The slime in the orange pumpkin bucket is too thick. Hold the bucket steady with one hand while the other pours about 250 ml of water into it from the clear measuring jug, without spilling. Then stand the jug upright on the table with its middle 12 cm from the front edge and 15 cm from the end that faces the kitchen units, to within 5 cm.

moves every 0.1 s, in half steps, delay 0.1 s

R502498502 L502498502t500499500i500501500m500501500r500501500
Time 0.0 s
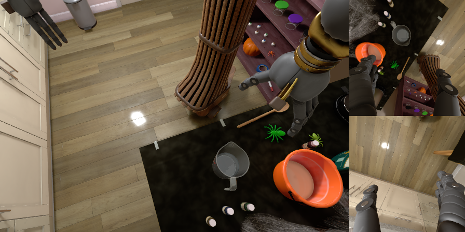C564 R378608389500600500570500429126t500425645i523574647m500574647r477574647e435577446 L552590303500600500429500571126t500576645i523426647m500426647r477426647e621502345

L504506499t500491500i500509500m500509500r500509500
L511516494498498500500t500488500i500512500m500512500r500512500
R500500498 L524534491495496497500t500489500i500511500m500511500r500511500
L539554488491496494500t500492500i500511500m500511500r500511500
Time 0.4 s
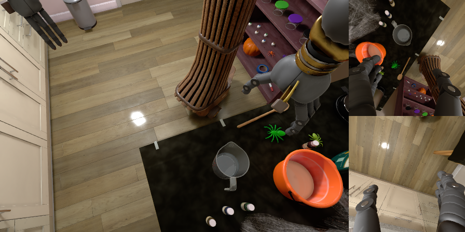C564 R378608389500600500570500429126t500425645i523574647m500574647r477574647e435577446 L555594302501600498428502570109t500565645i523438647m500438647r477438647e624509345

L549568484490494492500t500493500i500511500m500511500r500511500
L551576481488492489500t500494500i500511500m500511500r500511500e525610510
L549578480487492485500t500494500i500511500m500511500r500511500e515578514
L547576482487492485500t500493499i500504500m500504500r500504500e513590517
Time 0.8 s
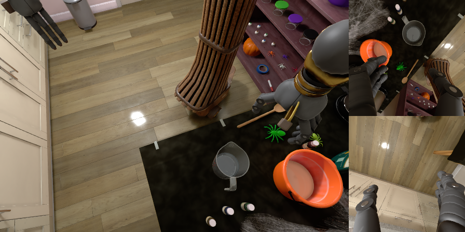C564 R378607389500600500570500429126t500425645i523574647m500574647r477574647e435577446 L566610297509599490426513565089t500558646i523451647m500451647r477451647e631533348

L543574481487490485500t500492499i500504500m500504500r500504500e508622528
L544576479487488485500t500491500i500503500m500503500r500503500
L544582479487488483500t500498500
L544584479486488479500t500501500i500501500m500501500r500501500
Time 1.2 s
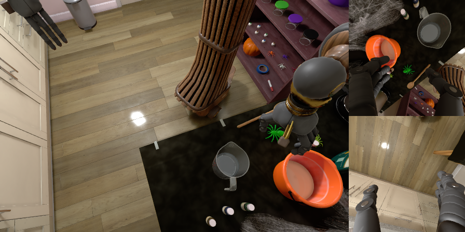C564 R378608389500600500570500429126t500425645i523574647m500574647r477574647e435577446 L576628293521596483423527557077t500550645i523455647m500455647r477455647e631560355

L540586478485486476500t500496500i500501500m500501500r500501500
L536588477485484476500t500494500i500502500m500502500r500502500
L532588476485484476500t500481498i500510499m500510499r500510499
L528582477485484476500t500498500i500501500m500501500r500501500
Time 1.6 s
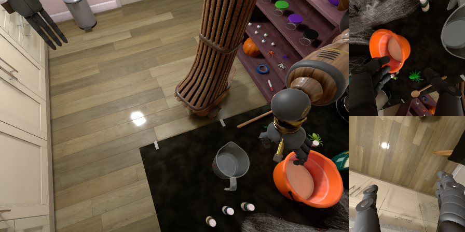C564 R378608389500600500570500429126t500425645i523574647m500574647r477574647e435577446 L584647288540589477423546545068t500544645i523458647m500458647r477458647e619586364

L521570480487486477500t500501500
L513546487489490483500t500506500i500495500m500495500r500495500
L508524492494494490500
L505508497497498495500
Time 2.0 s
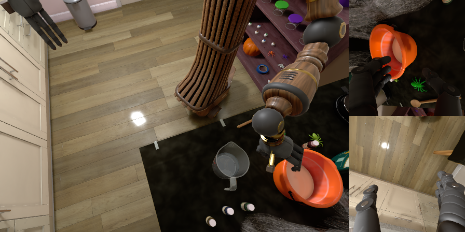C564 R378608389500600500570500429126t500425645i523574647m500574647r477574647e435577446 L588658284552582476426558535071t500545645i523456647m500456647r477456647e607597368

hold
L502500500
hold
hold
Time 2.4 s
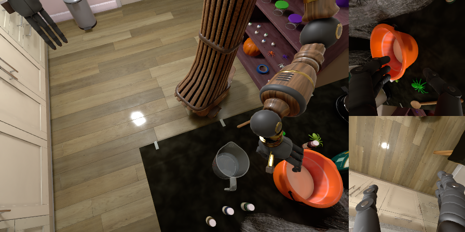C564 R378608389500600500570500429126t500425645i523574647m500574647r477574647e435577446 L588658284553581475427559535072t500546645i523456647m500456647r477456647e606597368

L505510497t500498500i500502500m500502500r500502500
L513520495t500495500i500505500m500505500r500505500
L518528494
L520534494t500495500i500505500m500505500r500505500
L520536494t500495500i500505500m500505500r500505500
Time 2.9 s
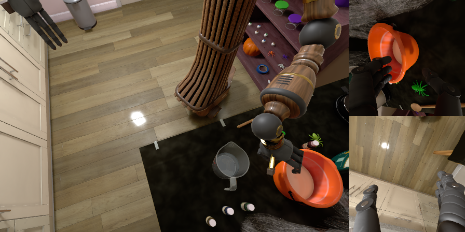C564 R378608389500600500570500429126t500425645i523574647m500574647r477574647e435577446 L591663283553581475427559535064t500542645i523460647m500460647r477460647e605598368

L518534492t500495500i500505500m500505500r500505500
L516524493t500495500i500505500m500505500r500505500
L511514494t500495500i500505500m500505500r500505500
L505506497t500495500i500505500m500505500r500505500
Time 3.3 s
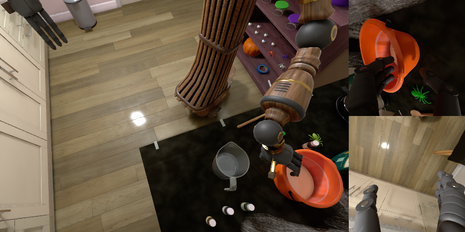C564 R378608389500600500570500429126t500425645i523574647m500574647r477574647e435577446 L595670282553581475427559535054t500537645i523465647m500465647r477465647e604598368

L502502500t500495500i500505500m500505500r500505500
Lt500495500i500505500m500505500r500505500
Lt500495500i500505500m500505500r500505500
Lt500495500i500505500m500505500r500505500
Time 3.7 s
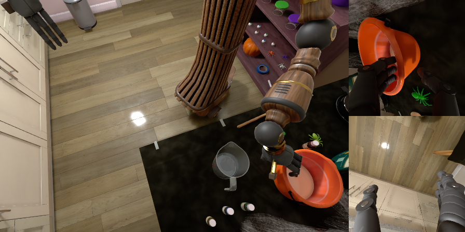C564 R378608389500600500570500429126t500425645i523574647m500574647r477574647e435577446 L595670281553581475427559535043t500532645i523471647m500471647r477471647e604598368

Lt500495500i500505500m500505500r500505500
Lt500495500i500505500m500505500r500505500
Lt500495500i500505500m500505500r500505500
Lt500495500i500505500m500505500r500505500
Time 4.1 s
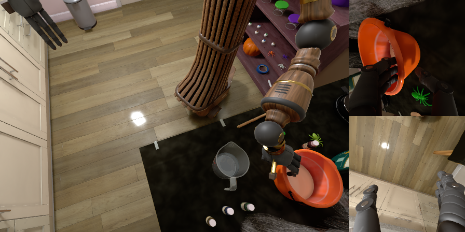C564 R378608389500600500570500429126t500425645i523574647m500574647r477574647e435577446 L595670281553581475427559535031t500526645i523477647m500477647r477477647e604598368

Lt500495500i500505500m500505500r500505500
Lt500495500i500505500m500505500r500505500
Lt500495500i500505500m500505500r500505500
Lt500495500i500505500m500505500r500505500
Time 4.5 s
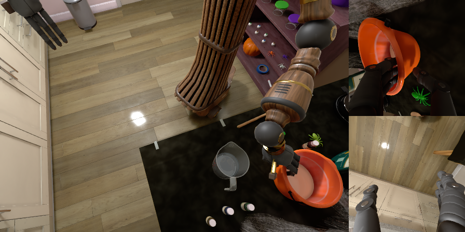C564 R378608389500600500570500429126t500425645i523574647m500574647r477574647e435577446 L595670281553581475427559535020t500521645i523483647m500483647r477482647e604598368

Lt500495500i500505500m500505500r500500499
Lt500495500i500500499m500505500r500499500
Lt500495500m500505500r500499500
Lt500495500i500499500m500505500
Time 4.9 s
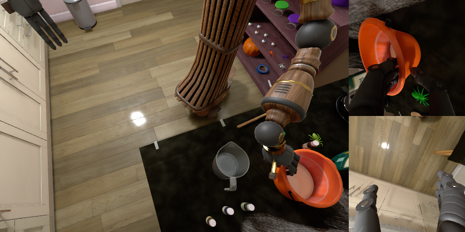C564 R378608389500600500570500429126t500425645i523574647m500574647r477574647e435577446 L595670281553581475427559534009t500515645i523485647m500488647r477483647e604598368

Lt500495500m500501500
L500494500t500495500m500500499
L500486502t500495500
L499474504t500499499i500501499m500503499r500501499
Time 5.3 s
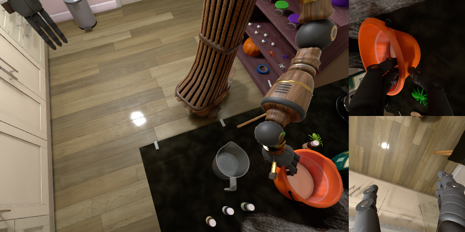C564 R378608389500600500570500429126t500425645i523574647m500574647r477574647e435577446 L595670281553581475427558535004t500510645i523484647m500489647r477483647e605598368

R502498502 L497460505498498500500t500489494i500508497m500509497r500507497
L493450513498500500500t500478487i500514495m500516494r500514495
L483440521t500471480i500517493m500519491r500518493
L474428527498506498500t500472481i500518492
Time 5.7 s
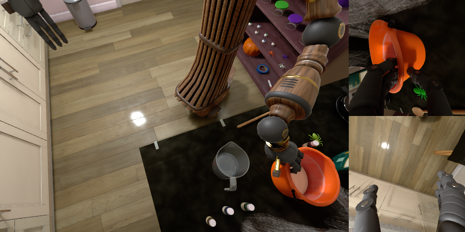C564 R378608389500600500570500429126t500425645i523574647m500574647r477574647e435577446 L594661284553581475426558534001t500508644i523484647m500490647r477485646e611595368

L466420533499510496500r500515494
L461414537501516496500t500473483i500519492
L459408536501522496500i500518492m500518491
L454406531499526496500
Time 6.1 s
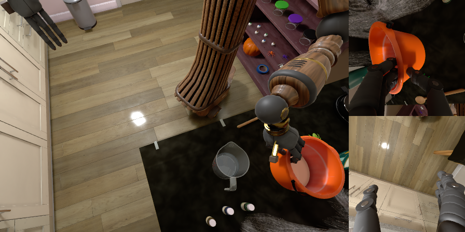C564 R378608389500600500570500429126t500425645i523574647m500574647r477574647e435577446 L586644290551581469431559541000t500507643i523485647m500491647r477486646e619589368

L452408524499530496500
L449416517499534496500
L446426515499536496500
L444438514498536498500
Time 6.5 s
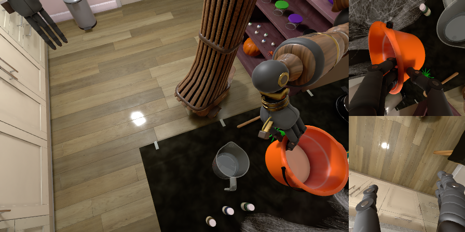C564 R378608389500600500570500429126t500425645i523574647m500574647r477574647e435577446 L575626295543580458444560556000t500507643i523485647m500491647r477486646e623583364

L442448514500536500500
L442456514500536500500
L440462513500538500500
L438466513500538500500
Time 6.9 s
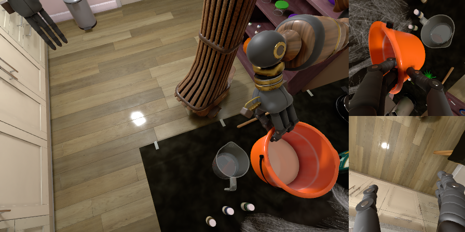C564 R378608389500600500571500429126t500425645i523574647m500574647r477574647e435577446 L562616297530580448461560570000t500507643i523485647m500491647r477486646e620584363

L437470515500536502500
R502498502 L439472515500536502500
L437476515500536500500
L436480511498536500500
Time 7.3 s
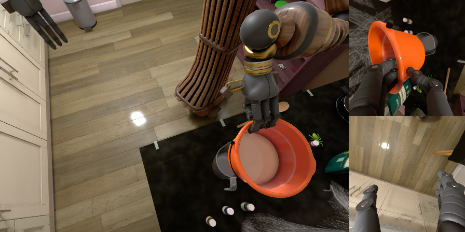C564 R378608389500600500570500429126t500425645i523574647m500574647r477574647e436577446 L547610300513581443482558579000t500507643i523485647m500491647r477486646e614590365

R498500498 L436482511498536502500
L436482512500536502500
L435482514500536502500
L433484514498538502500
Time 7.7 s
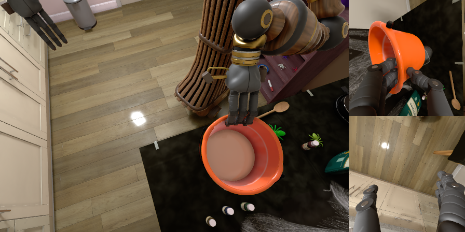C564 R378608389500600500571500429126t500425645i523574647m500574647r477574647e435577446 L533607302497582443504557582000t500507643i523485646m500491647r477486646e604597367

R501498504 L431486514498538502500
L431488514498536500500
L431490514498536500500
L431490514498538502500
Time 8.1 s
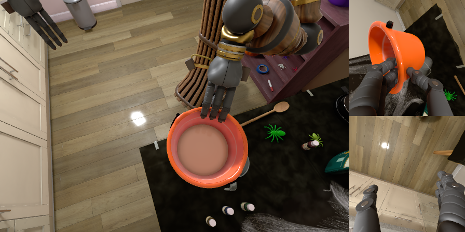C564 R378608389500600500570500429126t500425645i523574647m500574647r477574647e435577446 L517604305481582446526557578000t500507643i523485646m500491647r477486646e591604370

L431488514498538502500t500474484i500519491m500519490
L433490514498536502500
L435492514498534502500
L444492512498530502500
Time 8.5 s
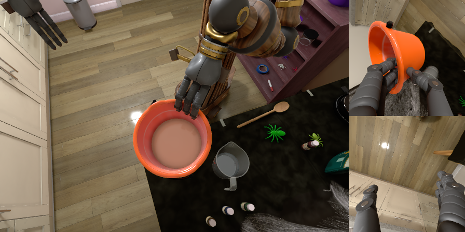C564 R378608389500600500570500429126t500425645i523574647m500574647r477574647e435577446 L502603308467582453547558567000t500507643i523486646m500491647r477486646e578607372

L455492510497524503500
L470494508497516503500
L485494505498510502500
R503496503 L495494505
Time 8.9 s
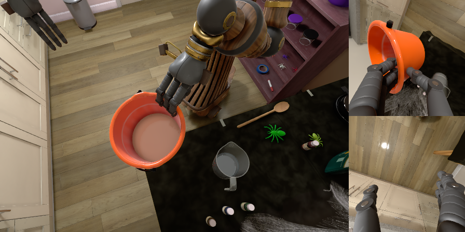C564 R378608389500600500571500429126t500425645i523574647m500574647r477574647e436577446 L493602309459581458557558558000t500507643i523486646m500491647r477486646e572608373

R499498504 L497496503498502502500
hold
hold
hold
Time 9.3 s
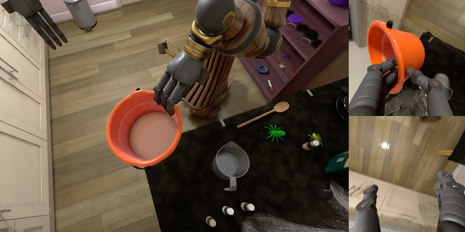C564 R378608389500600500570500429126t500425645i523574647m500574647r477574647e435577446 L492602310459581459558558557000t500507643i523486646m500491647r477486646e571608373

R502504500e500506500 L503502503e502506500
R502514500e500516500 L503512503e504516499
R502524498e500526498 L504522501e506526499
R502532500e500536498 L502530500e504534499
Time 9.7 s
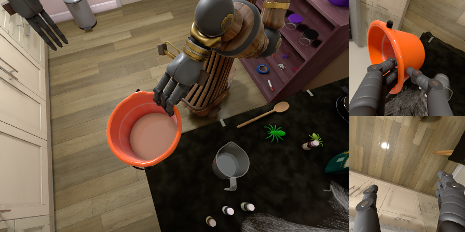C564 R378610389500600500570500429126t500425645i523574647m500574647r477574647e435580446 L492605310459581459558558557000t500507643i523486646m500491647r477486646e571611373

R500542500e502542500 L500540500e504542501
R500552502e502546502 L500548502497500503500e505546505
R502552502e502546502 L502550502e507546506
R502544502e502544500 L502542502e502542500
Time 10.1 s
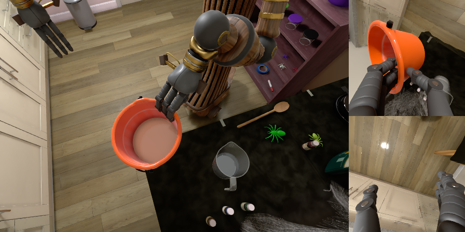C564 R378621389500600500570500429126t500425645i523574647m500574647r477574647e436590446 L492615309458581458557559557000t500507643i523486646m500491647r477486646e572621374

R502538500e500542500 L502536502e498540498
R502542500e500542500 L502540502e500542500
R502540502e500542500 L503538503e500542498
R502542502e500544500 L502538502e500542498
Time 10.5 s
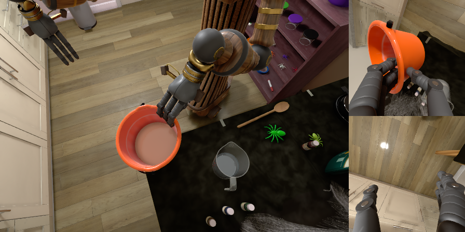C564 R378630389500600500570500429126t500425645i523574647m500574647r477574647e436600447 L492625310458581458557559557000t500507643i523486646m500491647r477486646e572631374

R500542500e500542500 L502540500t500475485m500520490e502542498
R500544498e500542500 L502542500e502542498
R500542498e500542498 L502540500e500542498
R502540500e500544500 L502538502e500542498
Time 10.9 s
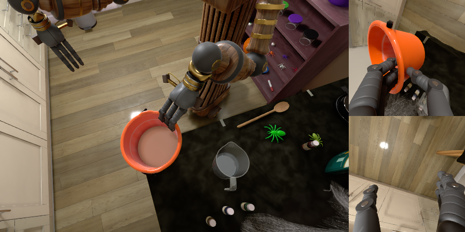C564 R378640389500600500571500429126t500425645i523574647m500574647r477574647e436609446 L492635310458581458557559557000t500507643i523486646m500491647r477486646e572640374

R502540502e500544500 L502538502e500542498
R501542504e500546502 L502540502e500542500
R499542504e500546502 L500540502e498542500
R499544504e500544502 L500542502e498544500
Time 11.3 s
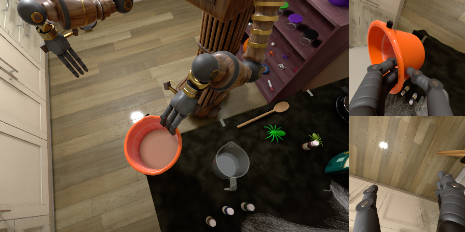C564 R378650389500600500570500429126t500425645i523574647m500574647r477574647e436619446 L492644309458581458557559557000t500507643i523486646m500491647r477486646e572650374

R500542502e500544500 L500540502e498542500
R502538500e500542500 L502536502e498540498
R502530500e498540498 L502528502e497538493
R502520502e498530500 L502518502e497530493
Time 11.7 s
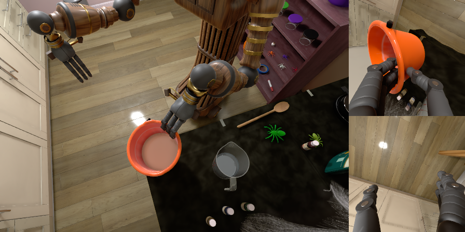C564 R378659389500600500570500429126t500425645i523574647m500574647r477574647e436628446 L492653310458581458557559557000t500508643i523486646m500491647r477486646e572659373

R500510502 L502508502
hold
hold
L503496503
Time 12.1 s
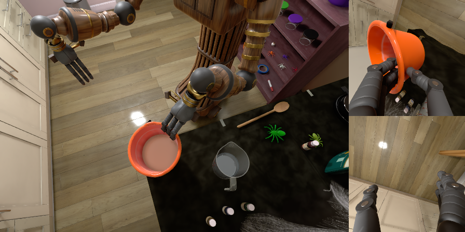C564 R378661389500600500571500429126t500425645i523574647m500574647r477574647e435630446 L492655310458581458557559557000t500508643i523486646m500491647r477486646e572661373

R502500500
R500502500 L496498501
R500500502 L494500499
R499498504 L491500494
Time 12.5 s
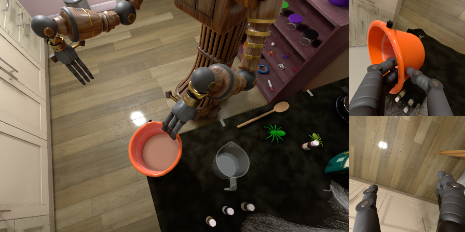C564 R378661389500600500570500429126t500425645i523574647m500574647r477574647e435630446 L492655310458581458557559557000t500508643i523486646m500491647r477486646e571661373

L486502489
L481508485
L481516484
R502500498 L485522484
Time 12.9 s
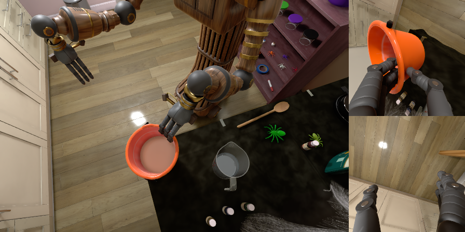C564 R378661389500600500570500429126t500425645i523574647m500574647r477574647e435630446 L488657307458581458557559557000t500508643i523486646m500491647r477486646e566661374

L492524492
L502526502
R500498502 L510524512
R501498504 L516522520
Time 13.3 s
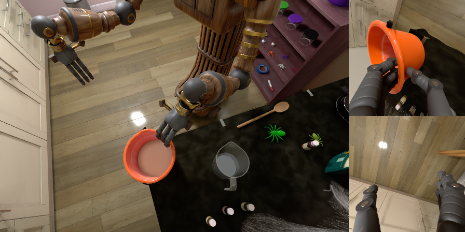C564 R378661389500600500570500429126t500425645i523574647m500574647r477574647e435630446 L487664305458581458557559557000t500508643i523486646m500491647r477486646e567663377

L520520519500500500500
L519522515t500476486m500520489
L514520511
L508516508
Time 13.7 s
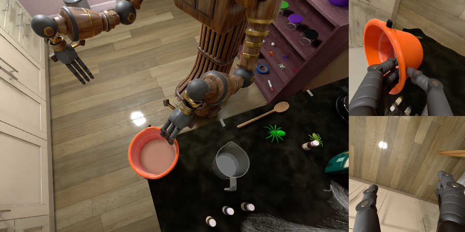C564 R378661389500600500570500429126t500425645i523574647m500574647r477574647e436630446 L490669309459581459557559557000t500508644i523488645m500492646r477487646e573664380

L505508505
hold
hold
R500500502 L500502502
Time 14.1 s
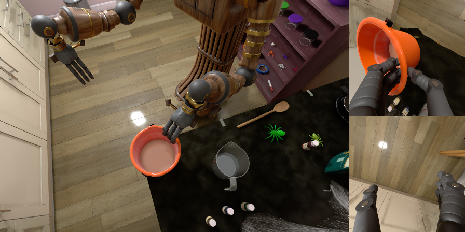C564 R378661389500600500571500429126t500425645i523574647m500574647r477574647e435630446 L491670310458581458557559557000t500508644i523488645m500492646r477487645e574665381

L500502502t500475485i500515494
hold
Rt500508500i500492500m500492500r500492500 L500502500t500487494i500508497m500510496r500506498
Rt500512500i500488500m500488500r500488500 Lt500501500i500501500m500501500r500500501
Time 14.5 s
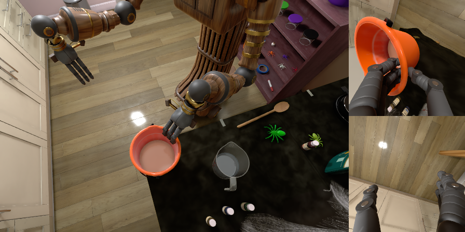C564 R378661389500600500570500429126t500425645i523573647m500573647r477573647e435630446 L491670310458581458557559557000t500508644i523488645m500492646r477487645e574665381

Rt500511500i500489500m500489500r500489500 Lt500501500i500499500m500499500r500499500
Rt500509499i500490499m500490499r500490499 Lt500502500i500497500m500497500r500497500
Rt500507499i500489499m500489499r500489499 Lt500503499i500497499m500497499r500496499
Rt500506500i500489500m500489500r500489500 Lt500511500i500492500m500490499r500492500
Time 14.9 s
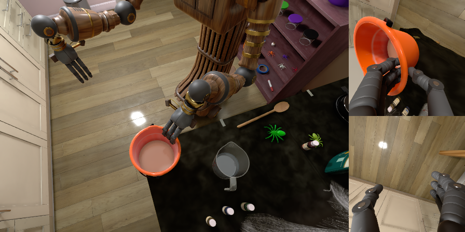C564 R378661389500600500570500429102t500438645i523558647m500558647r477558647e435630446 L491671310458581458557559557003t500510644i523485645m500489647r477484646e574665381

Rt500506500i500488500m500488500r500488500 Lt500519501i500481501m500480500r500482501
Rt500507500i500488500m500488500r500488500 Lt500525501i500470501m500476500r500471500
R502498500t500509500i500488500m500488500r500488500 Lt500528501i500466500m500472500r500464498
R500500500t500510499i500488500m500488500r500488500 Lt500530500i500472500m500473500r500470499
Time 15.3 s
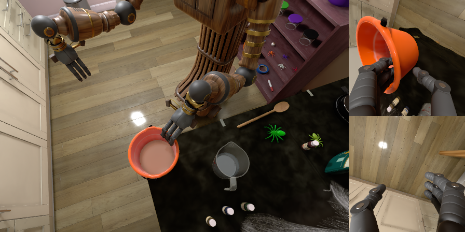C564 R378661389500600500571500429080t500445645i523543647m500543647r477543647e436630446 L492671310458581458557559557044t500530645i523462647m500468646r477461647e574665381

R498500502t500510499i500488500m500488500r500488500 Lt500527500i500477500m500475500r500480500
Rt500510500i500495500m500495500r500495500 Lt500531499i500483501m500479500r500482501
Rt500510500i500496500m500496500r500496500 Lt500526499m500483501
Rt500512500 Lt500517499i500492500r500493500
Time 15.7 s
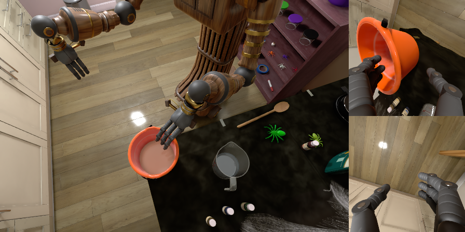C564 R378661389500600500570500429059t500456645i523532647m500532647r477532647e435630446 L491671310458581458557559557109t500564646i523432647m500437647r477430647e574665381

Rt500504500i500499500m500499500r500499500 Lm500492499r500498500
Rt500508499i500494499m500494499r500494499
R502500498t500503500i500499500m500499500r500499500
Rt500505500
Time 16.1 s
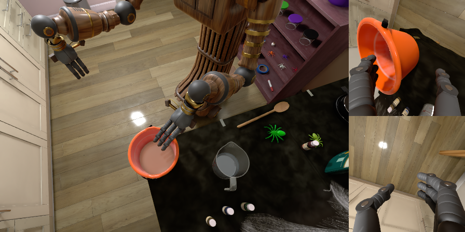C564 R378661389500600500570500429047t500465645i523529646m500529646r477529646e435630446 L491671310458581458557559557126t500576645i523426647m500427647r477426647e574665381

Rt500510498i500496499m500496499r500496499 Lm500499500
R500498500t500502500i500501500m500501500r500501500
R500498502
hold
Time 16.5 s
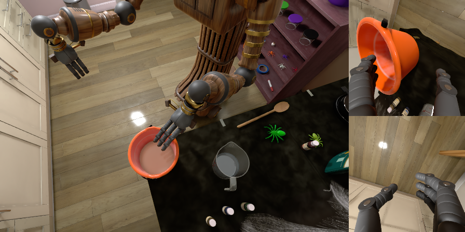C564 R378661389500600500570500429040t500470644i523528646m500528646r477528646e435630447 L491671310458581459557559557126t500576645i523426647m500426646r477426647e574665381

hold
hold
R501500496
hold
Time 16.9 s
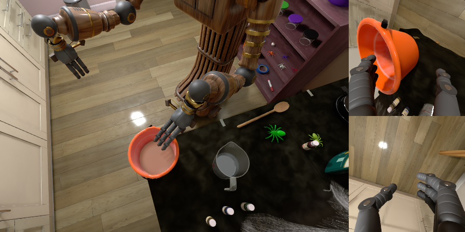C564 R378661389500600500570500429044t500469645i523530646m500530646r477530646e435630446 L491671310458581458557559557126t500576645i523426647m500426647r477426647e574665381

L503494503
L507488508
L510480510
L515468516501502504500
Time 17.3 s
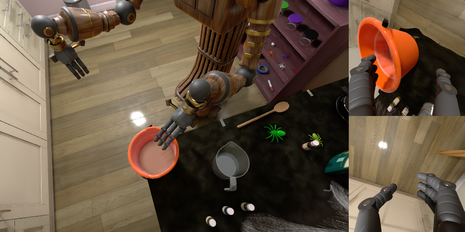C564 R378661389500600500571500429044t500469645i523530646m500530646r477530646e435630446 L492669311458581458557559557126t500576645i523426647m500426647r477426647e575665380

L517472516499506514500
L512488509496508526500
L513500505499510534500
R502496500 L514502503498510536500
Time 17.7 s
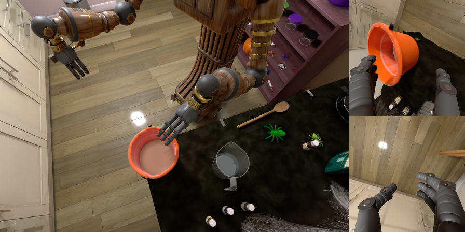C564 R378661389500600500571500429044t500469645i523530646m500530646r477530646e436630446 L495665313446574459551567554126t500576645i523426647m500426647r477426647e594660377

R503500495498500500500 L513502505498510538500
R510502484495500497500 L515502505500510539500
R521502470492500492500 L523502507500508537500
R532502456488498489500 L529500506500504537500
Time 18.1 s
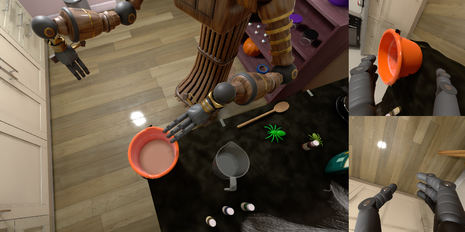C564 R380661386502600498571497429044t500468645i523530646m500530646r477530646e436630445 L498665314425555464534579550126t500576645i523426647m500426647r477426647e619648375

R540502449485498486500 L535500508500502539500
R542500448485498486500 L539498509498502538500
R544500448485500486500 L545496508498498538500
R548498451485500486500 L553494510498496538500
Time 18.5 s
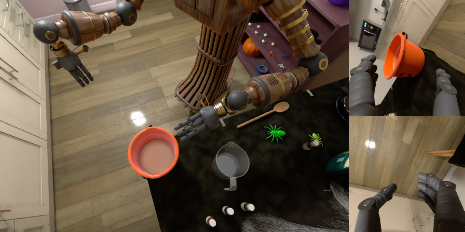C564 R388662375512598487570483431044t500468645i523530646m500530646r477530646e438628442 L505665316412532465512586550126t500576645i523426647m500426647r477426647e634633374

R548498451485498484500 L563492510498496538500
R547500447485498484500 L570490507497492540500
R546500449485498484500 L574488506500490539500
R548498451485498484500 L581482505500490537500
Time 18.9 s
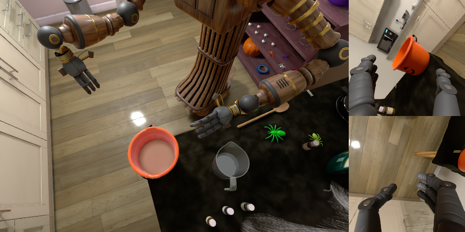C564 R399662364523595477568467434044t500468645i523530646m500530646r477530646e441627439 L519663318409506460484586549126t500576645i523426647m500426647r477426647e643621375

R549496453485500484500 L586478501502488537500
R549496455487500485500 L589480495506486536500
R549498455487498485500 L593486486511486535500
R547496455485498484500 L596492474515486534500
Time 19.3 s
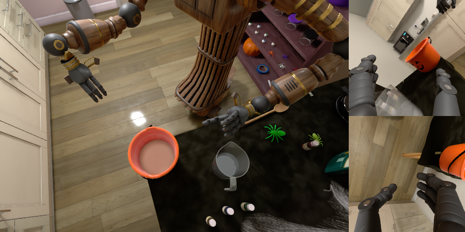C564 R410661353534588468564453439044t500468645i523530646m500530646r477530646e444627436 L539659317414484452458576550126t500576645i523426647m500426647r477426647e647610372

R547498455485500484500 L592500463520488529500
R549496455485500484500 L586508453527494524500
R551498456485500484500 L572514450530500521500
R551498456487500485500 L556520451533504516500
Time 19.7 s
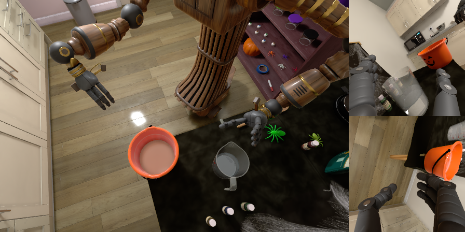C564 R421660343544580459558439445044t500468645i523530646m500530646r477530646e447626434 L558660308421477443442556559126t500576645i523426647m500426647r477426647e646602368

R551500456487500485500 L539526455535508510500
R551498456485502484500 L527530461536512506500
R553500456485502484500 L518534467534512501500
R553500456485502486500 L510536474535514498500
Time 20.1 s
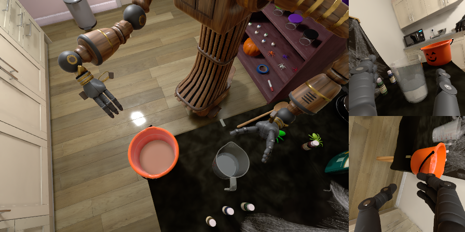C564 R433660332553569451550428452044t500468645i523530646m500530646r477530646e451626431 L566666299418487444444535575126t500576645i523426647m500426647r477426647e644601365

R550502458485502486500 L507538479536514496500
R552504458485502484500 L500538480534514495500
R550506458487504487500 L496536483534514495500
R550510460486504489500 L491534484532514493500
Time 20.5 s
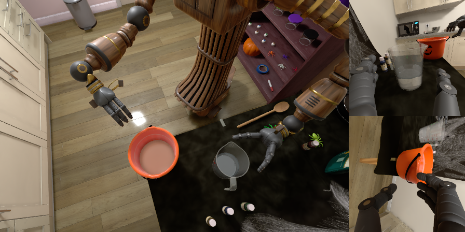C564 R444661323559557443540418460044t500468645i523530646m500530646r477530646e455625429 L567675294412503453453515587126t500576645i523426647m500426647r477426647e644605366

R540510468488504489500 L488526487528510494500
R525508479492504492500 L490516490519506496500
R513504488 L493508496509504498500
R505502497498502500500 L496502499
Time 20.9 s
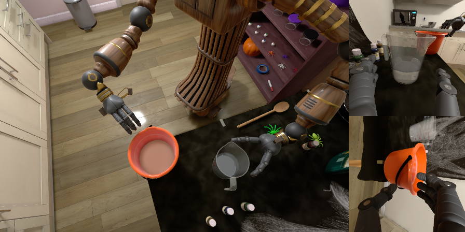C564 R452662316561549437534413465044t500468645i523530646m500530646r477530646e457625427 L565680292409514460460500592126t500576645i523426647m500426647r477426647e643609367

hold
R501498504 L502498502
L498500500
L496500499
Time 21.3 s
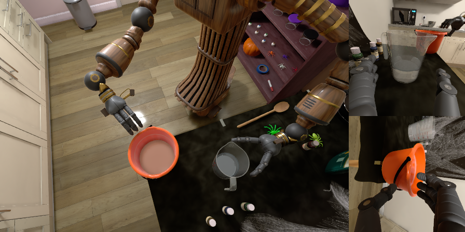C564 R453663316560548437534413465044t500468645i523530646m500530646r477530646e458626428 L565680292409514461460500592126t500576645i523426647m500426647r477426647e644609367

L496498499
hold
hold
R502496500
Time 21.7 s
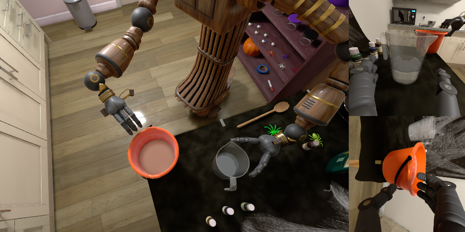C564 R452663316560548437534413465044t500468645i523530646m500530646r477530646e458626428 L564680292409514461460500592126t500576645i523426647m500426647r477426647e643609367

R504496501 L504500501
hold
hold
hold
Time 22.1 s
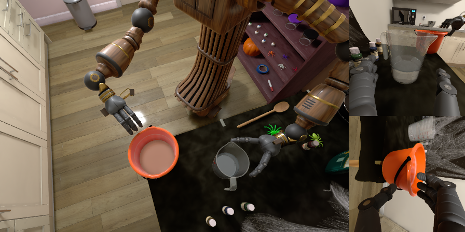C564 R452662316560549437534413465044t500468645i523530646m500530646r477530646e458627428 L565680292409514461460500592126t500576645i523426647m500426647r477426647e643609367

R503502495t500504500i500495500m500495500r500495500 L491500496
R508504490 L479500491
R511504486498500500500t500504500 L470498487
R514506485t500504500i500495500m500495500r500495500 L466498486
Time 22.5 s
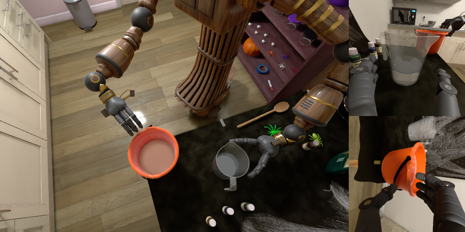C564 R453663315560548437533412465037t500471645i523526646m500526646r477526646e458624427 L561680290409514461461500592126t500576645i523426647m500426647r477426647e642613368

R512506484498502500500t500504500 L464500486
R512508482t500504500i500496500m500496500r500496500 L467502484
R511508486t500504500i500496500m500496500r500496500 L470502487
R508502493t500504500i500496500m500496500r500496500 L474502488
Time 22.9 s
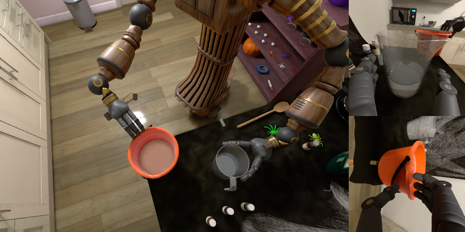C564 R456665311560547435533412466028t500475645i523521646m500521646r477521646e457618424 L554681287409514461460500592126t500576645i523426647m500426647r477426647e639621370

R504500499t500504500i500496500m500496500r500496500 L477500491
Rt500504500i500496500m500496500r500496500 L479500491
Rt500504500i500496500m500496500r500496500 L483502494
R498500502t500504500i500496500m500496500r500496500 L489500495
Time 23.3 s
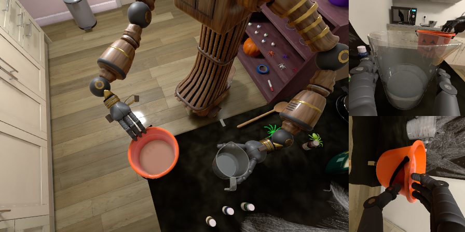C564 R457665310560547435533412466019t500480645i523517646m500517646r477517646e457618424 L549681285409514461460500592126t500576645i523426647m500426647r477426647e636626370

Rt500504500i500496500m500496500r500496500
Rt500504500i500501500m500496500r500495500
Rt500504500i500501500m500495500r500495500
Rt500504500m500498500r500501500 Lt500499500
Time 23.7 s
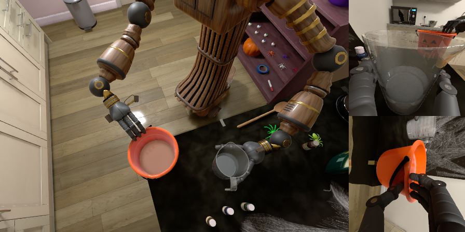C564 R457665310560547435533412466011t500484645i523515647m500513647r477513647e457618424 L548681284409514461460500592126t500576645i523426647m500426647r477426647e636627371

Rt500504500m500501500r500501500
R500502502t500504500
R498502502t500500499m500498500r500499500 L494500499502500500500t500496500i500505500m500505500r500505500
Rt500502499i500498500m500495499r500496499
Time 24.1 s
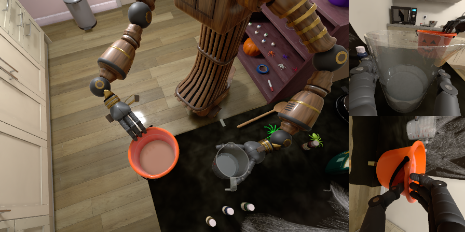C564 R457665311560547435533412466009t500487645i523516647m500514647r477514647e458619424 L548681284409514461460500592126t500575645i523426647m500426647r477426647e636627371

R500498500t500504498i500497499 Lt500496500m500505500r500504500
Rt500505498i500497499m500495498 Lt500497500i500503500m500504500r500504500
Rt500506498i500497499m500495498r500496499 Lt500497500i500504500m500505500r500504500
Rt500506498i500497499 Lt500497500m500504500r500504500
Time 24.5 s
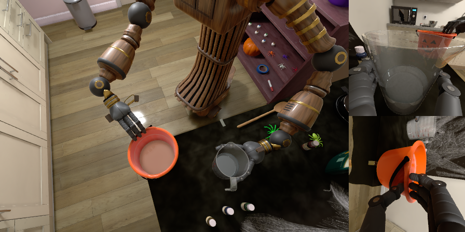C564 R456665310560547435533412466006t500488644i523514646m500512647r477512647e457618424 L548681284409514461460499592118t500570646i523432647m500434647r477433647e636627370

Lt500497499i500503499m500504499r500504499
R504500501m500495498r500496498 Lt500497499i500503499m500504499r500504499
Rt500507497i500497499m500494498r500495498 Lt500497500i500498500m500499500r500504500
R502500498 Lt500502500r500506500
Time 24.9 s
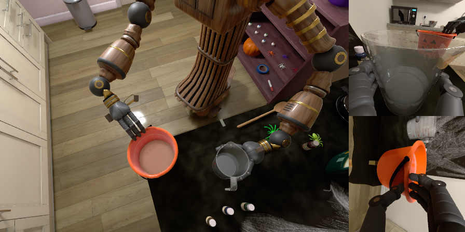C564 R456665311560547435533412466005t500489644i523513646m500511647r477511647e457618424 L548681284409514461460499592111t500566645i523436647m500438646r477438646e636627370

Lt500495502i500504501m500506501r500504501
Lt500478503i500514502m500515502r500511502
Lt500463502i500521502m500521502r500517502
Lt500461500i500520501m500522501r500521501
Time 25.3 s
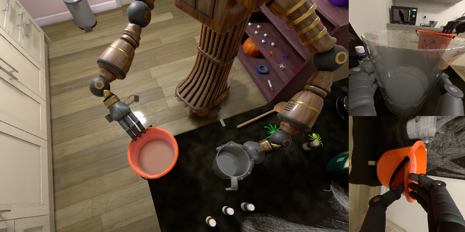C564 R457665310560547435533412466005t500489644i523513646m500512647r477511646e457617424 L548681284409514460460500592106t500563646i523438647m500439647r477440647e636626370

Lt500465500i500521501m500523501r500522501
Lr500523501
L498498500500500500500i500522502m500524501
hold
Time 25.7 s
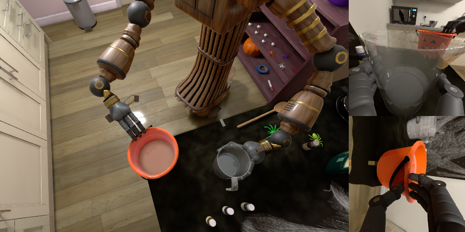C564 R457665310560547435533412466005t500489644i523513646m500512647r477511646e457618424 L548681284409514460460500592103t500560645i523438647m500439646r477439646e636626370

hold
hold
hold
hold
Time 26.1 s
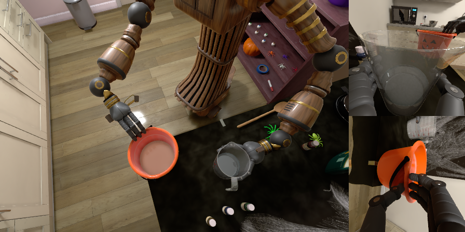C564 R457665310560547435533412466005t500489644i523513646m500511647r477511646e457618424 L548681284409514460460500592103t500560645i523438647m500439646r477439646e636626370

L500496502
L500490502
L500480500500496502500
L500472502498490502500
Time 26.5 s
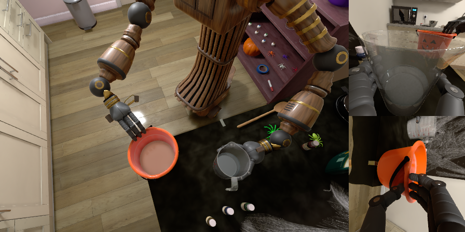C564 R456665310560547435533412466005t500489644i523513646m500511647r477511646e457618424 L548680284410514460459499591103t500560645i523438647m500439646r477439646e637624370

L497470503498486502500
L497470503500484500500
R502498502 L494474501500484500500
R498498500 L488478499500484500500
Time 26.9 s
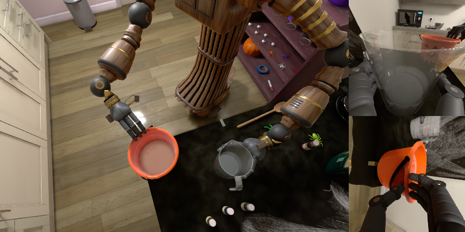C564 R457665311560547435533412466005t500489644i523513646m500511647r477511646e458618424 L548674284414514450450500586103t500560645i523438647m500439646r477439646e641615367

R496500499 L484480497500482502500
R498498502 L484480497500482502500
L484478497500480500500
L484476497500480500500
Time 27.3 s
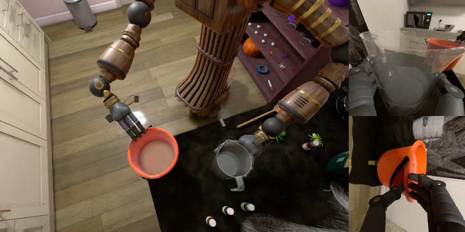C564 R456665310560547435533412466005t500489644i523513646m500511647r477511646e457618424 L544671283422513439439500579103t500560645i523438647m500439646r477439646e641612366

L482476496498480500500
L482476496498480500500
L481476494498480500500
L479478493497480497500
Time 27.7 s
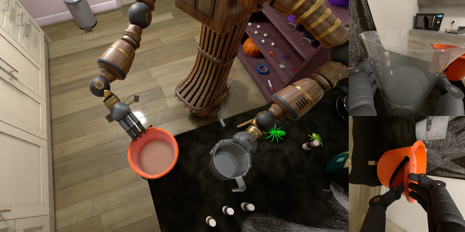C564 R457665310560547435533412466005t500489644i523513646m500511647r477511646e457619424 L541666282432513428427500569103t500560645i523438647m500439646r477439646e640616367

L477476493497482497500
L475476492494482499500
L472474490492482498500
L469472491493482496500
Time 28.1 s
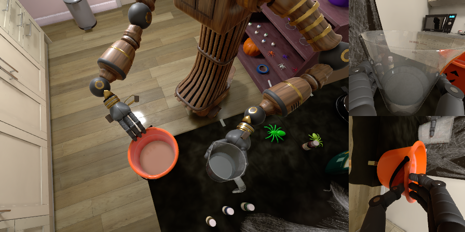C564 R456665310560547435533412466005t500489644i523513646m500511647r477511646e457619424 L535662279443511418418503557103t500560645i523438647m500439646r477439646e636629372

R500498502 L463470490491482494500
R500498500 L460472487489482494500
L452472483488480491500
R502500500 L443474481486476489500t500468501i500523503m500525502
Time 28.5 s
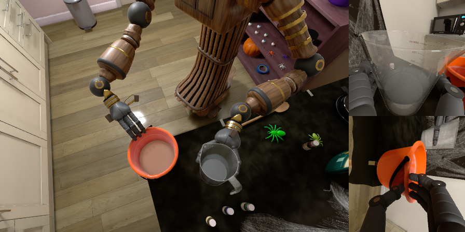C564 R456665311560547435533412466005t500489644i523513646m500511647r477511646e457618424 L527656276456507411411510545103t500560645i523438647m500439646r477439646e621648378

L434476483485474486500
L432480485485472484500
L437486488489474483500
L448494493491480486500
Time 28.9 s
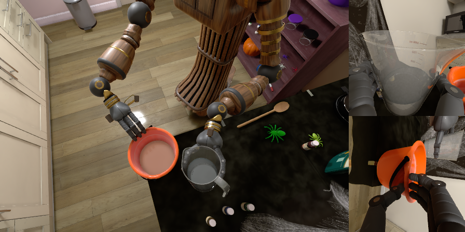C564 R457665310560547435533412466005t500489644i523513646m500511647r477511646e457618424 L514652272475501403406523524103t500560645i523438647m500439646r477440646e588665385

R500500502 L462498498492486488500
L476498499495490493500
R503498503 L489496502499496496500
R503498503 L498496502
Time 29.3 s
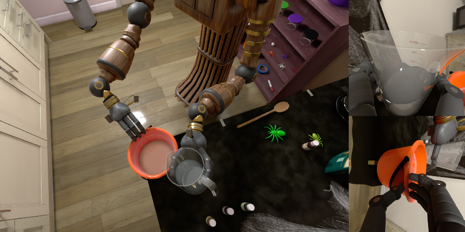C564 R457665310560547435533412466005t500489644i523513646m500511647r477511646e457618424 L507652271486498401406531513103t500560645i523438647m500439646r477440646e576667387

R500498502 L498496502
hold
L498496502
hold
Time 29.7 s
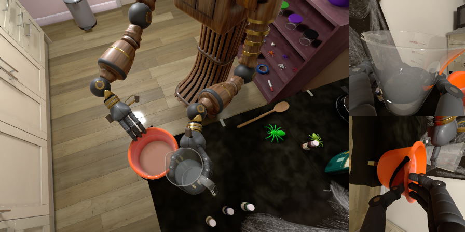C564 R457665310560547435533412466005t500489644i523513646m500511647r477511646e457619424 L506652271485499401406532514103t500560645i523438647m500439646r477440646e575667387

R500498502
L503496503
L505494505
L503494503
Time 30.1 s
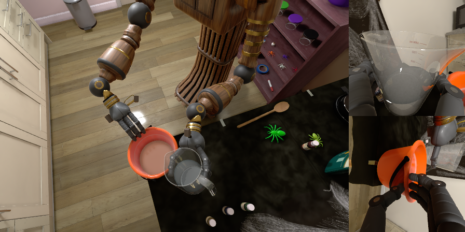C564 R456665311560547435533412466005t500489644i523513646m500511647r477511646e457618424 L506652271485499401406532514103t500560645i523438647m500439646r477440646e576667387

R500498500
R500500500 L502498498
R502500500 L502496500498498500500
L497490503495498495500
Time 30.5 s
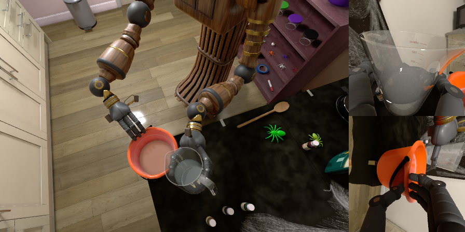C564 R456665310560547435533412466005t500489644i523513646m500511647r477511646e457617424 L506651271485498401406532514103t500560645i523438647m500439646r477440646e576667387

L491484504490500488500
L487478505484500480500
L482476508481500475500
L484476507479500473500
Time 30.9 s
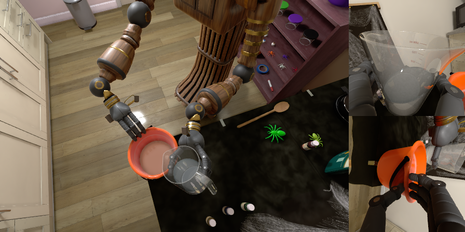C564 R457665310560547435533412466005t500489644i523513646m500511647r477511646e457618424 L504648271485491401410543509103t500560645i523438647m500439646r477440646e573668388

L487478503479500473500
L494482499479500473500
L498484498481500473500
L502488498483500476500
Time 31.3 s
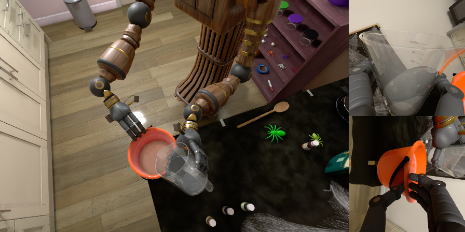C564 R457665310560547435533412466005t500489644i523513646m500511647r477511646e457618424 L502644272483479404421562501103t500560645i523438647m500439647r477440646e572668388

L502490502484500480500
L500492502487500483500
L500492502489500485500
L500492502491500486500
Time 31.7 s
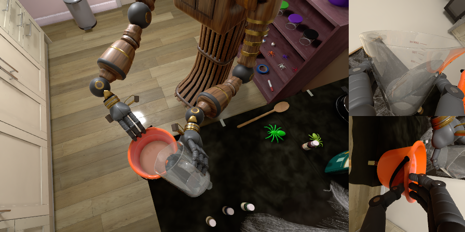C564 R457665310560547435533412466005t500489644i523513646m500511647r477511646e457618424 L502643272479472406431572494103t500560645i523438647m500439647r477440646e574667387

L500492502492500488500
L500492502492500490500
L500492502494500490500
L498492502495500493500
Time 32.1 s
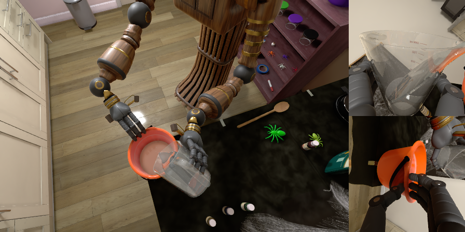C564 R457665310560547435533412466005t500489644i523513646m500511647r477511646e457618424 L501642272476468408438578489103t500560645i523438647m500439647r477440646e575667387

L498492502495500493500
Rt500506498i500497499r500497499 L500494502493500492500
L499494504493500492500
L499496504495500493500
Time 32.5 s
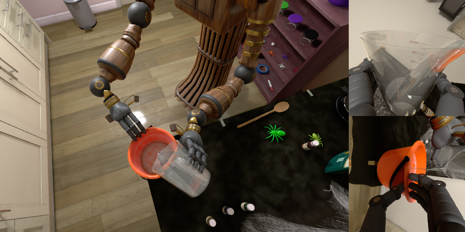C564 R457665310560547435533412466005t500489644i523513646m500511647r477511646e457618424 L501641272475466409442581486103t500560645i523438647m500439647r477440646e576667386

L498494502495500493500
L498494502495500493500
L498494502495500495500
L500494502495500493500
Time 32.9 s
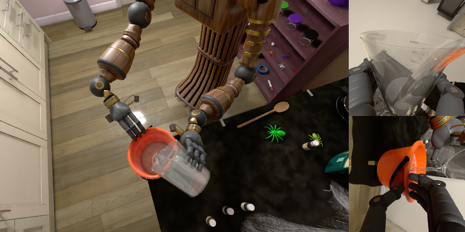C564 R457665310560547435533412466005t500489644i523513646m500511647r477511646e457618424 L500640273473465411447583483103t500560645i523438647m500439647r477440646e576667386

L499494504493500492500
L497494503493502492500
L498496502495502493500
L500496502497500495500
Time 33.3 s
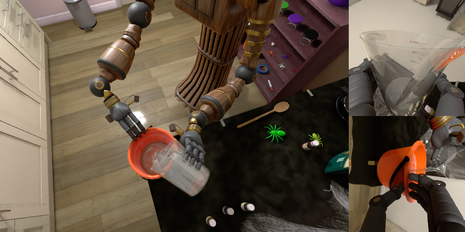C564 R457665310560547435533412466005t500489644i523513646m500511647r477511646e457618424 L500640273470462412451585480103t500560645i523438647m500439647r477440646e577667386

L500496502497500497500
L500496502498500498500
hold
hold
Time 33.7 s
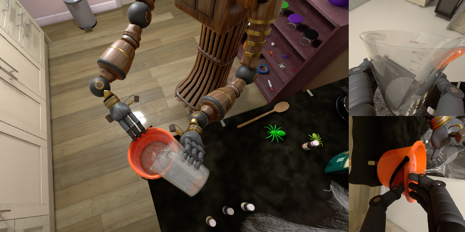C564 R456665310560547435533412466005t500489644i523513646m500511647r477511646e457618424 L500640273469462413453586479103t500560645i523438647m500439647r477440646e577667386

hold
L502496502
L498498502
L494498499
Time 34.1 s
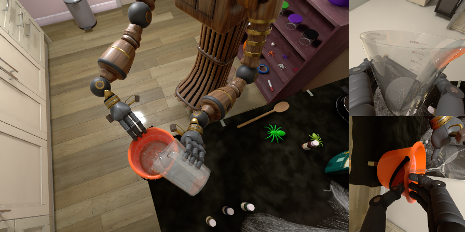C564 R457665310560547435533412466005t500489644i523513646m500511647r477511646e457618424 L501640273469462413453586479103t500560645i523438647m500439647r477440646e578667386

hold
hold
hold
hold
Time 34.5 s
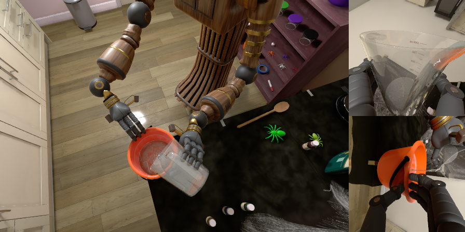C564 R456665310560547435533412466005t500489644i523513646m500511647r477511646e457617424 L499640273469462413453586479103t500560645i523438647m500439647r477440646e577667386

L503498503
hold
Li500523502r500522502
hold
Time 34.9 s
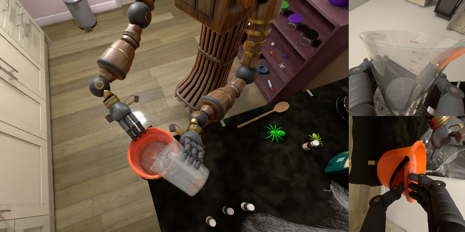C564 R457665310560547435533412466005t500489644i523513646m500511647r477511646e457618424 L500640273469462413453586479103t500560645i523438647m500439647r477440646e577667386

hold
L502500498505500507500
L507502497511500517500
L507504497517500524500
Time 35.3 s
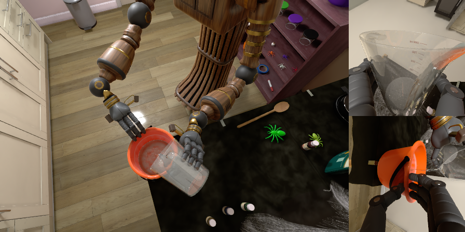C564 R456665311560547435533412466005t500489644i523513646m500511647r477511646e457618424 L500640273471463412450584481103t500560645i523438647m500439647r477440647e577667386

L507506495519498527500
L507508495521498527500
L504508499520500529500
L502506500518500529500
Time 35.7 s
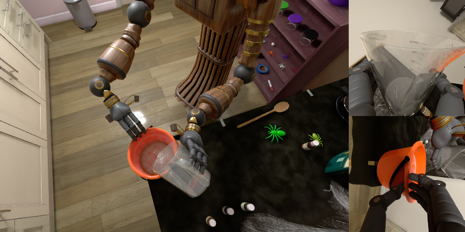C564 R457665310560547435533412466005t500489644i523513646m500511647r477511646e457617424 L502642272478471407433574493103t500560645i523438647m500439647r477440647e574667387

L502506500519500527500
L500506502521500527500
L500506502521500527500
L500508500521500527500
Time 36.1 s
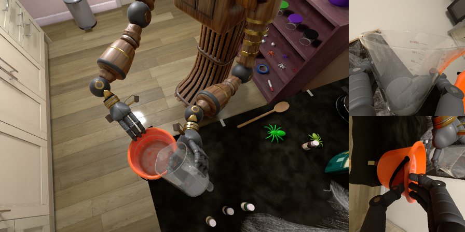C564 R457665310560547435533412466005t500489644i523513646m500511647r477511646e457618424 L502644272483482403419559503103t500560645i523438647m500439647r477440647e572668388

L507512495518500529500
L512514492518500529500
L514516491517500524500t500464499i500522501m500524501r500523501
L513510495515500518500
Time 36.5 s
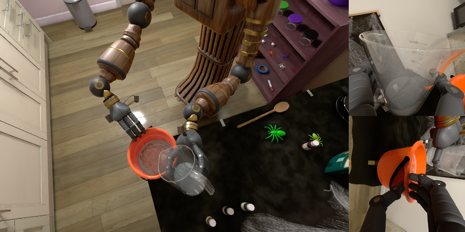C564 R457665310560547435533412466005t500489644i523513646m500511647r477511646e457618424 L504648270486493401408539510103t500560645i523438647m500439647r477440647e573667387

L509506498510498512500
hold
hold
L498498500500502500500
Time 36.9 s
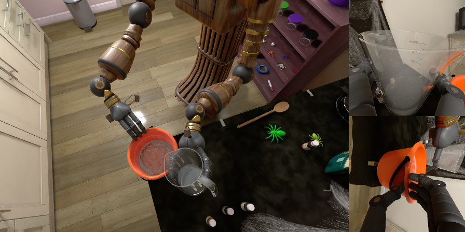C564 R457665310560547435533412466005t500489644i523513646m500511647r477511646e457618424 L506650270487497401406531511103t500559645i523438647m500439646r477439647e573667387

hold
hold
L500496502
hold
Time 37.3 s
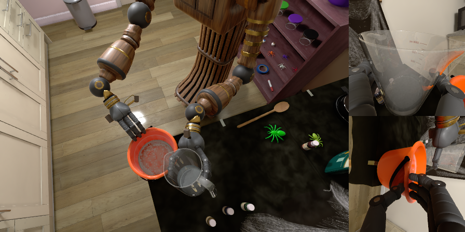C564 R456665310560547435533412466005t500489644i523513646m500511647r477511646e457618424 L505650269486498401406531513103t500559645i523438647m500439646r477439647e573667386

R503498503 L503496503
hold
hold
hold
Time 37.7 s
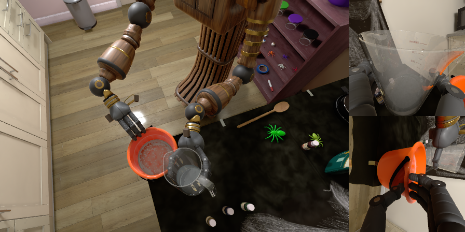C564 R456665311560547435533412466005t500489644i523513646m500511647r477511646e457618424 L505650270486498401406531512103t500559645i523438647m500439646r477439647e574667386

L502498500
hold
R502500500
R500500502
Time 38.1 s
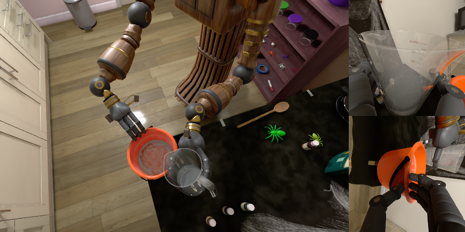C564 R457665310560547435533412466005t500489644i523513646m500511647r477511646e457618424 L505650269486497401406531512103t500559645i523438647m500439646r477439647e574667386

hold
Rt500507497r500498500
hold
hold
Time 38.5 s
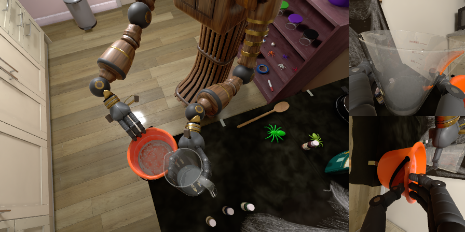C564 R457665310560547435533412466005t500489644i523513646m500511647r477511647e457618424 L505650269486498401406531512103t500559645i523438647m500439646r477439647e574667386

R500498502
hold
hold
L500496500
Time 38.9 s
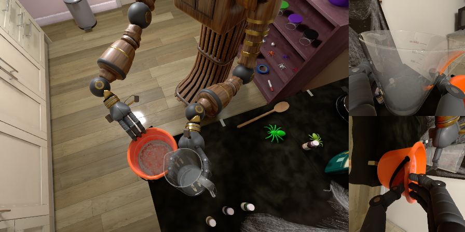C564 R457665310560547435533412466005t500489644i523513646m500511647r477511647e457618424 L505650269486498401406531512103t500559645i523438647m500439646r477439647e574667386

hold
hold
hold
hold
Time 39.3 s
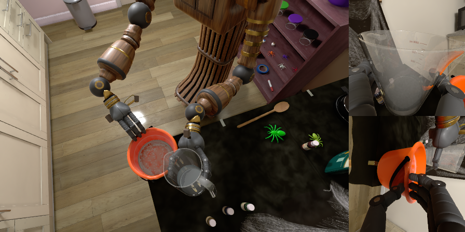C564 R457665310560547435533412466005t500489644i523513646m500511647r477511647e457618424 L505650269486498401406531512103t500559645i523438647m500439646r477439647e574667386

hold
hold
Rt500506497 L509498504502498502500
Rt500503499i500499500m500498499r500499500 L519498508507498508500
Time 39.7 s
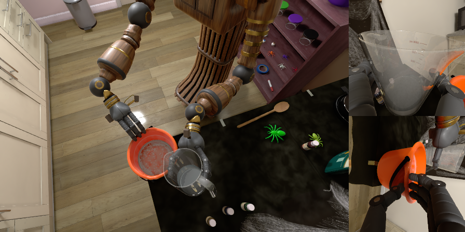C564 R456665310560547435533412466005t500489644i523513646m500511647r477511647e457618424 L505650269486498401406531512103t500559645i523438647m500439646r477439647e574667386

Rt500499500i500501500m500501500r500501500 L535498516511496517500
Rt500498500i500502500m500502500r500502500 L550500523516494522500
Rt500497500i500503500m500503500r500503500 L561508532517494524500
Rt500496500i500504500m500504500r500504500 L567518541517494526500
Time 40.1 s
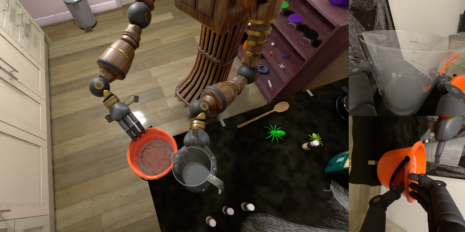C564 R456665310560547435533412466008t500488644i523515646m500514647r477513647e457618424 L514651273490506401402517511103t500559645i523438647m500439646r477439647e585666387

Rt500490500i500510500m500510499r500510500 L559534548516496522500
R500498500t500488500i500510500m500511499r500513499 L545548549511498517500
R493496503i500506500m500507499r500508499 L527556545506498510500
R490494508m500503500r500503500 L518554541
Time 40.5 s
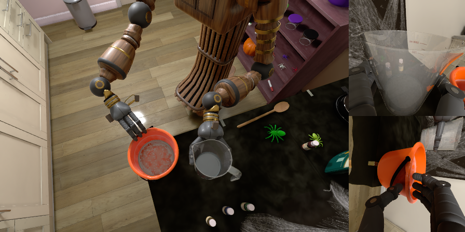C564 R457665311560547435533412466027t500478645i523524646m500523646r477523646e457619424 L526660283490514401400501510103t500559645i523438647m500439646r477439647e598666395

R487488513498500500500 L513548536502500500500
R485486521 L508544528
R481482529 L507538524500502500500
R481476531 L508532520
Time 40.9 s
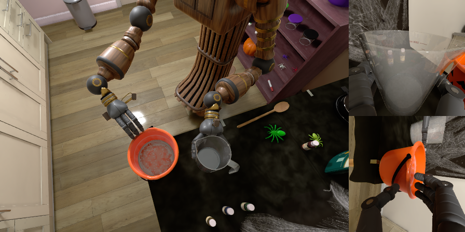C564 R453663314560547435533412466033t500475645i523525646m500525646r477525647e458626428 L528671290490515402401500510103t500559645i523438647m500439646r477439647e600667403

R476478527 L504530511
R471478528 L501528504
R466472535 L502524502
R462468543 L503518503
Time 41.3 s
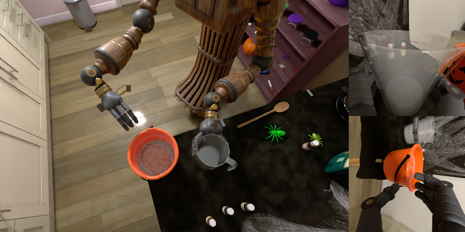C564 R447658321560547435533412466033t500474645i523525646m500525646r477525647e458632432 L529678292490515402401500510103t500559645i523438647m500439646r477439647e599667406

R460466544 L502514502500502500500
R464470541 L500510502
R474476533 L502506502
R481484522 L498502502
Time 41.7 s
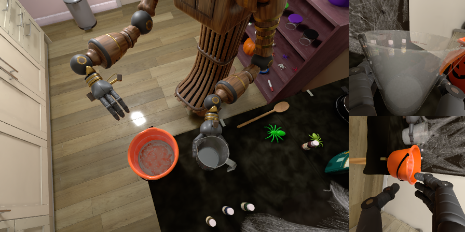C564 R439651329560547435533412467033t500474645i523525646m500525646r477525647e454635436 L529681292489515402401500511103t500559645i523438647m500439646r477439647e599668407

R489492512 L498500500500500500500
R495498505 L496500499
hold
L500498502
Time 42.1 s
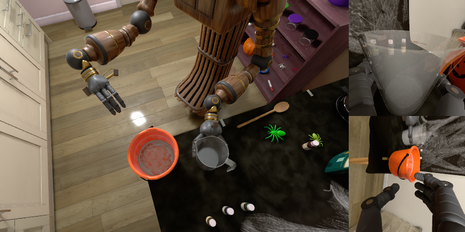C564 R437650332560547435533412466033t500474645i523525646m500525646r477525647e453636437 L529681292489515402401500511103t500559645i523438646m500439646r477439646e598668407

hold
hold
R502498498 L502498500
R501498496
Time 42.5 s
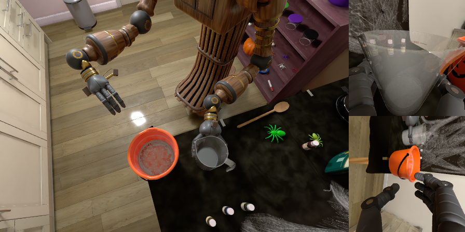C564 R437650332560547435533412466033t500474645i523525646m500525646r477525647e453635437 L528681293489515402401500511103t500559645i523438646m500439646r477439647e599668407

R500500498
hold
hold
hold
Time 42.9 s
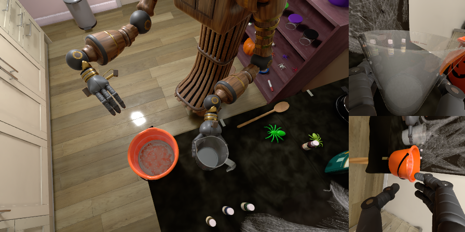C564 R437650331560547435533412467033t500474645i523525646m500525646r477525647e453635437 L529681292489515402401500511103t500559645i523438646m500439646r477439647e599668407

L500500500t500482502i500512502m500512502r500512502
Lt500501500i500500501m500500501r500500501
Lt500501500i500499500m500499500r500499500
Lt500502500i500498500m500498500r500498500
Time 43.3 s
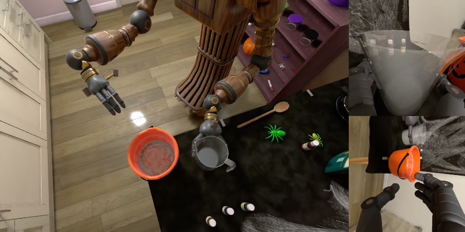C564 R437650331560547435533412467033t500474645i523525646m500525646r477525647e453635437 L529681292489515402401500511107t500561644i523435647m500436646r477437647e599668407

Lt500502501i500497500m500497500r500497500
Lt500508501i500494500m500493500r500493500
Lt500511501i500492500m500491500r500490500
Lt500509501
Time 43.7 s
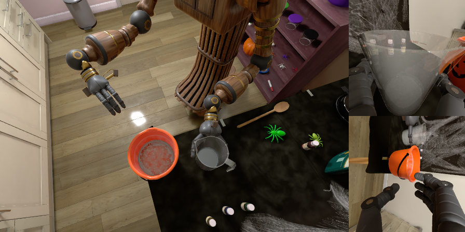C564 R437650331560547435533412467033t500474645i523525646m500525646r477525647e453635437 L529681292489515402401500511119t500567645i523430646m500430646r477431647e599668407

Lt500507500
hold
hold
hold
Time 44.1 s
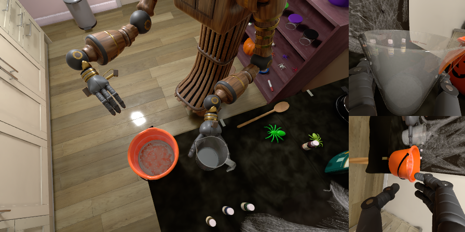C564 R437650331560547435533412467033t500474645i523525646m500525646r477525647e453635437 L529681292489515402401500511126t500576645i523425646m500426646r477426646e599668407

Lt500499500
hold
hold
hold
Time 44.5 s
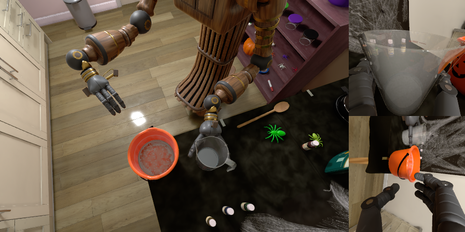C564 R437650331560547435533412467033t500474645i523525646m500525646r477525647e453635437 L529681292489515402401500511126t500575645i523425646m500426646r477426646e599668407

hold
hold
L501498504
L502496511
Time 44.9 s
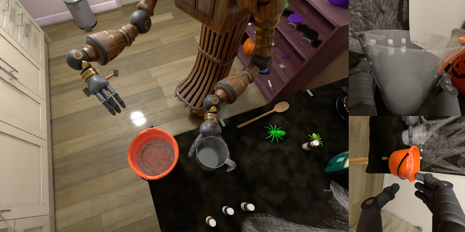C564 R437650331560547435533412467033t500474645i523525646m500525646r477525647e453635437 L529681292489515402401500511126t500575645i523425646m500426646r477426646e599668407

L504494521
L503490531
L505488540
L506486546
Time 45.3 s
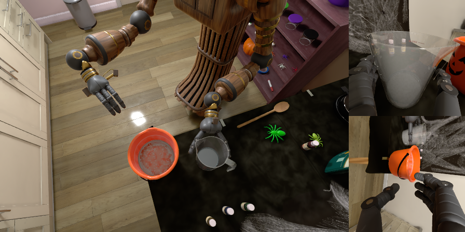C564 R437650331560547435533412467033t500474645i523525646m500525646r477525647e453635437 L529680298489515402401500511126t500575645i523425646m500426646r477426646e600668413

L507486553
L507484561
L508482565
L506480567
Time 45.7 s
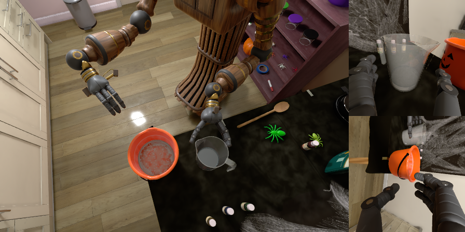C564 R437650331560547435533412467033t500474645i523525646m500525646r477525647e453635437 L531677310489515402401500511126t500575645i523425646m500426646r477426646e601667426

L506484555
L504490536
L502494519
hold
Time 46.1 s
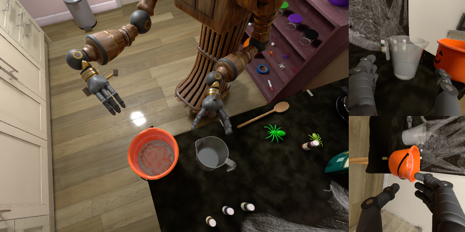C564 R437650331560547435533412467033t500474645i523525646m500525646r477525647e453635437 L532674320489515402401500511126t500575645i523425646m500426646r477426646e600665437

hold
hold
hold
hold
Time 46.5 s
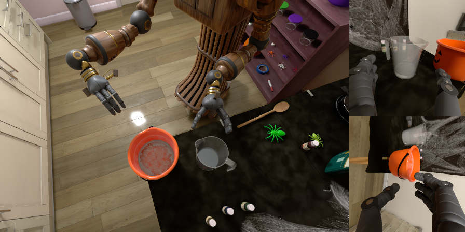C564 R437650331560547435533412467033t500474645i523525646m500525646r477525647e453635437 L532674321489515402401500511126t500575645i523425646m500426646r477426646e600665437

L498500500
hold
hold
L500500502
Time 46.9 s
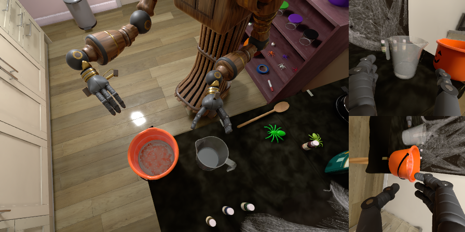C564 R437650331560547435533412467033t500474645i523525646m500525646r477525647e453635437 L532674321489515402401500511126t500575645i523425646m500426646r477426646e600665437

hold
R500498500
R500490500e500492500 L500492500e500494498
R500478500e500480500 L500478500e500480498
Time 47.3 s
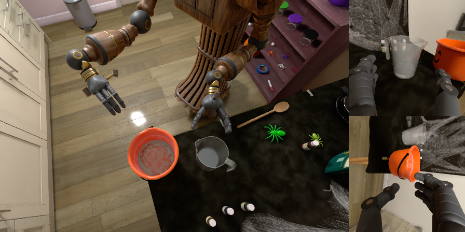C564 R437650331560547435533412466033t500474645i523525646m500525646r477525647e453635437 L532674321489515402401500511126t500575645i523425646m500426646r477426646e600665437

R502464500e500466500 L500464500e500466500
R502452502e500458500 L500454500e500458500
R500444502e498454498 L500444500e500456498
R500450500e498456498 L500450500e500458500
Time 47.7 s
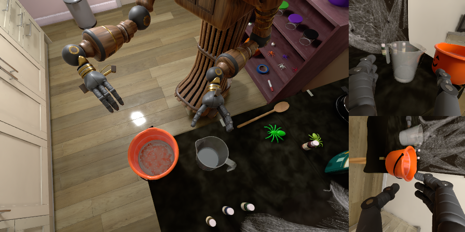C564 R437641331560547435533412467033t500474645i523525646m500525646r477525647e453626437 L531665321489515402401500511126t500575645i523425646m500426646r477426646e600656437

R500458500e500458500 L502460500e500460500
R500460500e500460500 L502460500e500460500
R500460500e500460500 L500458500e500460500
R502460500e500460500 L500458500e500460500
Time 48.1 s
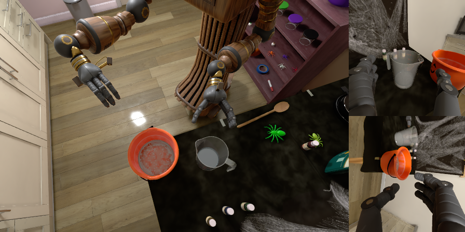C564 R437631331560547435533412466033t500474645i523525646m500525646r477525647e453617436 L532655321489515402401500511126t500575645i523425646m500426646r477426646e600647437

R502460500e500460500 L500462500e500460500
R500460500e500460500 L500462500e500460500
R500464500e500460500 L500464500e500460502
R500472502e500462502 L500472500e500460502
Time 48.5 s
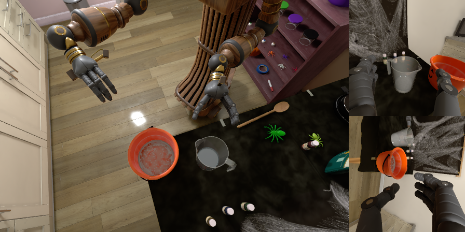C564 R437623331560547435533412467033t500474645i523525646m500525646r477525647e453608437 L532646321489515402401500511126t500575645i523425646m500426646r477426646e600639437

R500486502e500478502 L502486502e500476502
hold
L500498500
hold
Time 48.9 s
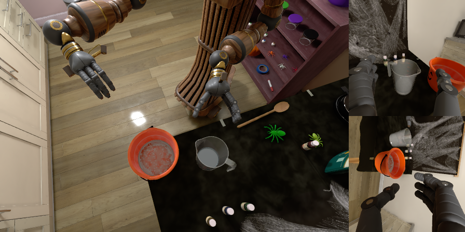C564 R437620331560547435533412467033t500474645i523525646m500525646r477525647e453605437 L532644321489515402401500511126t500575645i523425646m500426646r477426646e600635437

hold
L496502499495506497500t500498500i500503500m500503500r500503500
L492506500489512494500t500489500i500512500m500512500r500511500
L486510499484518488500t500488500i500512500m500513500r500512500
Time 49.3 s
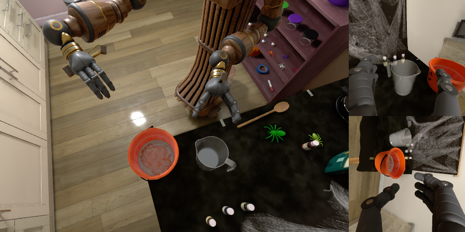C564 R437620331560547435533412467033t500474645i523525646m500525646r477525647e453605437 L531644321486513402401502514126t500574645i523428647m500428647r477428647e602635437

L482512496481522484500t500490500i500511500m500512500r500511500
L480512496482526482500t500493499i500512500m500512500r500511500
L480512496482526482500t500494499i500512500m500512500r500511500
L480510496483528482500t500494500i500512500m500512500r500511500
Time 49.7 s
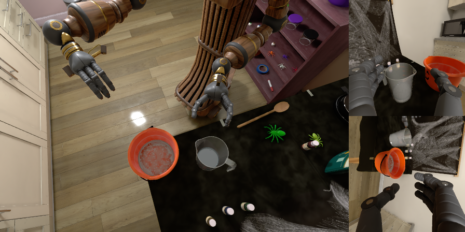C564 R437620331560547435533412467033t500474645i523525646m500525646r477525647e453605437 L526647320471502404406517529098t500561645i523444647m500445647r477444647e607634432

L479510495486528481500t500493500i500505500m500505500r500511500
L479510493486528481500t500492500i500505500m500505500r500504500
L479508493488530481500t500491500i500504500r500504500
L479508493490530479500t500493500i500500499m500501500r500500499
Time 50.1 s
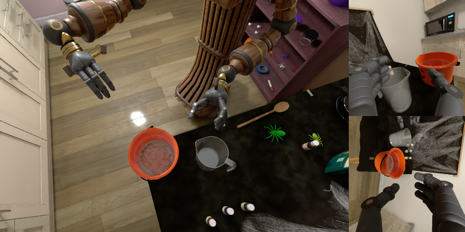C564 R437620331560547435533412467033t500474645i523525646m500525646r477525647e453605437 L521649319451497413418534545082t500554645i523453647m500454647r477454647e615632423

L479508491493528478500t500493500i500505500m500505500r500506500
L479508491493528478500t500499500i500502500m500501500r500501500
L477506491495530478500t500497499
L478506489495530476500t500488499i500506500m500506500r500505500
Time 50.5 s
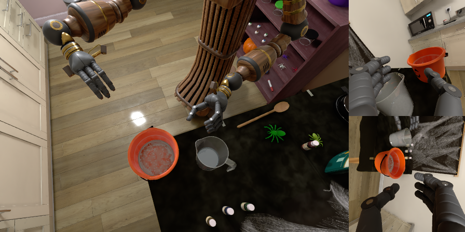C564 R437620331560547435533412467033t500474645i523525646m500525646r477525647e453605437 L516651317433502426436549559074t500548645i523456646m500457647r477457647e621628411

L478506489495528476500t500498500i500499500m500499500r500499500
L478508489497528477500i500499500m500499500r500499500
L480506489497528475500t500503500m500497500
L480506489497526475500
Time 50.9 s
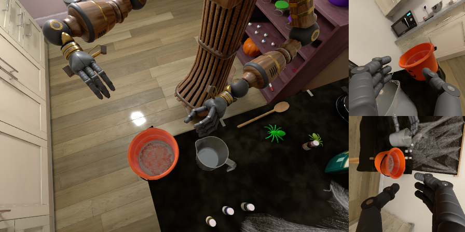C564 R437620331560547435533412467033t500474645i523525646m500525646r477525647e453605437 L511653315420514442460561569070t500545645i523457647m500457647r477457647e624625399

L480506489497526475500i500499500
L480504489498526473500
L481504492498526473500
L480504496496524471500
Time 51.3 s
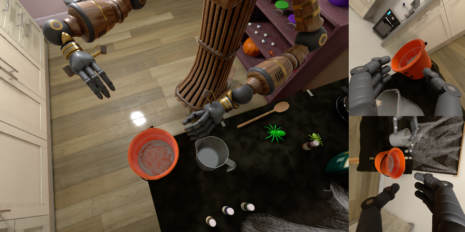C564 R437620331560547435533412467033t500474645i523525646m500525646r477525647e453605437 L506655313414529458487568573071t500545645i523456646m500456647r477457647e623622388

L479502495494520470500
L479502495492518470500
L480504498491516467500
L482504498489512465500
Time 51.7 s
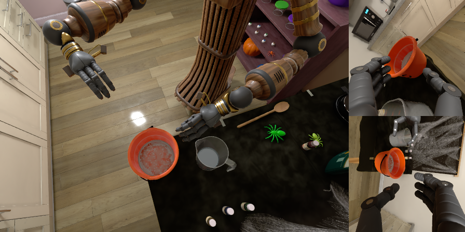C564 R437620331560547435533412467033t500474645i523525646m500525646r477525647e453605437 L502656312417547469514571569071t500545645i523456646m500456647r477457647e617624383

L484504497489510465500
L484504499489508467500
L485502501489506467500
L487500501487504464500
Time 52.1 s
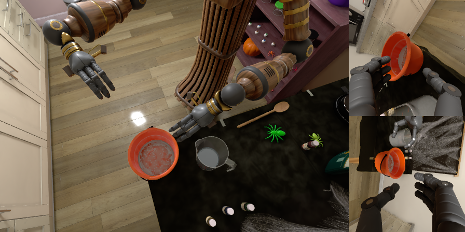C564 R437620331560547435533412466033t500474645i523525646m500525646r477525647e453605437 L498658312430564469537570561071t500545645i523456646m500456647r477457647e605629382

L489498502487502464500
L491500502489500467500
L493498503490500469500
L498498502493500476500
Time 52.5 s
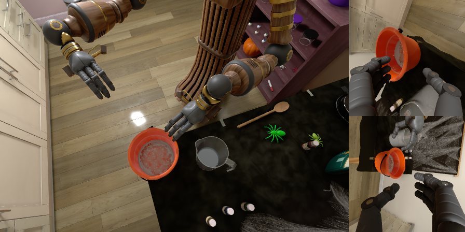C564 R437620331560547435533412467033t500474645i523525646m500525646r477525647e453605437 L497658312448577464555563555071t500545645i523456646m500456647r477457647e590635385

L500498502495500485500
hold
hold
hold
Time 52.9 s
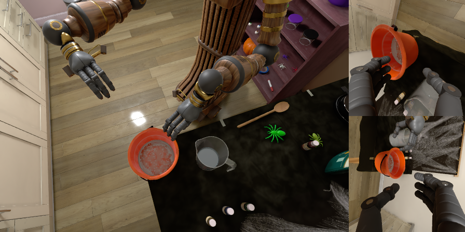C564 R437620331560547435533412467033t500474645i523525646m500525646r477525647e453605437 L497658312455581462561559553071t500545645i523456646m500456647r477457647e586636386

L495510495t500496500i500504500m500504500r500504500
L488522489t500495500i500505500m500505500r500505500
L485528486t500495500i500505500m500505500r500505500
L483530486t500495500i500505500m500505500r500505500
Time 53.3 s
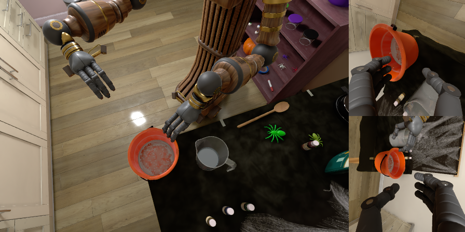C564 R437620331560547435533412467033t500474645i523525646m500525646r477525647e453605437 L495661311455581462561559553065t500542645i523460646m500460647r477460647e583637387

L481532485t500495500i500505500m500505500r500505500
L483532486t500495500i500505500m500505500r500505500
L488524489t500495500i500505500m500505500r500505500
L492516492t500495500i500505500m500505500r500505500
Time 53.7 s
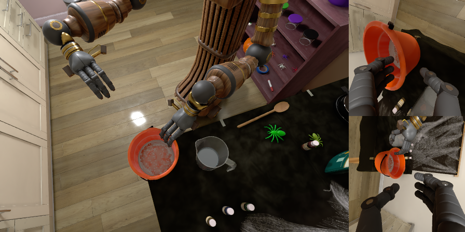C564 R437620331560547435533412467033t500474645i523525646m500525646r477525647e453605437 L491668307455581462561559553054t500537645i523465647m500465647r477466647e578638387

Lt500495500i500505500m500505500r500505500
Lt500495500i500505500m500505500r500505500
Lt500495500i500505500m500505500r500505500
Lt500495500i500505500m500505500r500505500
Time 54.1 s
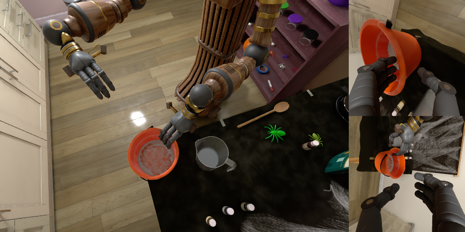C564 R437620331560547435533412467033t500474645i523525646m500525646r477525647e453605437 L490670307455581462561559553043t500532645i523471647m500471647r477471647e577638387

Lt500495500i500505500m500505500r500505500
Lt500495500i500505500m500505500r500505500
Lt500495500i500505500m500505500r500505500
Lt500495500i500505500m500505500r500505500
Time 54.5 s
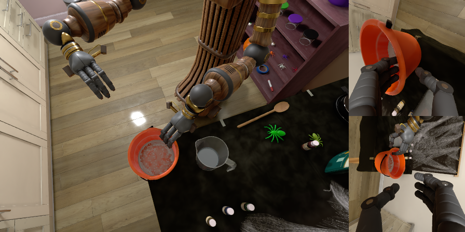C564 R437620331560547435533412467033t500474645i523525646m500525646r477525647e453605437 L490670307455581462561559553032t500527645i523477647m500477647r477477647e578638387

Lt500495500i500505500m500505500r500505500
Lt500495500i500505500m500505500r500505500
Lt500495500i500505500m500505500r500505500
Lt500495500i500505500m500505500r500505500
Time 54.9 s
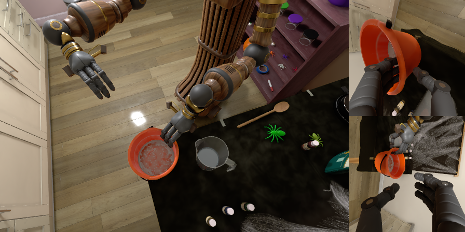C564 R437620331560547435533412467033t500474645i523525646m500525646r477525647e453605437 L490670307455581462561559553021t500521645i523483647m500483647r477483647e578638387

Lt500495500i500505500m500505500r500505500
Lt500495500i500505500m500505500r500506500
Lt500495500i500501500m500505500r500506500
Lt500495500m500506500r500500499
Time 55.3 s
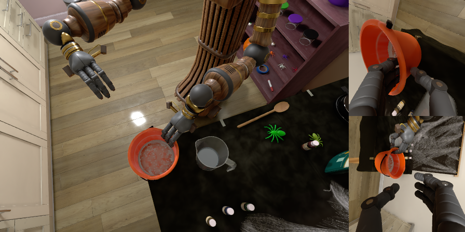C564 R437620331560547435533412467033t500474645i523525646m500525646r477525647e453605437 L490670307455581462561559553009t500516645i523487647m500488647r477488647e577638387

Lt500495500m500506500r500499499
Lt500495500m500505500
L500494500t500499499i500502499m500502499r500502499
L500486500t500489494i500508497m500508496r500509497
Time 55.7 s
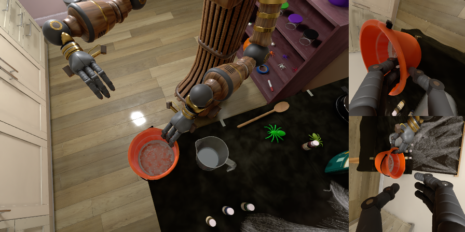C564 R437620331560547435533412467033t500474645i523525646m500525646r477525647e453605437 L490670307455581462561559553002t500511645i523486647m500492648r477487647e577637387

L502472500500498500500t500477487i500515494m500514493r500515494
L500456498498496500500t500470481i500517493m500518491r500518492
L501442496498494502500i500516493
L501428494499492504500i500517492m500518491
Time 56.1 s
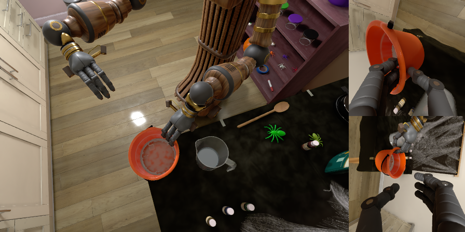C564 R437620331560547435533412466033t500474645i523525646m500525646r477525647e453605437 L490664306457581461560558554000t500509644i523487647m500493647r477489647e577637385

L505414489497490503500i500519491
L505404485497488503500t500473483m500519490
L512394482497484505500
L520392482495480505500
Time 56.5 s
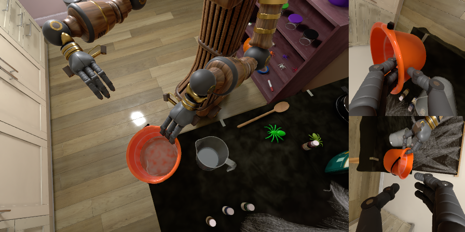C564 R437620331560547435533412466033t500474645i523525646m500525646r477525647e453605437 L492645303459581458555559559000t500509643i523487647m500493647r477489647e575633377

L533396481495476505500
L545402481497474505500
L557416482497470503500
L567432484500468502500
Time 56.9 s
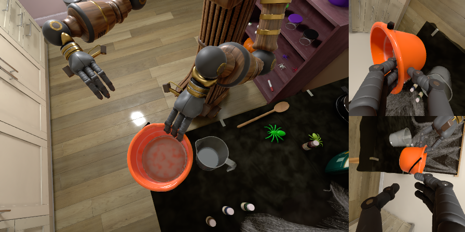C564 R437620331560547435533412467033t500474645i523525646m500525646r477525647e453605437 L500624298466579450542561567000t500509643i523487647m500493647r477489647e578627366

L572450487500466502500
L572462489498466502500
L573474494498466502500
L573480494498466500500
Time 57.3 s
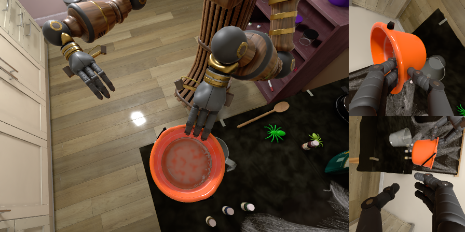C564 R437620331560547435533412466033t500474645i523525646m500525646r477525647e453605437 L516615295480580444523560577000t500509643i523487647m500493647r477489647e591619358

L573488494498468500500
L573492494498468500500
L570496497498466500500t500474484i500520490r500518491
L568502499496466499500
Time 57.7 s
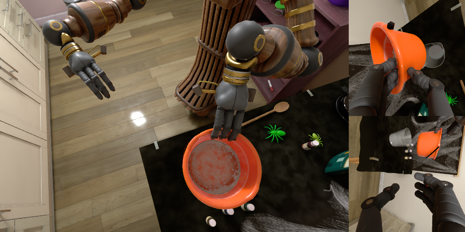C564 R437620331560547435533412466033t500474645i523525646m500525646r477525647e453605437 L532613293495581441504559581000t500509643i523487647m500493647r477489647e605609354

L566506498496466499500
L566508498497466497500
L564512500498468498500
L562516499498468500500
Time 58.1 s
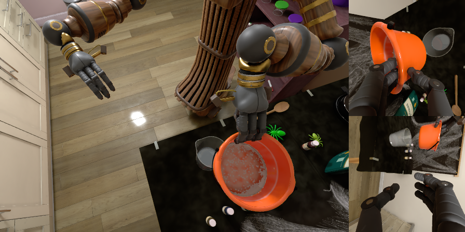C564 R437620331560547435533412466033t500474645i523525646m500525646r477525647e453605437 L547616292511581442483559579000t500509643i523487647m500493647r477489647e617599353

L561520501496466499500
L559524501497466497500
L557526500498466498500
L558528498498466498500
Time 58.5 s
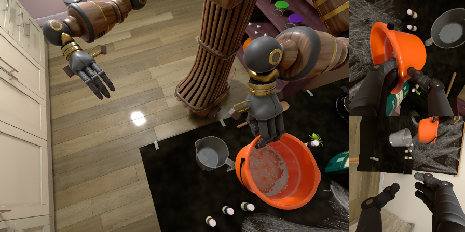C564 R437620331560547435533412466033t500474645i523525646m500525646r477525647e453605437 L560622292525581447464559573000t500509643i523487647m500493647r477489647e625591353

L558530496497468495500
L561534495497468495500
L563538491497466497500t500474485
L564540488498466498500
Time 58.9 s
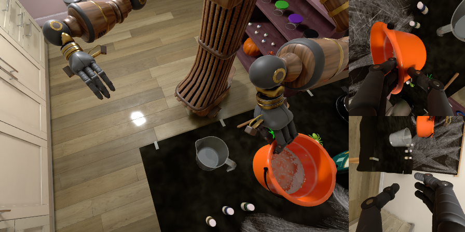C564 R437620331560547435533412466033t500474645i523525646m500525646r477525647e453605437 L573630290539581455448559562000t500509643i523487647m500493647r477489647e628587354

L566544480498468498500
L569548476498468498500
L569552474498468498500
L564552471498472500500
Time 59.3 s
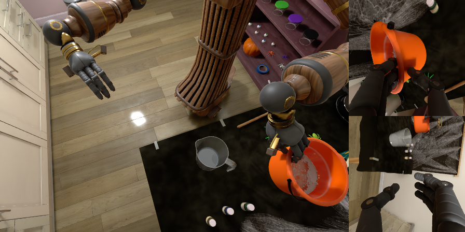C564 R437620331560547435533412466033t500474645i523525646m500525646r477525647e453605437 L589642285549581467434559547000t500509643i523487647m500493647r477489647e629589356

L551546474496478499500
L539534482496484499500
L525522489498490500500
L513510495498494498500
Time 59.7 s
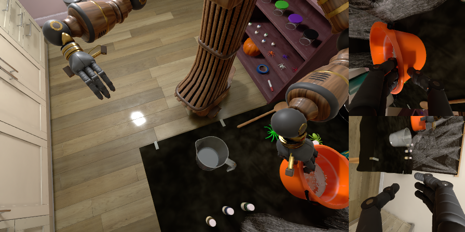C564 R437620331560547435533412466033t500474645i523525646m500525646r477525647e453605437 L599652280552582475427558536000t500509643i523487647m500493647r477489647e627593357

L504502499t500475486i500521489m500520489
hold
hold
L499492504497502495500
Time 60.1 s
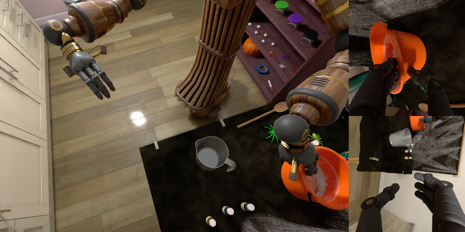C564 R437620331560547435533412466033t500474645i523525646m500525646r477525647e453605437 L601654279552582476426557535000t500509643i523487647m500493647r477489647e626594357

hold
L500494502
hold
L500496502
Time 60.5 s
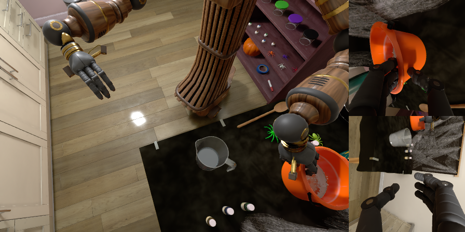C564 R437620331560547435533412466033t500474645i523525646m500525646r477525647e453605437 L601654279553581475426558535000t500509643i523487647m500493647r477489647e626595357

L502502502
L502510502
L502520500
L500526500497500495500
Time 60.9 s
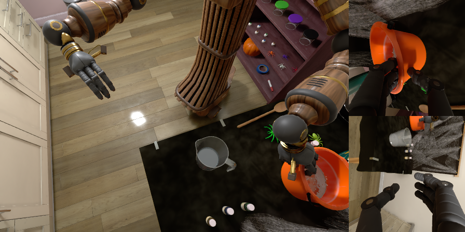C564 R437620331560547435533412466033t500474645i523525646m500525646r477525647e453605437 L601656279553581475427558535000t500509643i523487647m500493647r477489647e625597358

L495528505
L490526508
L483524511498500498500
L479520514
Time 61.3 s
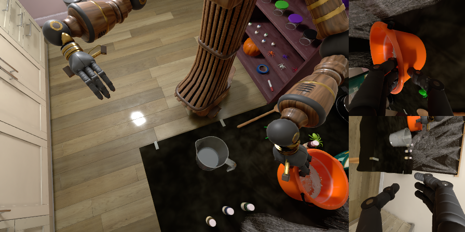C564 R437620331560547435533412466033t500474645i523525646m500525646r477525647e453605437 L600664280553581475427559535000t500509643i523488647m500493647r477489647e621605361

L477520513
L479520512
L486516507
L493512505
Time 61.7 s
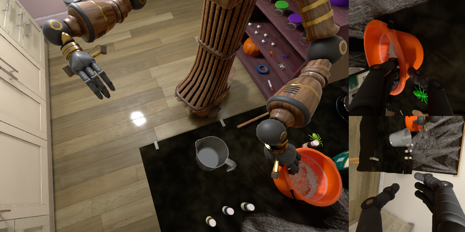C564 R437620331560547435533412466033t500474645i523525646m500525646r477525647e453605437 L595668282554581475427559534000t500510644i523489646m500494646r477490646e616611364

L497506503
hold
hold
hold
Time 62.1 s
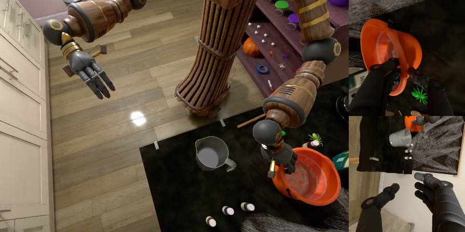C564 R437620331560547435533412467033t500474645i523525646m500525646r477525647e453605437 L595670282554580475427560534000t500510644i523490646m500494646r477490646e616612364

hold
Lt500472482i500516493m500516492r500516493
hold
hold
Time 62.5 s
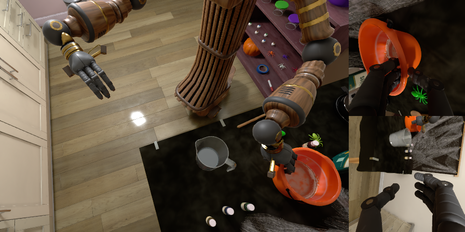C564 R437620331560547435533412467033t500474645i523525646m500525646r477525647e453605437 L594670282554580474427560534000t500509643i523489646m500494647r477489646e616612364

hold
hold
hold
Lt500474484m500518491r500517492
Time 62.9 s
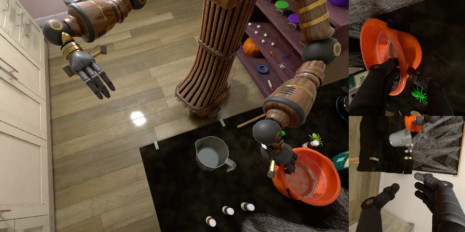C564 R437620331560547435533412467033t500474645i523525646m500525646r477525647e453605437 L594670282554580475427560534000t500508643i523489646m500494647r477489646e616612364

hold
hold
hold
hold
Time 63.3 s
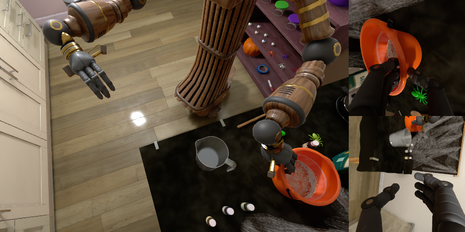C564 R437620331560547435533412467033t500474645i523525646m500525646r477525647e453605437 L595670282554580475427560534000t500508643i523489646m500494647r477489646e616612364

hold
hold
hold
hold
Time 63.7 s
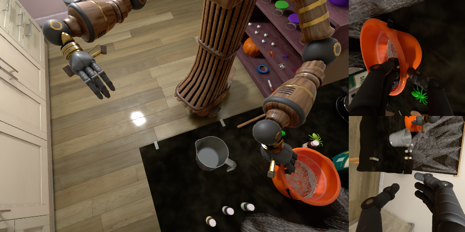C564 R437620331560547435533412467033t500474645i523525646m500525646r477525647e453605437 L595670282554580475427560534000t500508643i523489646m500494647r477489646e616612364

hold
L500500500502500502500t500477487i500514493m500515492r500515493
Lt500490495i500506497m500507497r500507497
Lt500501500i500499500m500499500r500499500
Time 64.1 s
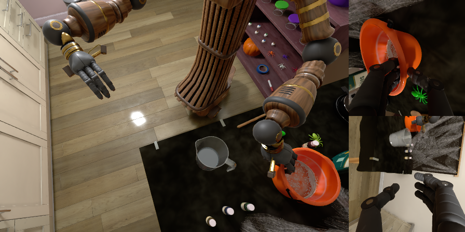C564 R437620331560547435533412467033t500474645i523525646m500525646r477525647e453605437 L595670282553581475427559535000t500509643i523489646m500493647r477489646e616611364

L500500502498498500500t500502500i500499500m500498500r500498500
Lt500503500i500498500m500498500r500498500
Lt500504500i500497500m500497499r500497499
Lt500513501i500489500m500486499r500491499
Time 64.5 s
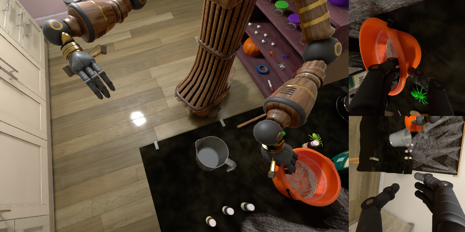C564 R437620331560547435533412467033t500474645i523525646m500525646r477525647e453605437 L595670282553581475427559534003t500511643i523486646m500490647r477486647e616611364

Lt500521501i500482500m500480499r500482499
Lt500527501i500477500m500475500r500476500
Lt500529501i500474500m500474500r500474500
Lt500530500i500473500m500472500r500474500
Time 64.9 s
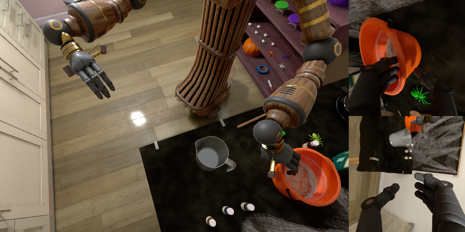C564 R437620331560547435533412467033t500474645i523525646m500525646r477525647e453605437 L594670282553581475427559534047t500533645i523466647m500468647r477466646e616612364

Lt500527500i500476500m500472500r500474500
Lt500531500i500477500m500472500r500473500
Lt500521500m500484500r500482500
Lt500513499i500490500m500490499r500490500
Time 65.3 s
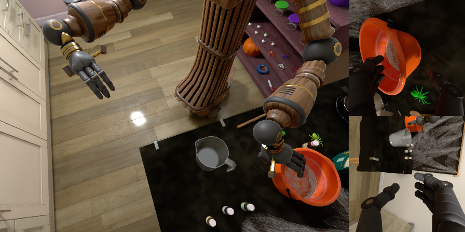C564 R437620331560547435533412467033t500474645i523525646m500525646r477525647e453605437 L594670282553581475427559534117t500567646i523435647m500432647r477432647e616612364

Li500494500r500497500
Li500496499
Lm500499500
Lm500499500
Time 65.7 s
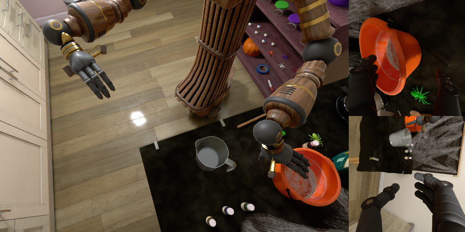C564 R437620331560547435533412467033t500474645i523525646m500525646r477525647e453605437 L594670282553581475427559534126t500575645i523427647m500427647r477426647e616612364

hold
hold
hold
hold
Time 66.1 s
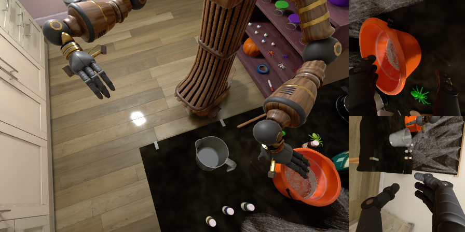C564 R437620331560547435533412467033t500474645i523525646m500525646r477525647e453605437 L594670282553581475427559534126t500576645i523426646m500426647r477426647e616612364

L498494502
L495490503
L489480506
L481472510
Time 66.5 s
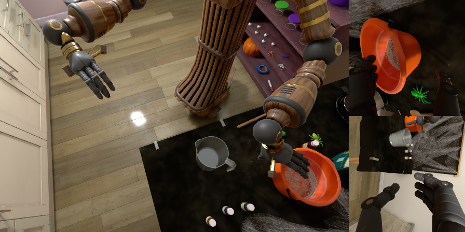C564 R437620331560547435533412467033t500474645i523525646m500525646r477525647e453605437 L594669283553581475427559534126t500576645i523426646m500426647r477426647e616611363

L474466517494502501500
L469464522487504501500
L463466531483506502500
L454474541478508505500
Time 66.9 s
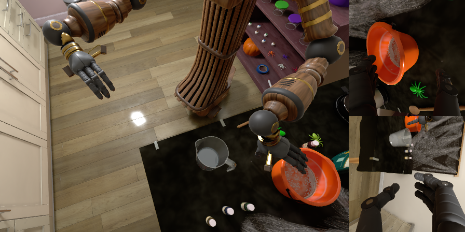C564 R437620331560547435533412467033t500474645i523525646m500525646r477525647e453605437 L587661286552579469427560532126t500576645i523426646m500426647r477426647e619610365

L451484547476508509500
L452494549475506511500
L454502549477506513500
L454510549481508514500
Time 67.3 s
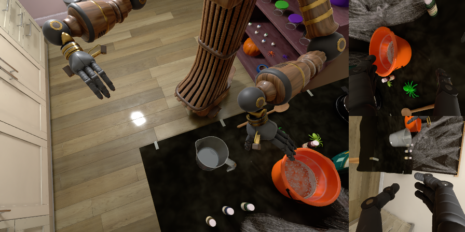C564 R437620331560547435533412467033t500474645i523525646m500525646r477525647e453605437 L577658296544575452424560525126t500576645i523426646m500426647r477426647e622614374

L457514546482508517500
L458516544482508518500
L458518542481506520500
L458520542483506521500
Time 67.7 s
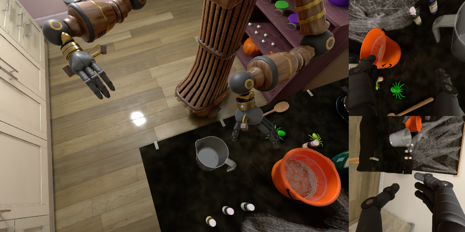C564 R437620331560547435533412467033t500474645i523525646m500525646r477525647e453605437 L567661306532572439418553521126t500576645i523426646m500426647r477426647e622622387

L459522538483506521500
L462522535483506521500
L461520530483506521500
L461518526483506523500
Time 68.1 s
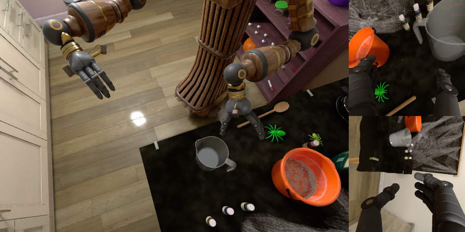C564 R437620331560547435533412467033t500474645i523525646m500525646r477525647e453605437 L558666314518568429411542518126t500576645i523426646m500426647r477426647e619629404

L460518522483504523500
L459518518483502521500
L461518512483502521500
L459518507483502523500
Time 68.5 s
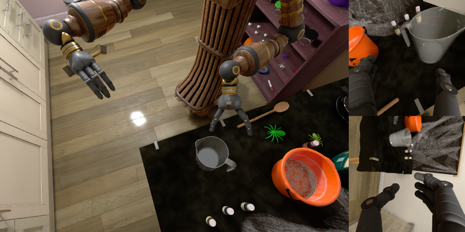C564 R437620331560547435533412467033t500474645i523525646m500525646r477525647e453605437 L548670318505560420406530516126t500576645i523426646m500426647r477426647e612633418

L459518501483502523500
L460516497483500521500
L461514489483500521500
L463514484483500521500
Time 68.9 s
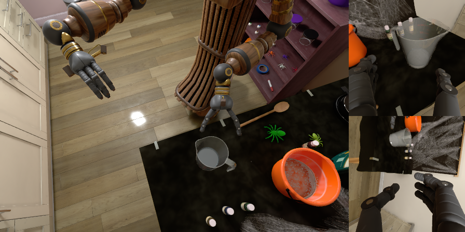C564 R437620331560547435533412467033t500474645i523525646m500525646r477525647e453605437 L539673318496549413402516513126t500576645i523426646m500426647r477426647e604636425

L467514481483500521500
L474514478484498519500
L486510481486500515500
L493504484492500510500
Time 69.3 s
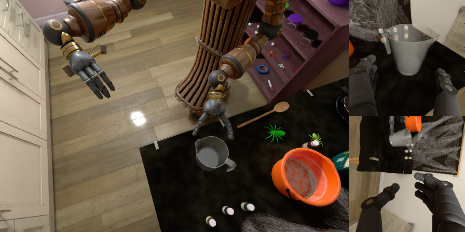C564 R437620331560547435533412467033t500474645i523525646m500525646r477525647e453605437 L532676313491537408401503511126t500576645i523426646m500426647r477426647e599638425

L498502491
hold
hold
hold
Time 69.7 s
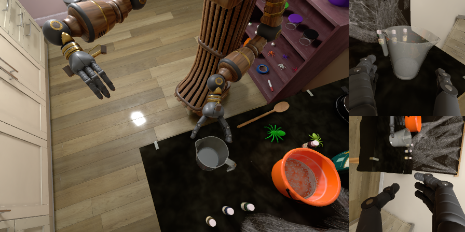C564 R437620331560547435533412467033t500474645i523525646m500525646r477525647e453605437 L532677311489534407401500511126t500576645i523426646m500426647r477426647e598638424

hold
L502498500
hold
hold
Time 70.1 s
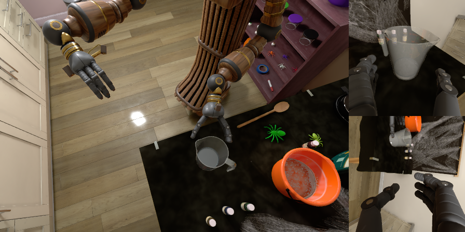C564 R437620331560547435533412467033t500474645i523525646m500525646r477525647e453605437 L532677311489534407401500511126t500576645i523426646m500426647r477426647e599638424

L500500490
L499504477
L497506467
L496510462
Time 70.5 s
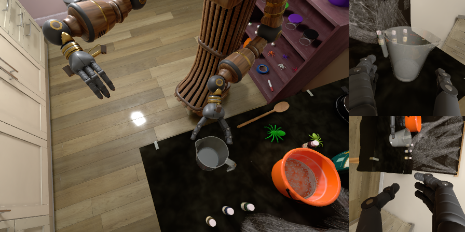C564 R437620331560547435533412467033t500474645i523525646m500525646r477525647e453605437 L532677308489534407401500511126t500576645i523426646m500426647r477426647e598639419

L494508462
L496508464
L497506467
L498504471
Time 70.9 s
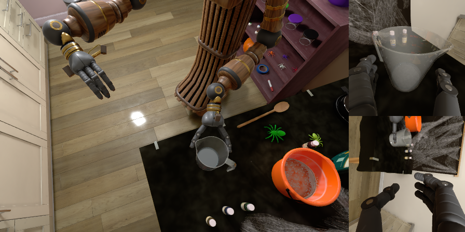C564 R437620331560547435533412467033t500474645i523525646m500525646r477525647e453605437 L531679300489534407401500511126t500576645i523426646m500426647r477426647e596639412

L498504473
L497504477
L498502483
L500502492
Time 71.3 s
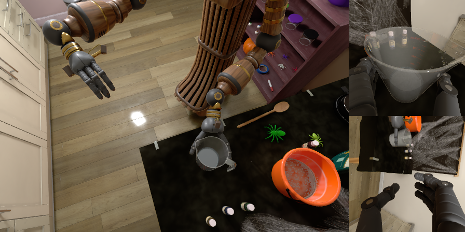C564 R437620331560547435533412467033t500474645i523525646m500525646r477525647e453605437 L530680294489534407401500511126t500576645i523426646m500426647r477426647e594639408

L501502496
L500500498
hold
hold
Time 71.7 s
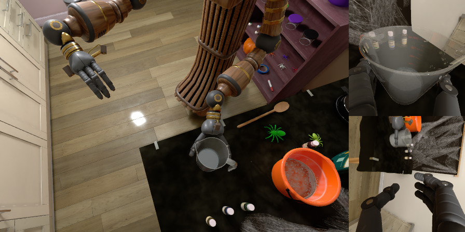C564 R437620331560547435533412467033t500474645i523525646m500525646r477525647e453605437 L530681293489534407401500511126t500576645i523426646m500426647r477426647e594639407

Lt500495500i500506500m500505500r500505500
hold
Li500505500m500505500
Lt500497499i500505500m500504500r500503499
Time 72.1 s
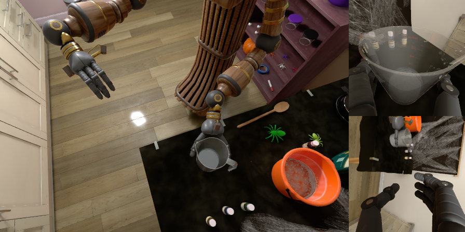C564 R437620331560547435533412467033t500474645i523525646m500525646r477525647e453605437 L530681293489534407401500511122t500571645i523432646m500431647r477431647e594639407

Lt500497500i500505500m500505500r500504500
Lt500497500i500505500m500504500r500504500
Lt500496500i500505500m500504500r500505500
Li500501500m500504500
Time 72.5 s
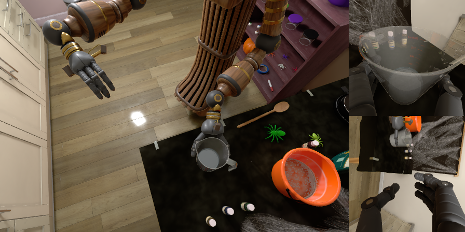C564 R437620331560547435533412467033t500474645i523525646m500525646r477525647e453605437 L530681293489534407401500511114t500568645i523437646m500436647r477435647e594639407

Lt500502500m500504500r500504500
Lm500499500r500504500
Lr500504500
Lr500504500
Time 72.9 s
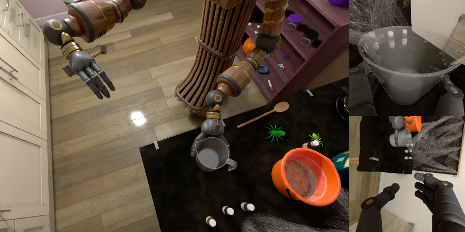C564 R437620331560547435533412467033t500474645i523525646m500525646r477525647e453605437 L530681293489534407401500511115t500570645i523437646m500437647r477440647e594639407

Lt500489502i500504501m500504501r500502501
Lt500474503i500512502m500512502r500509501
Lt500461502i500519502m500519502r500518502
Lt500462500i500523502m500522501r500522501
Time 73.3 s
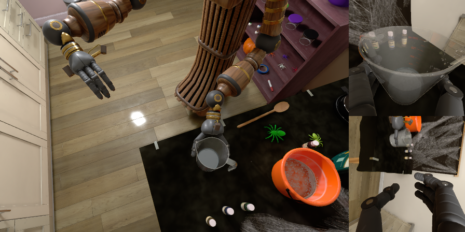C564 R437620331560547435533412467033t500474645i523525646m500525646r477525647e453605437 L530681293489534407401500511107t500563646i523438647m500438647r477441647e594639407

Li500524502m500523501r500523501
hold
hold
Lt500466501
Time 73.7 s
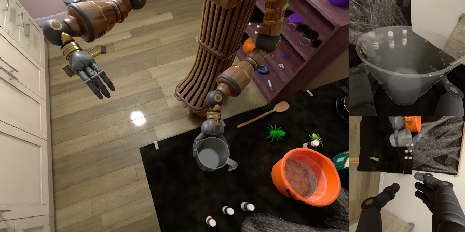C564 R437620331560547435533412467033t500474645i523525646m500525646r477525647e453605437 L530681293489535407401500511105t500562645i523438647m500438647r477441647e594639407

hold
hold
hold
hold
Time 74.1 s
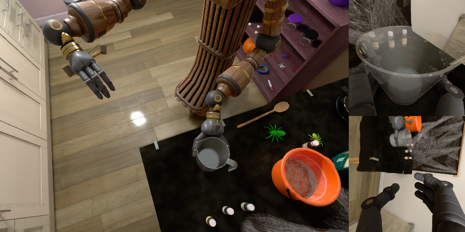C564 R437620331560547435533412467033t500474645i523525646m500525646r477525647e453605437 L530681293489535407401500511106t500562645i523438647m500438647r477441647e594639407

L500496502
L500492502
L494482501498502500500
L484472500498506500500
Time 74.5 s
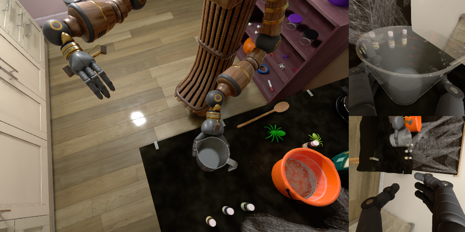C564 R437620331560547435533412466033t500474645i523525646m500525646r477525647e453605437 L530680293489535407401500511106t500562645i523438647m500438647r477441647e594639407

L469470499500512502500
L455472500500516502500
L443478500500520500500
L433486499500524500500
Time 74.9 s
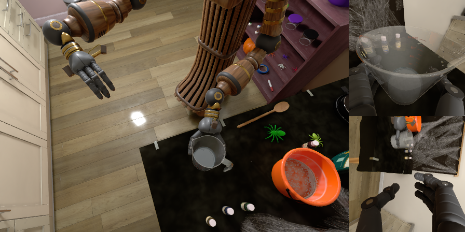C564 R437620331560547435533412467033t500474645i523525646m500525646r477525647e453605437 L522674293480534408402500521106t500562645i523438647m500438647r477441647e592640406

L433494499500524500500
L440500501500522500500
L451504501500520500500
L459508501500516500500
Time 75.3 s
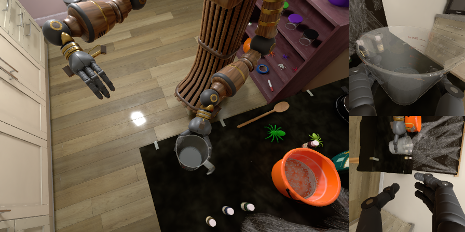C564 R437620331560547435533412466033t500474645i523525646m500525646r477525647e453605437 L507674293465534413407500537106t500562645i523438647m500438647r477441647e587640404

L465510500500514500500
L471512500500512500500
L477514501500508500500
L483516502500506500500
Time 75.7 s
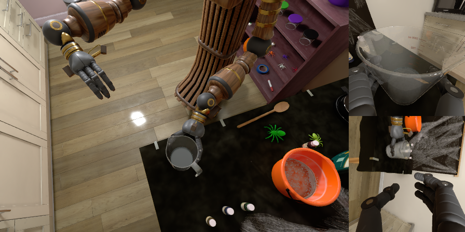C564 R437620331560547435533412466033t500474645i523525646m500525646r477525647e453605437 L500677293457534417411500546106t500562645i523438647m500438647r477441647e583641402

L489514502
L496512501500502500500
L498508502
L498504500
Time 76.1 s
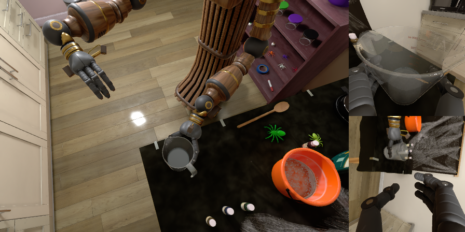C564 R437620331560547435533412466033t500474645i523525646m500525646r477525647e453605437 L498680293455534418412500548106t500562645i523438647m500438647r477441647e581641402

L500502500
hold
hold
hold
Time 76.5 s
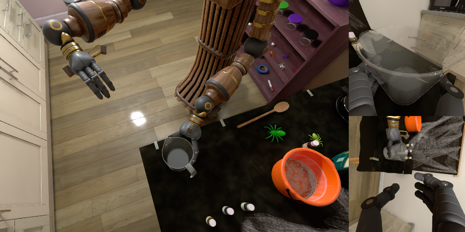C564 R437620331560547435533412467033t500474645i523525646m500525646r477525647e453605437 L497681293455534418412500548106t500562645i523438647m500438647r477441647e581641402

Lt500474502i500518502m500518502r500517501
Lt500491501i500506501m500506501r500506501
Lt500501500i500499500m500499500r500499500
Lt500502500i500498500m500498500r500498500
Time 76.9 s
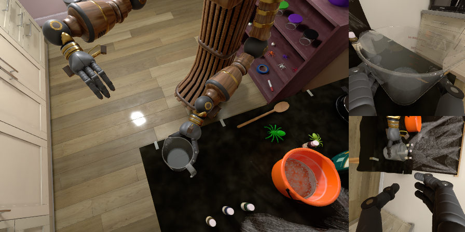C564 R437620331560547435533412467033t500474645i523525646m500525646r477525647e453605437 L497681293455534418412500548108t500563645i523437646m500438647r477440647e581641402

Lt500502501i500497500m500497500r500497500
Lt500503501i500496500m500496500r500496500
Lt500509501i500490500m500492500r500489500
Lt500509500i500493500m500492500r500490500
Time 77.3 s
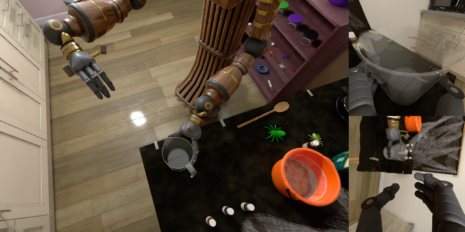C564 R437620331560547435533412467033t500474645i523525646m500525646r477525647e453605437 L497681293455534418412500548117t500568645i523432646m500433647r477435647e581641402

Lt500507499i500496500
Lr500498500
Lt500501500
hold
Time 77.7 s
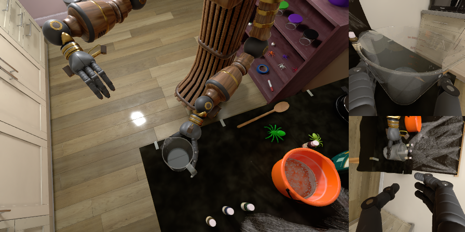C564 R437620331560547435533412467033t500474645i523525646m500525646r477525647e453605437 L497681293455534418412500548126t500576645i523426646m500426647r477426647e581641402

hold
hold
hold
hold
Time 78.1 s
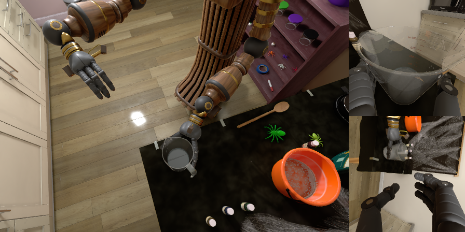C564 R437620331560547435533412467033t500474645i523525646m500525646r477525647e453605437 L497681293455534418412500548126t500576645i523426646m500426647r477426647e581641402

hold
L503496507
L507494514
L513490523
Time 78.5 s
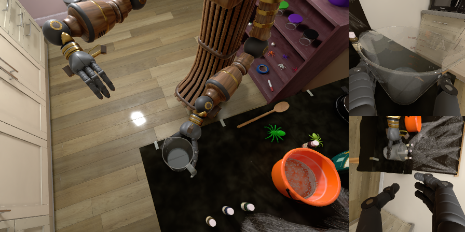C564 R437620331560547435533412467033t500474645i523525646m500525646r477525647e453605437 L498680294455534418412500548126t500576645i523426646m500426647r477426647e582641403

L518486531
L520482537
L523478544
L528476551
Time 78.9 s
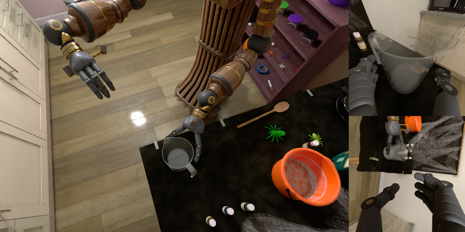C564 R437620331560547435533412467033t500474645i523525646m500525646r477525647e453605437 L502677301455534418412500548126t500576645i523426646m500426647r477426647e588641410

L531474556
L533474556
L529474554
L522482540
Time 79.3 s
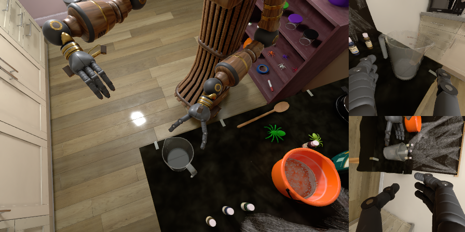C564 R437620331560547435533412467033t500474645i523525646m500525646r477525647e453605437 L509672313455535418412500548126t500576645i523426646m500426647r477426647e598639421

L513488523
L506494510
hold
L500500500
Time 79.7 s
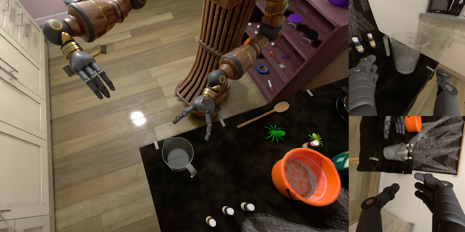C564 R437620331560547435533412467033t500474645i523525646m500525646r477525647e453605437 L511669318455534418412500548126t500576645i523426646m500426647r477426647e600638423

hold
hold
hold
hold
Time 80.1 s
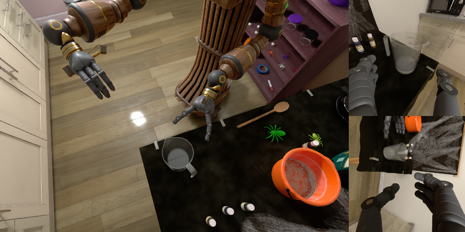C564 R437620331560547435533412467033t500474645i523525646m500525646r477525647e453605437 L511670318455534418412500548126t500576645i523426646m500426647r477426647e600638423

hold
hold
hold
hold
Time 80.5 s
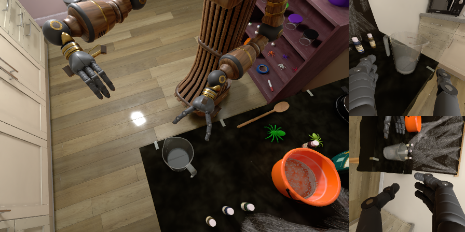C564 R437620331560547435533412467033t500474645i523525646m500525646r477525647e453605437 L511670318455534418412500548126t500576645i523426646m500426647r477426647e600638423

hold
hold
hold
hold
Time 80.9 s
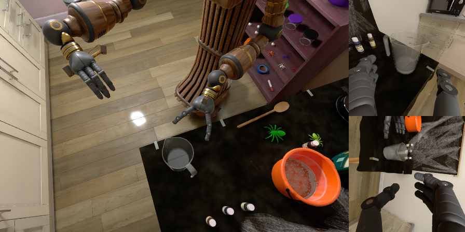C564 R437620331560547435533412467033t500474645i523525646m500525646r477525647e453605437 L511670318455534418412500548126t500576645i523426646m500426647r477426647e600638423

hold
hold
hold
hold
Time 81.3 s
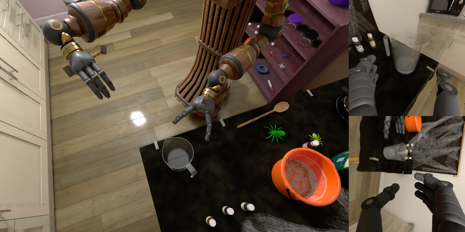C564 R437620331560547435533412467033t500474645i523525646m500525646r477525647e453605437 L511670318455534418412500548126t500576645i523426646m500426647r477426647e600638423

done
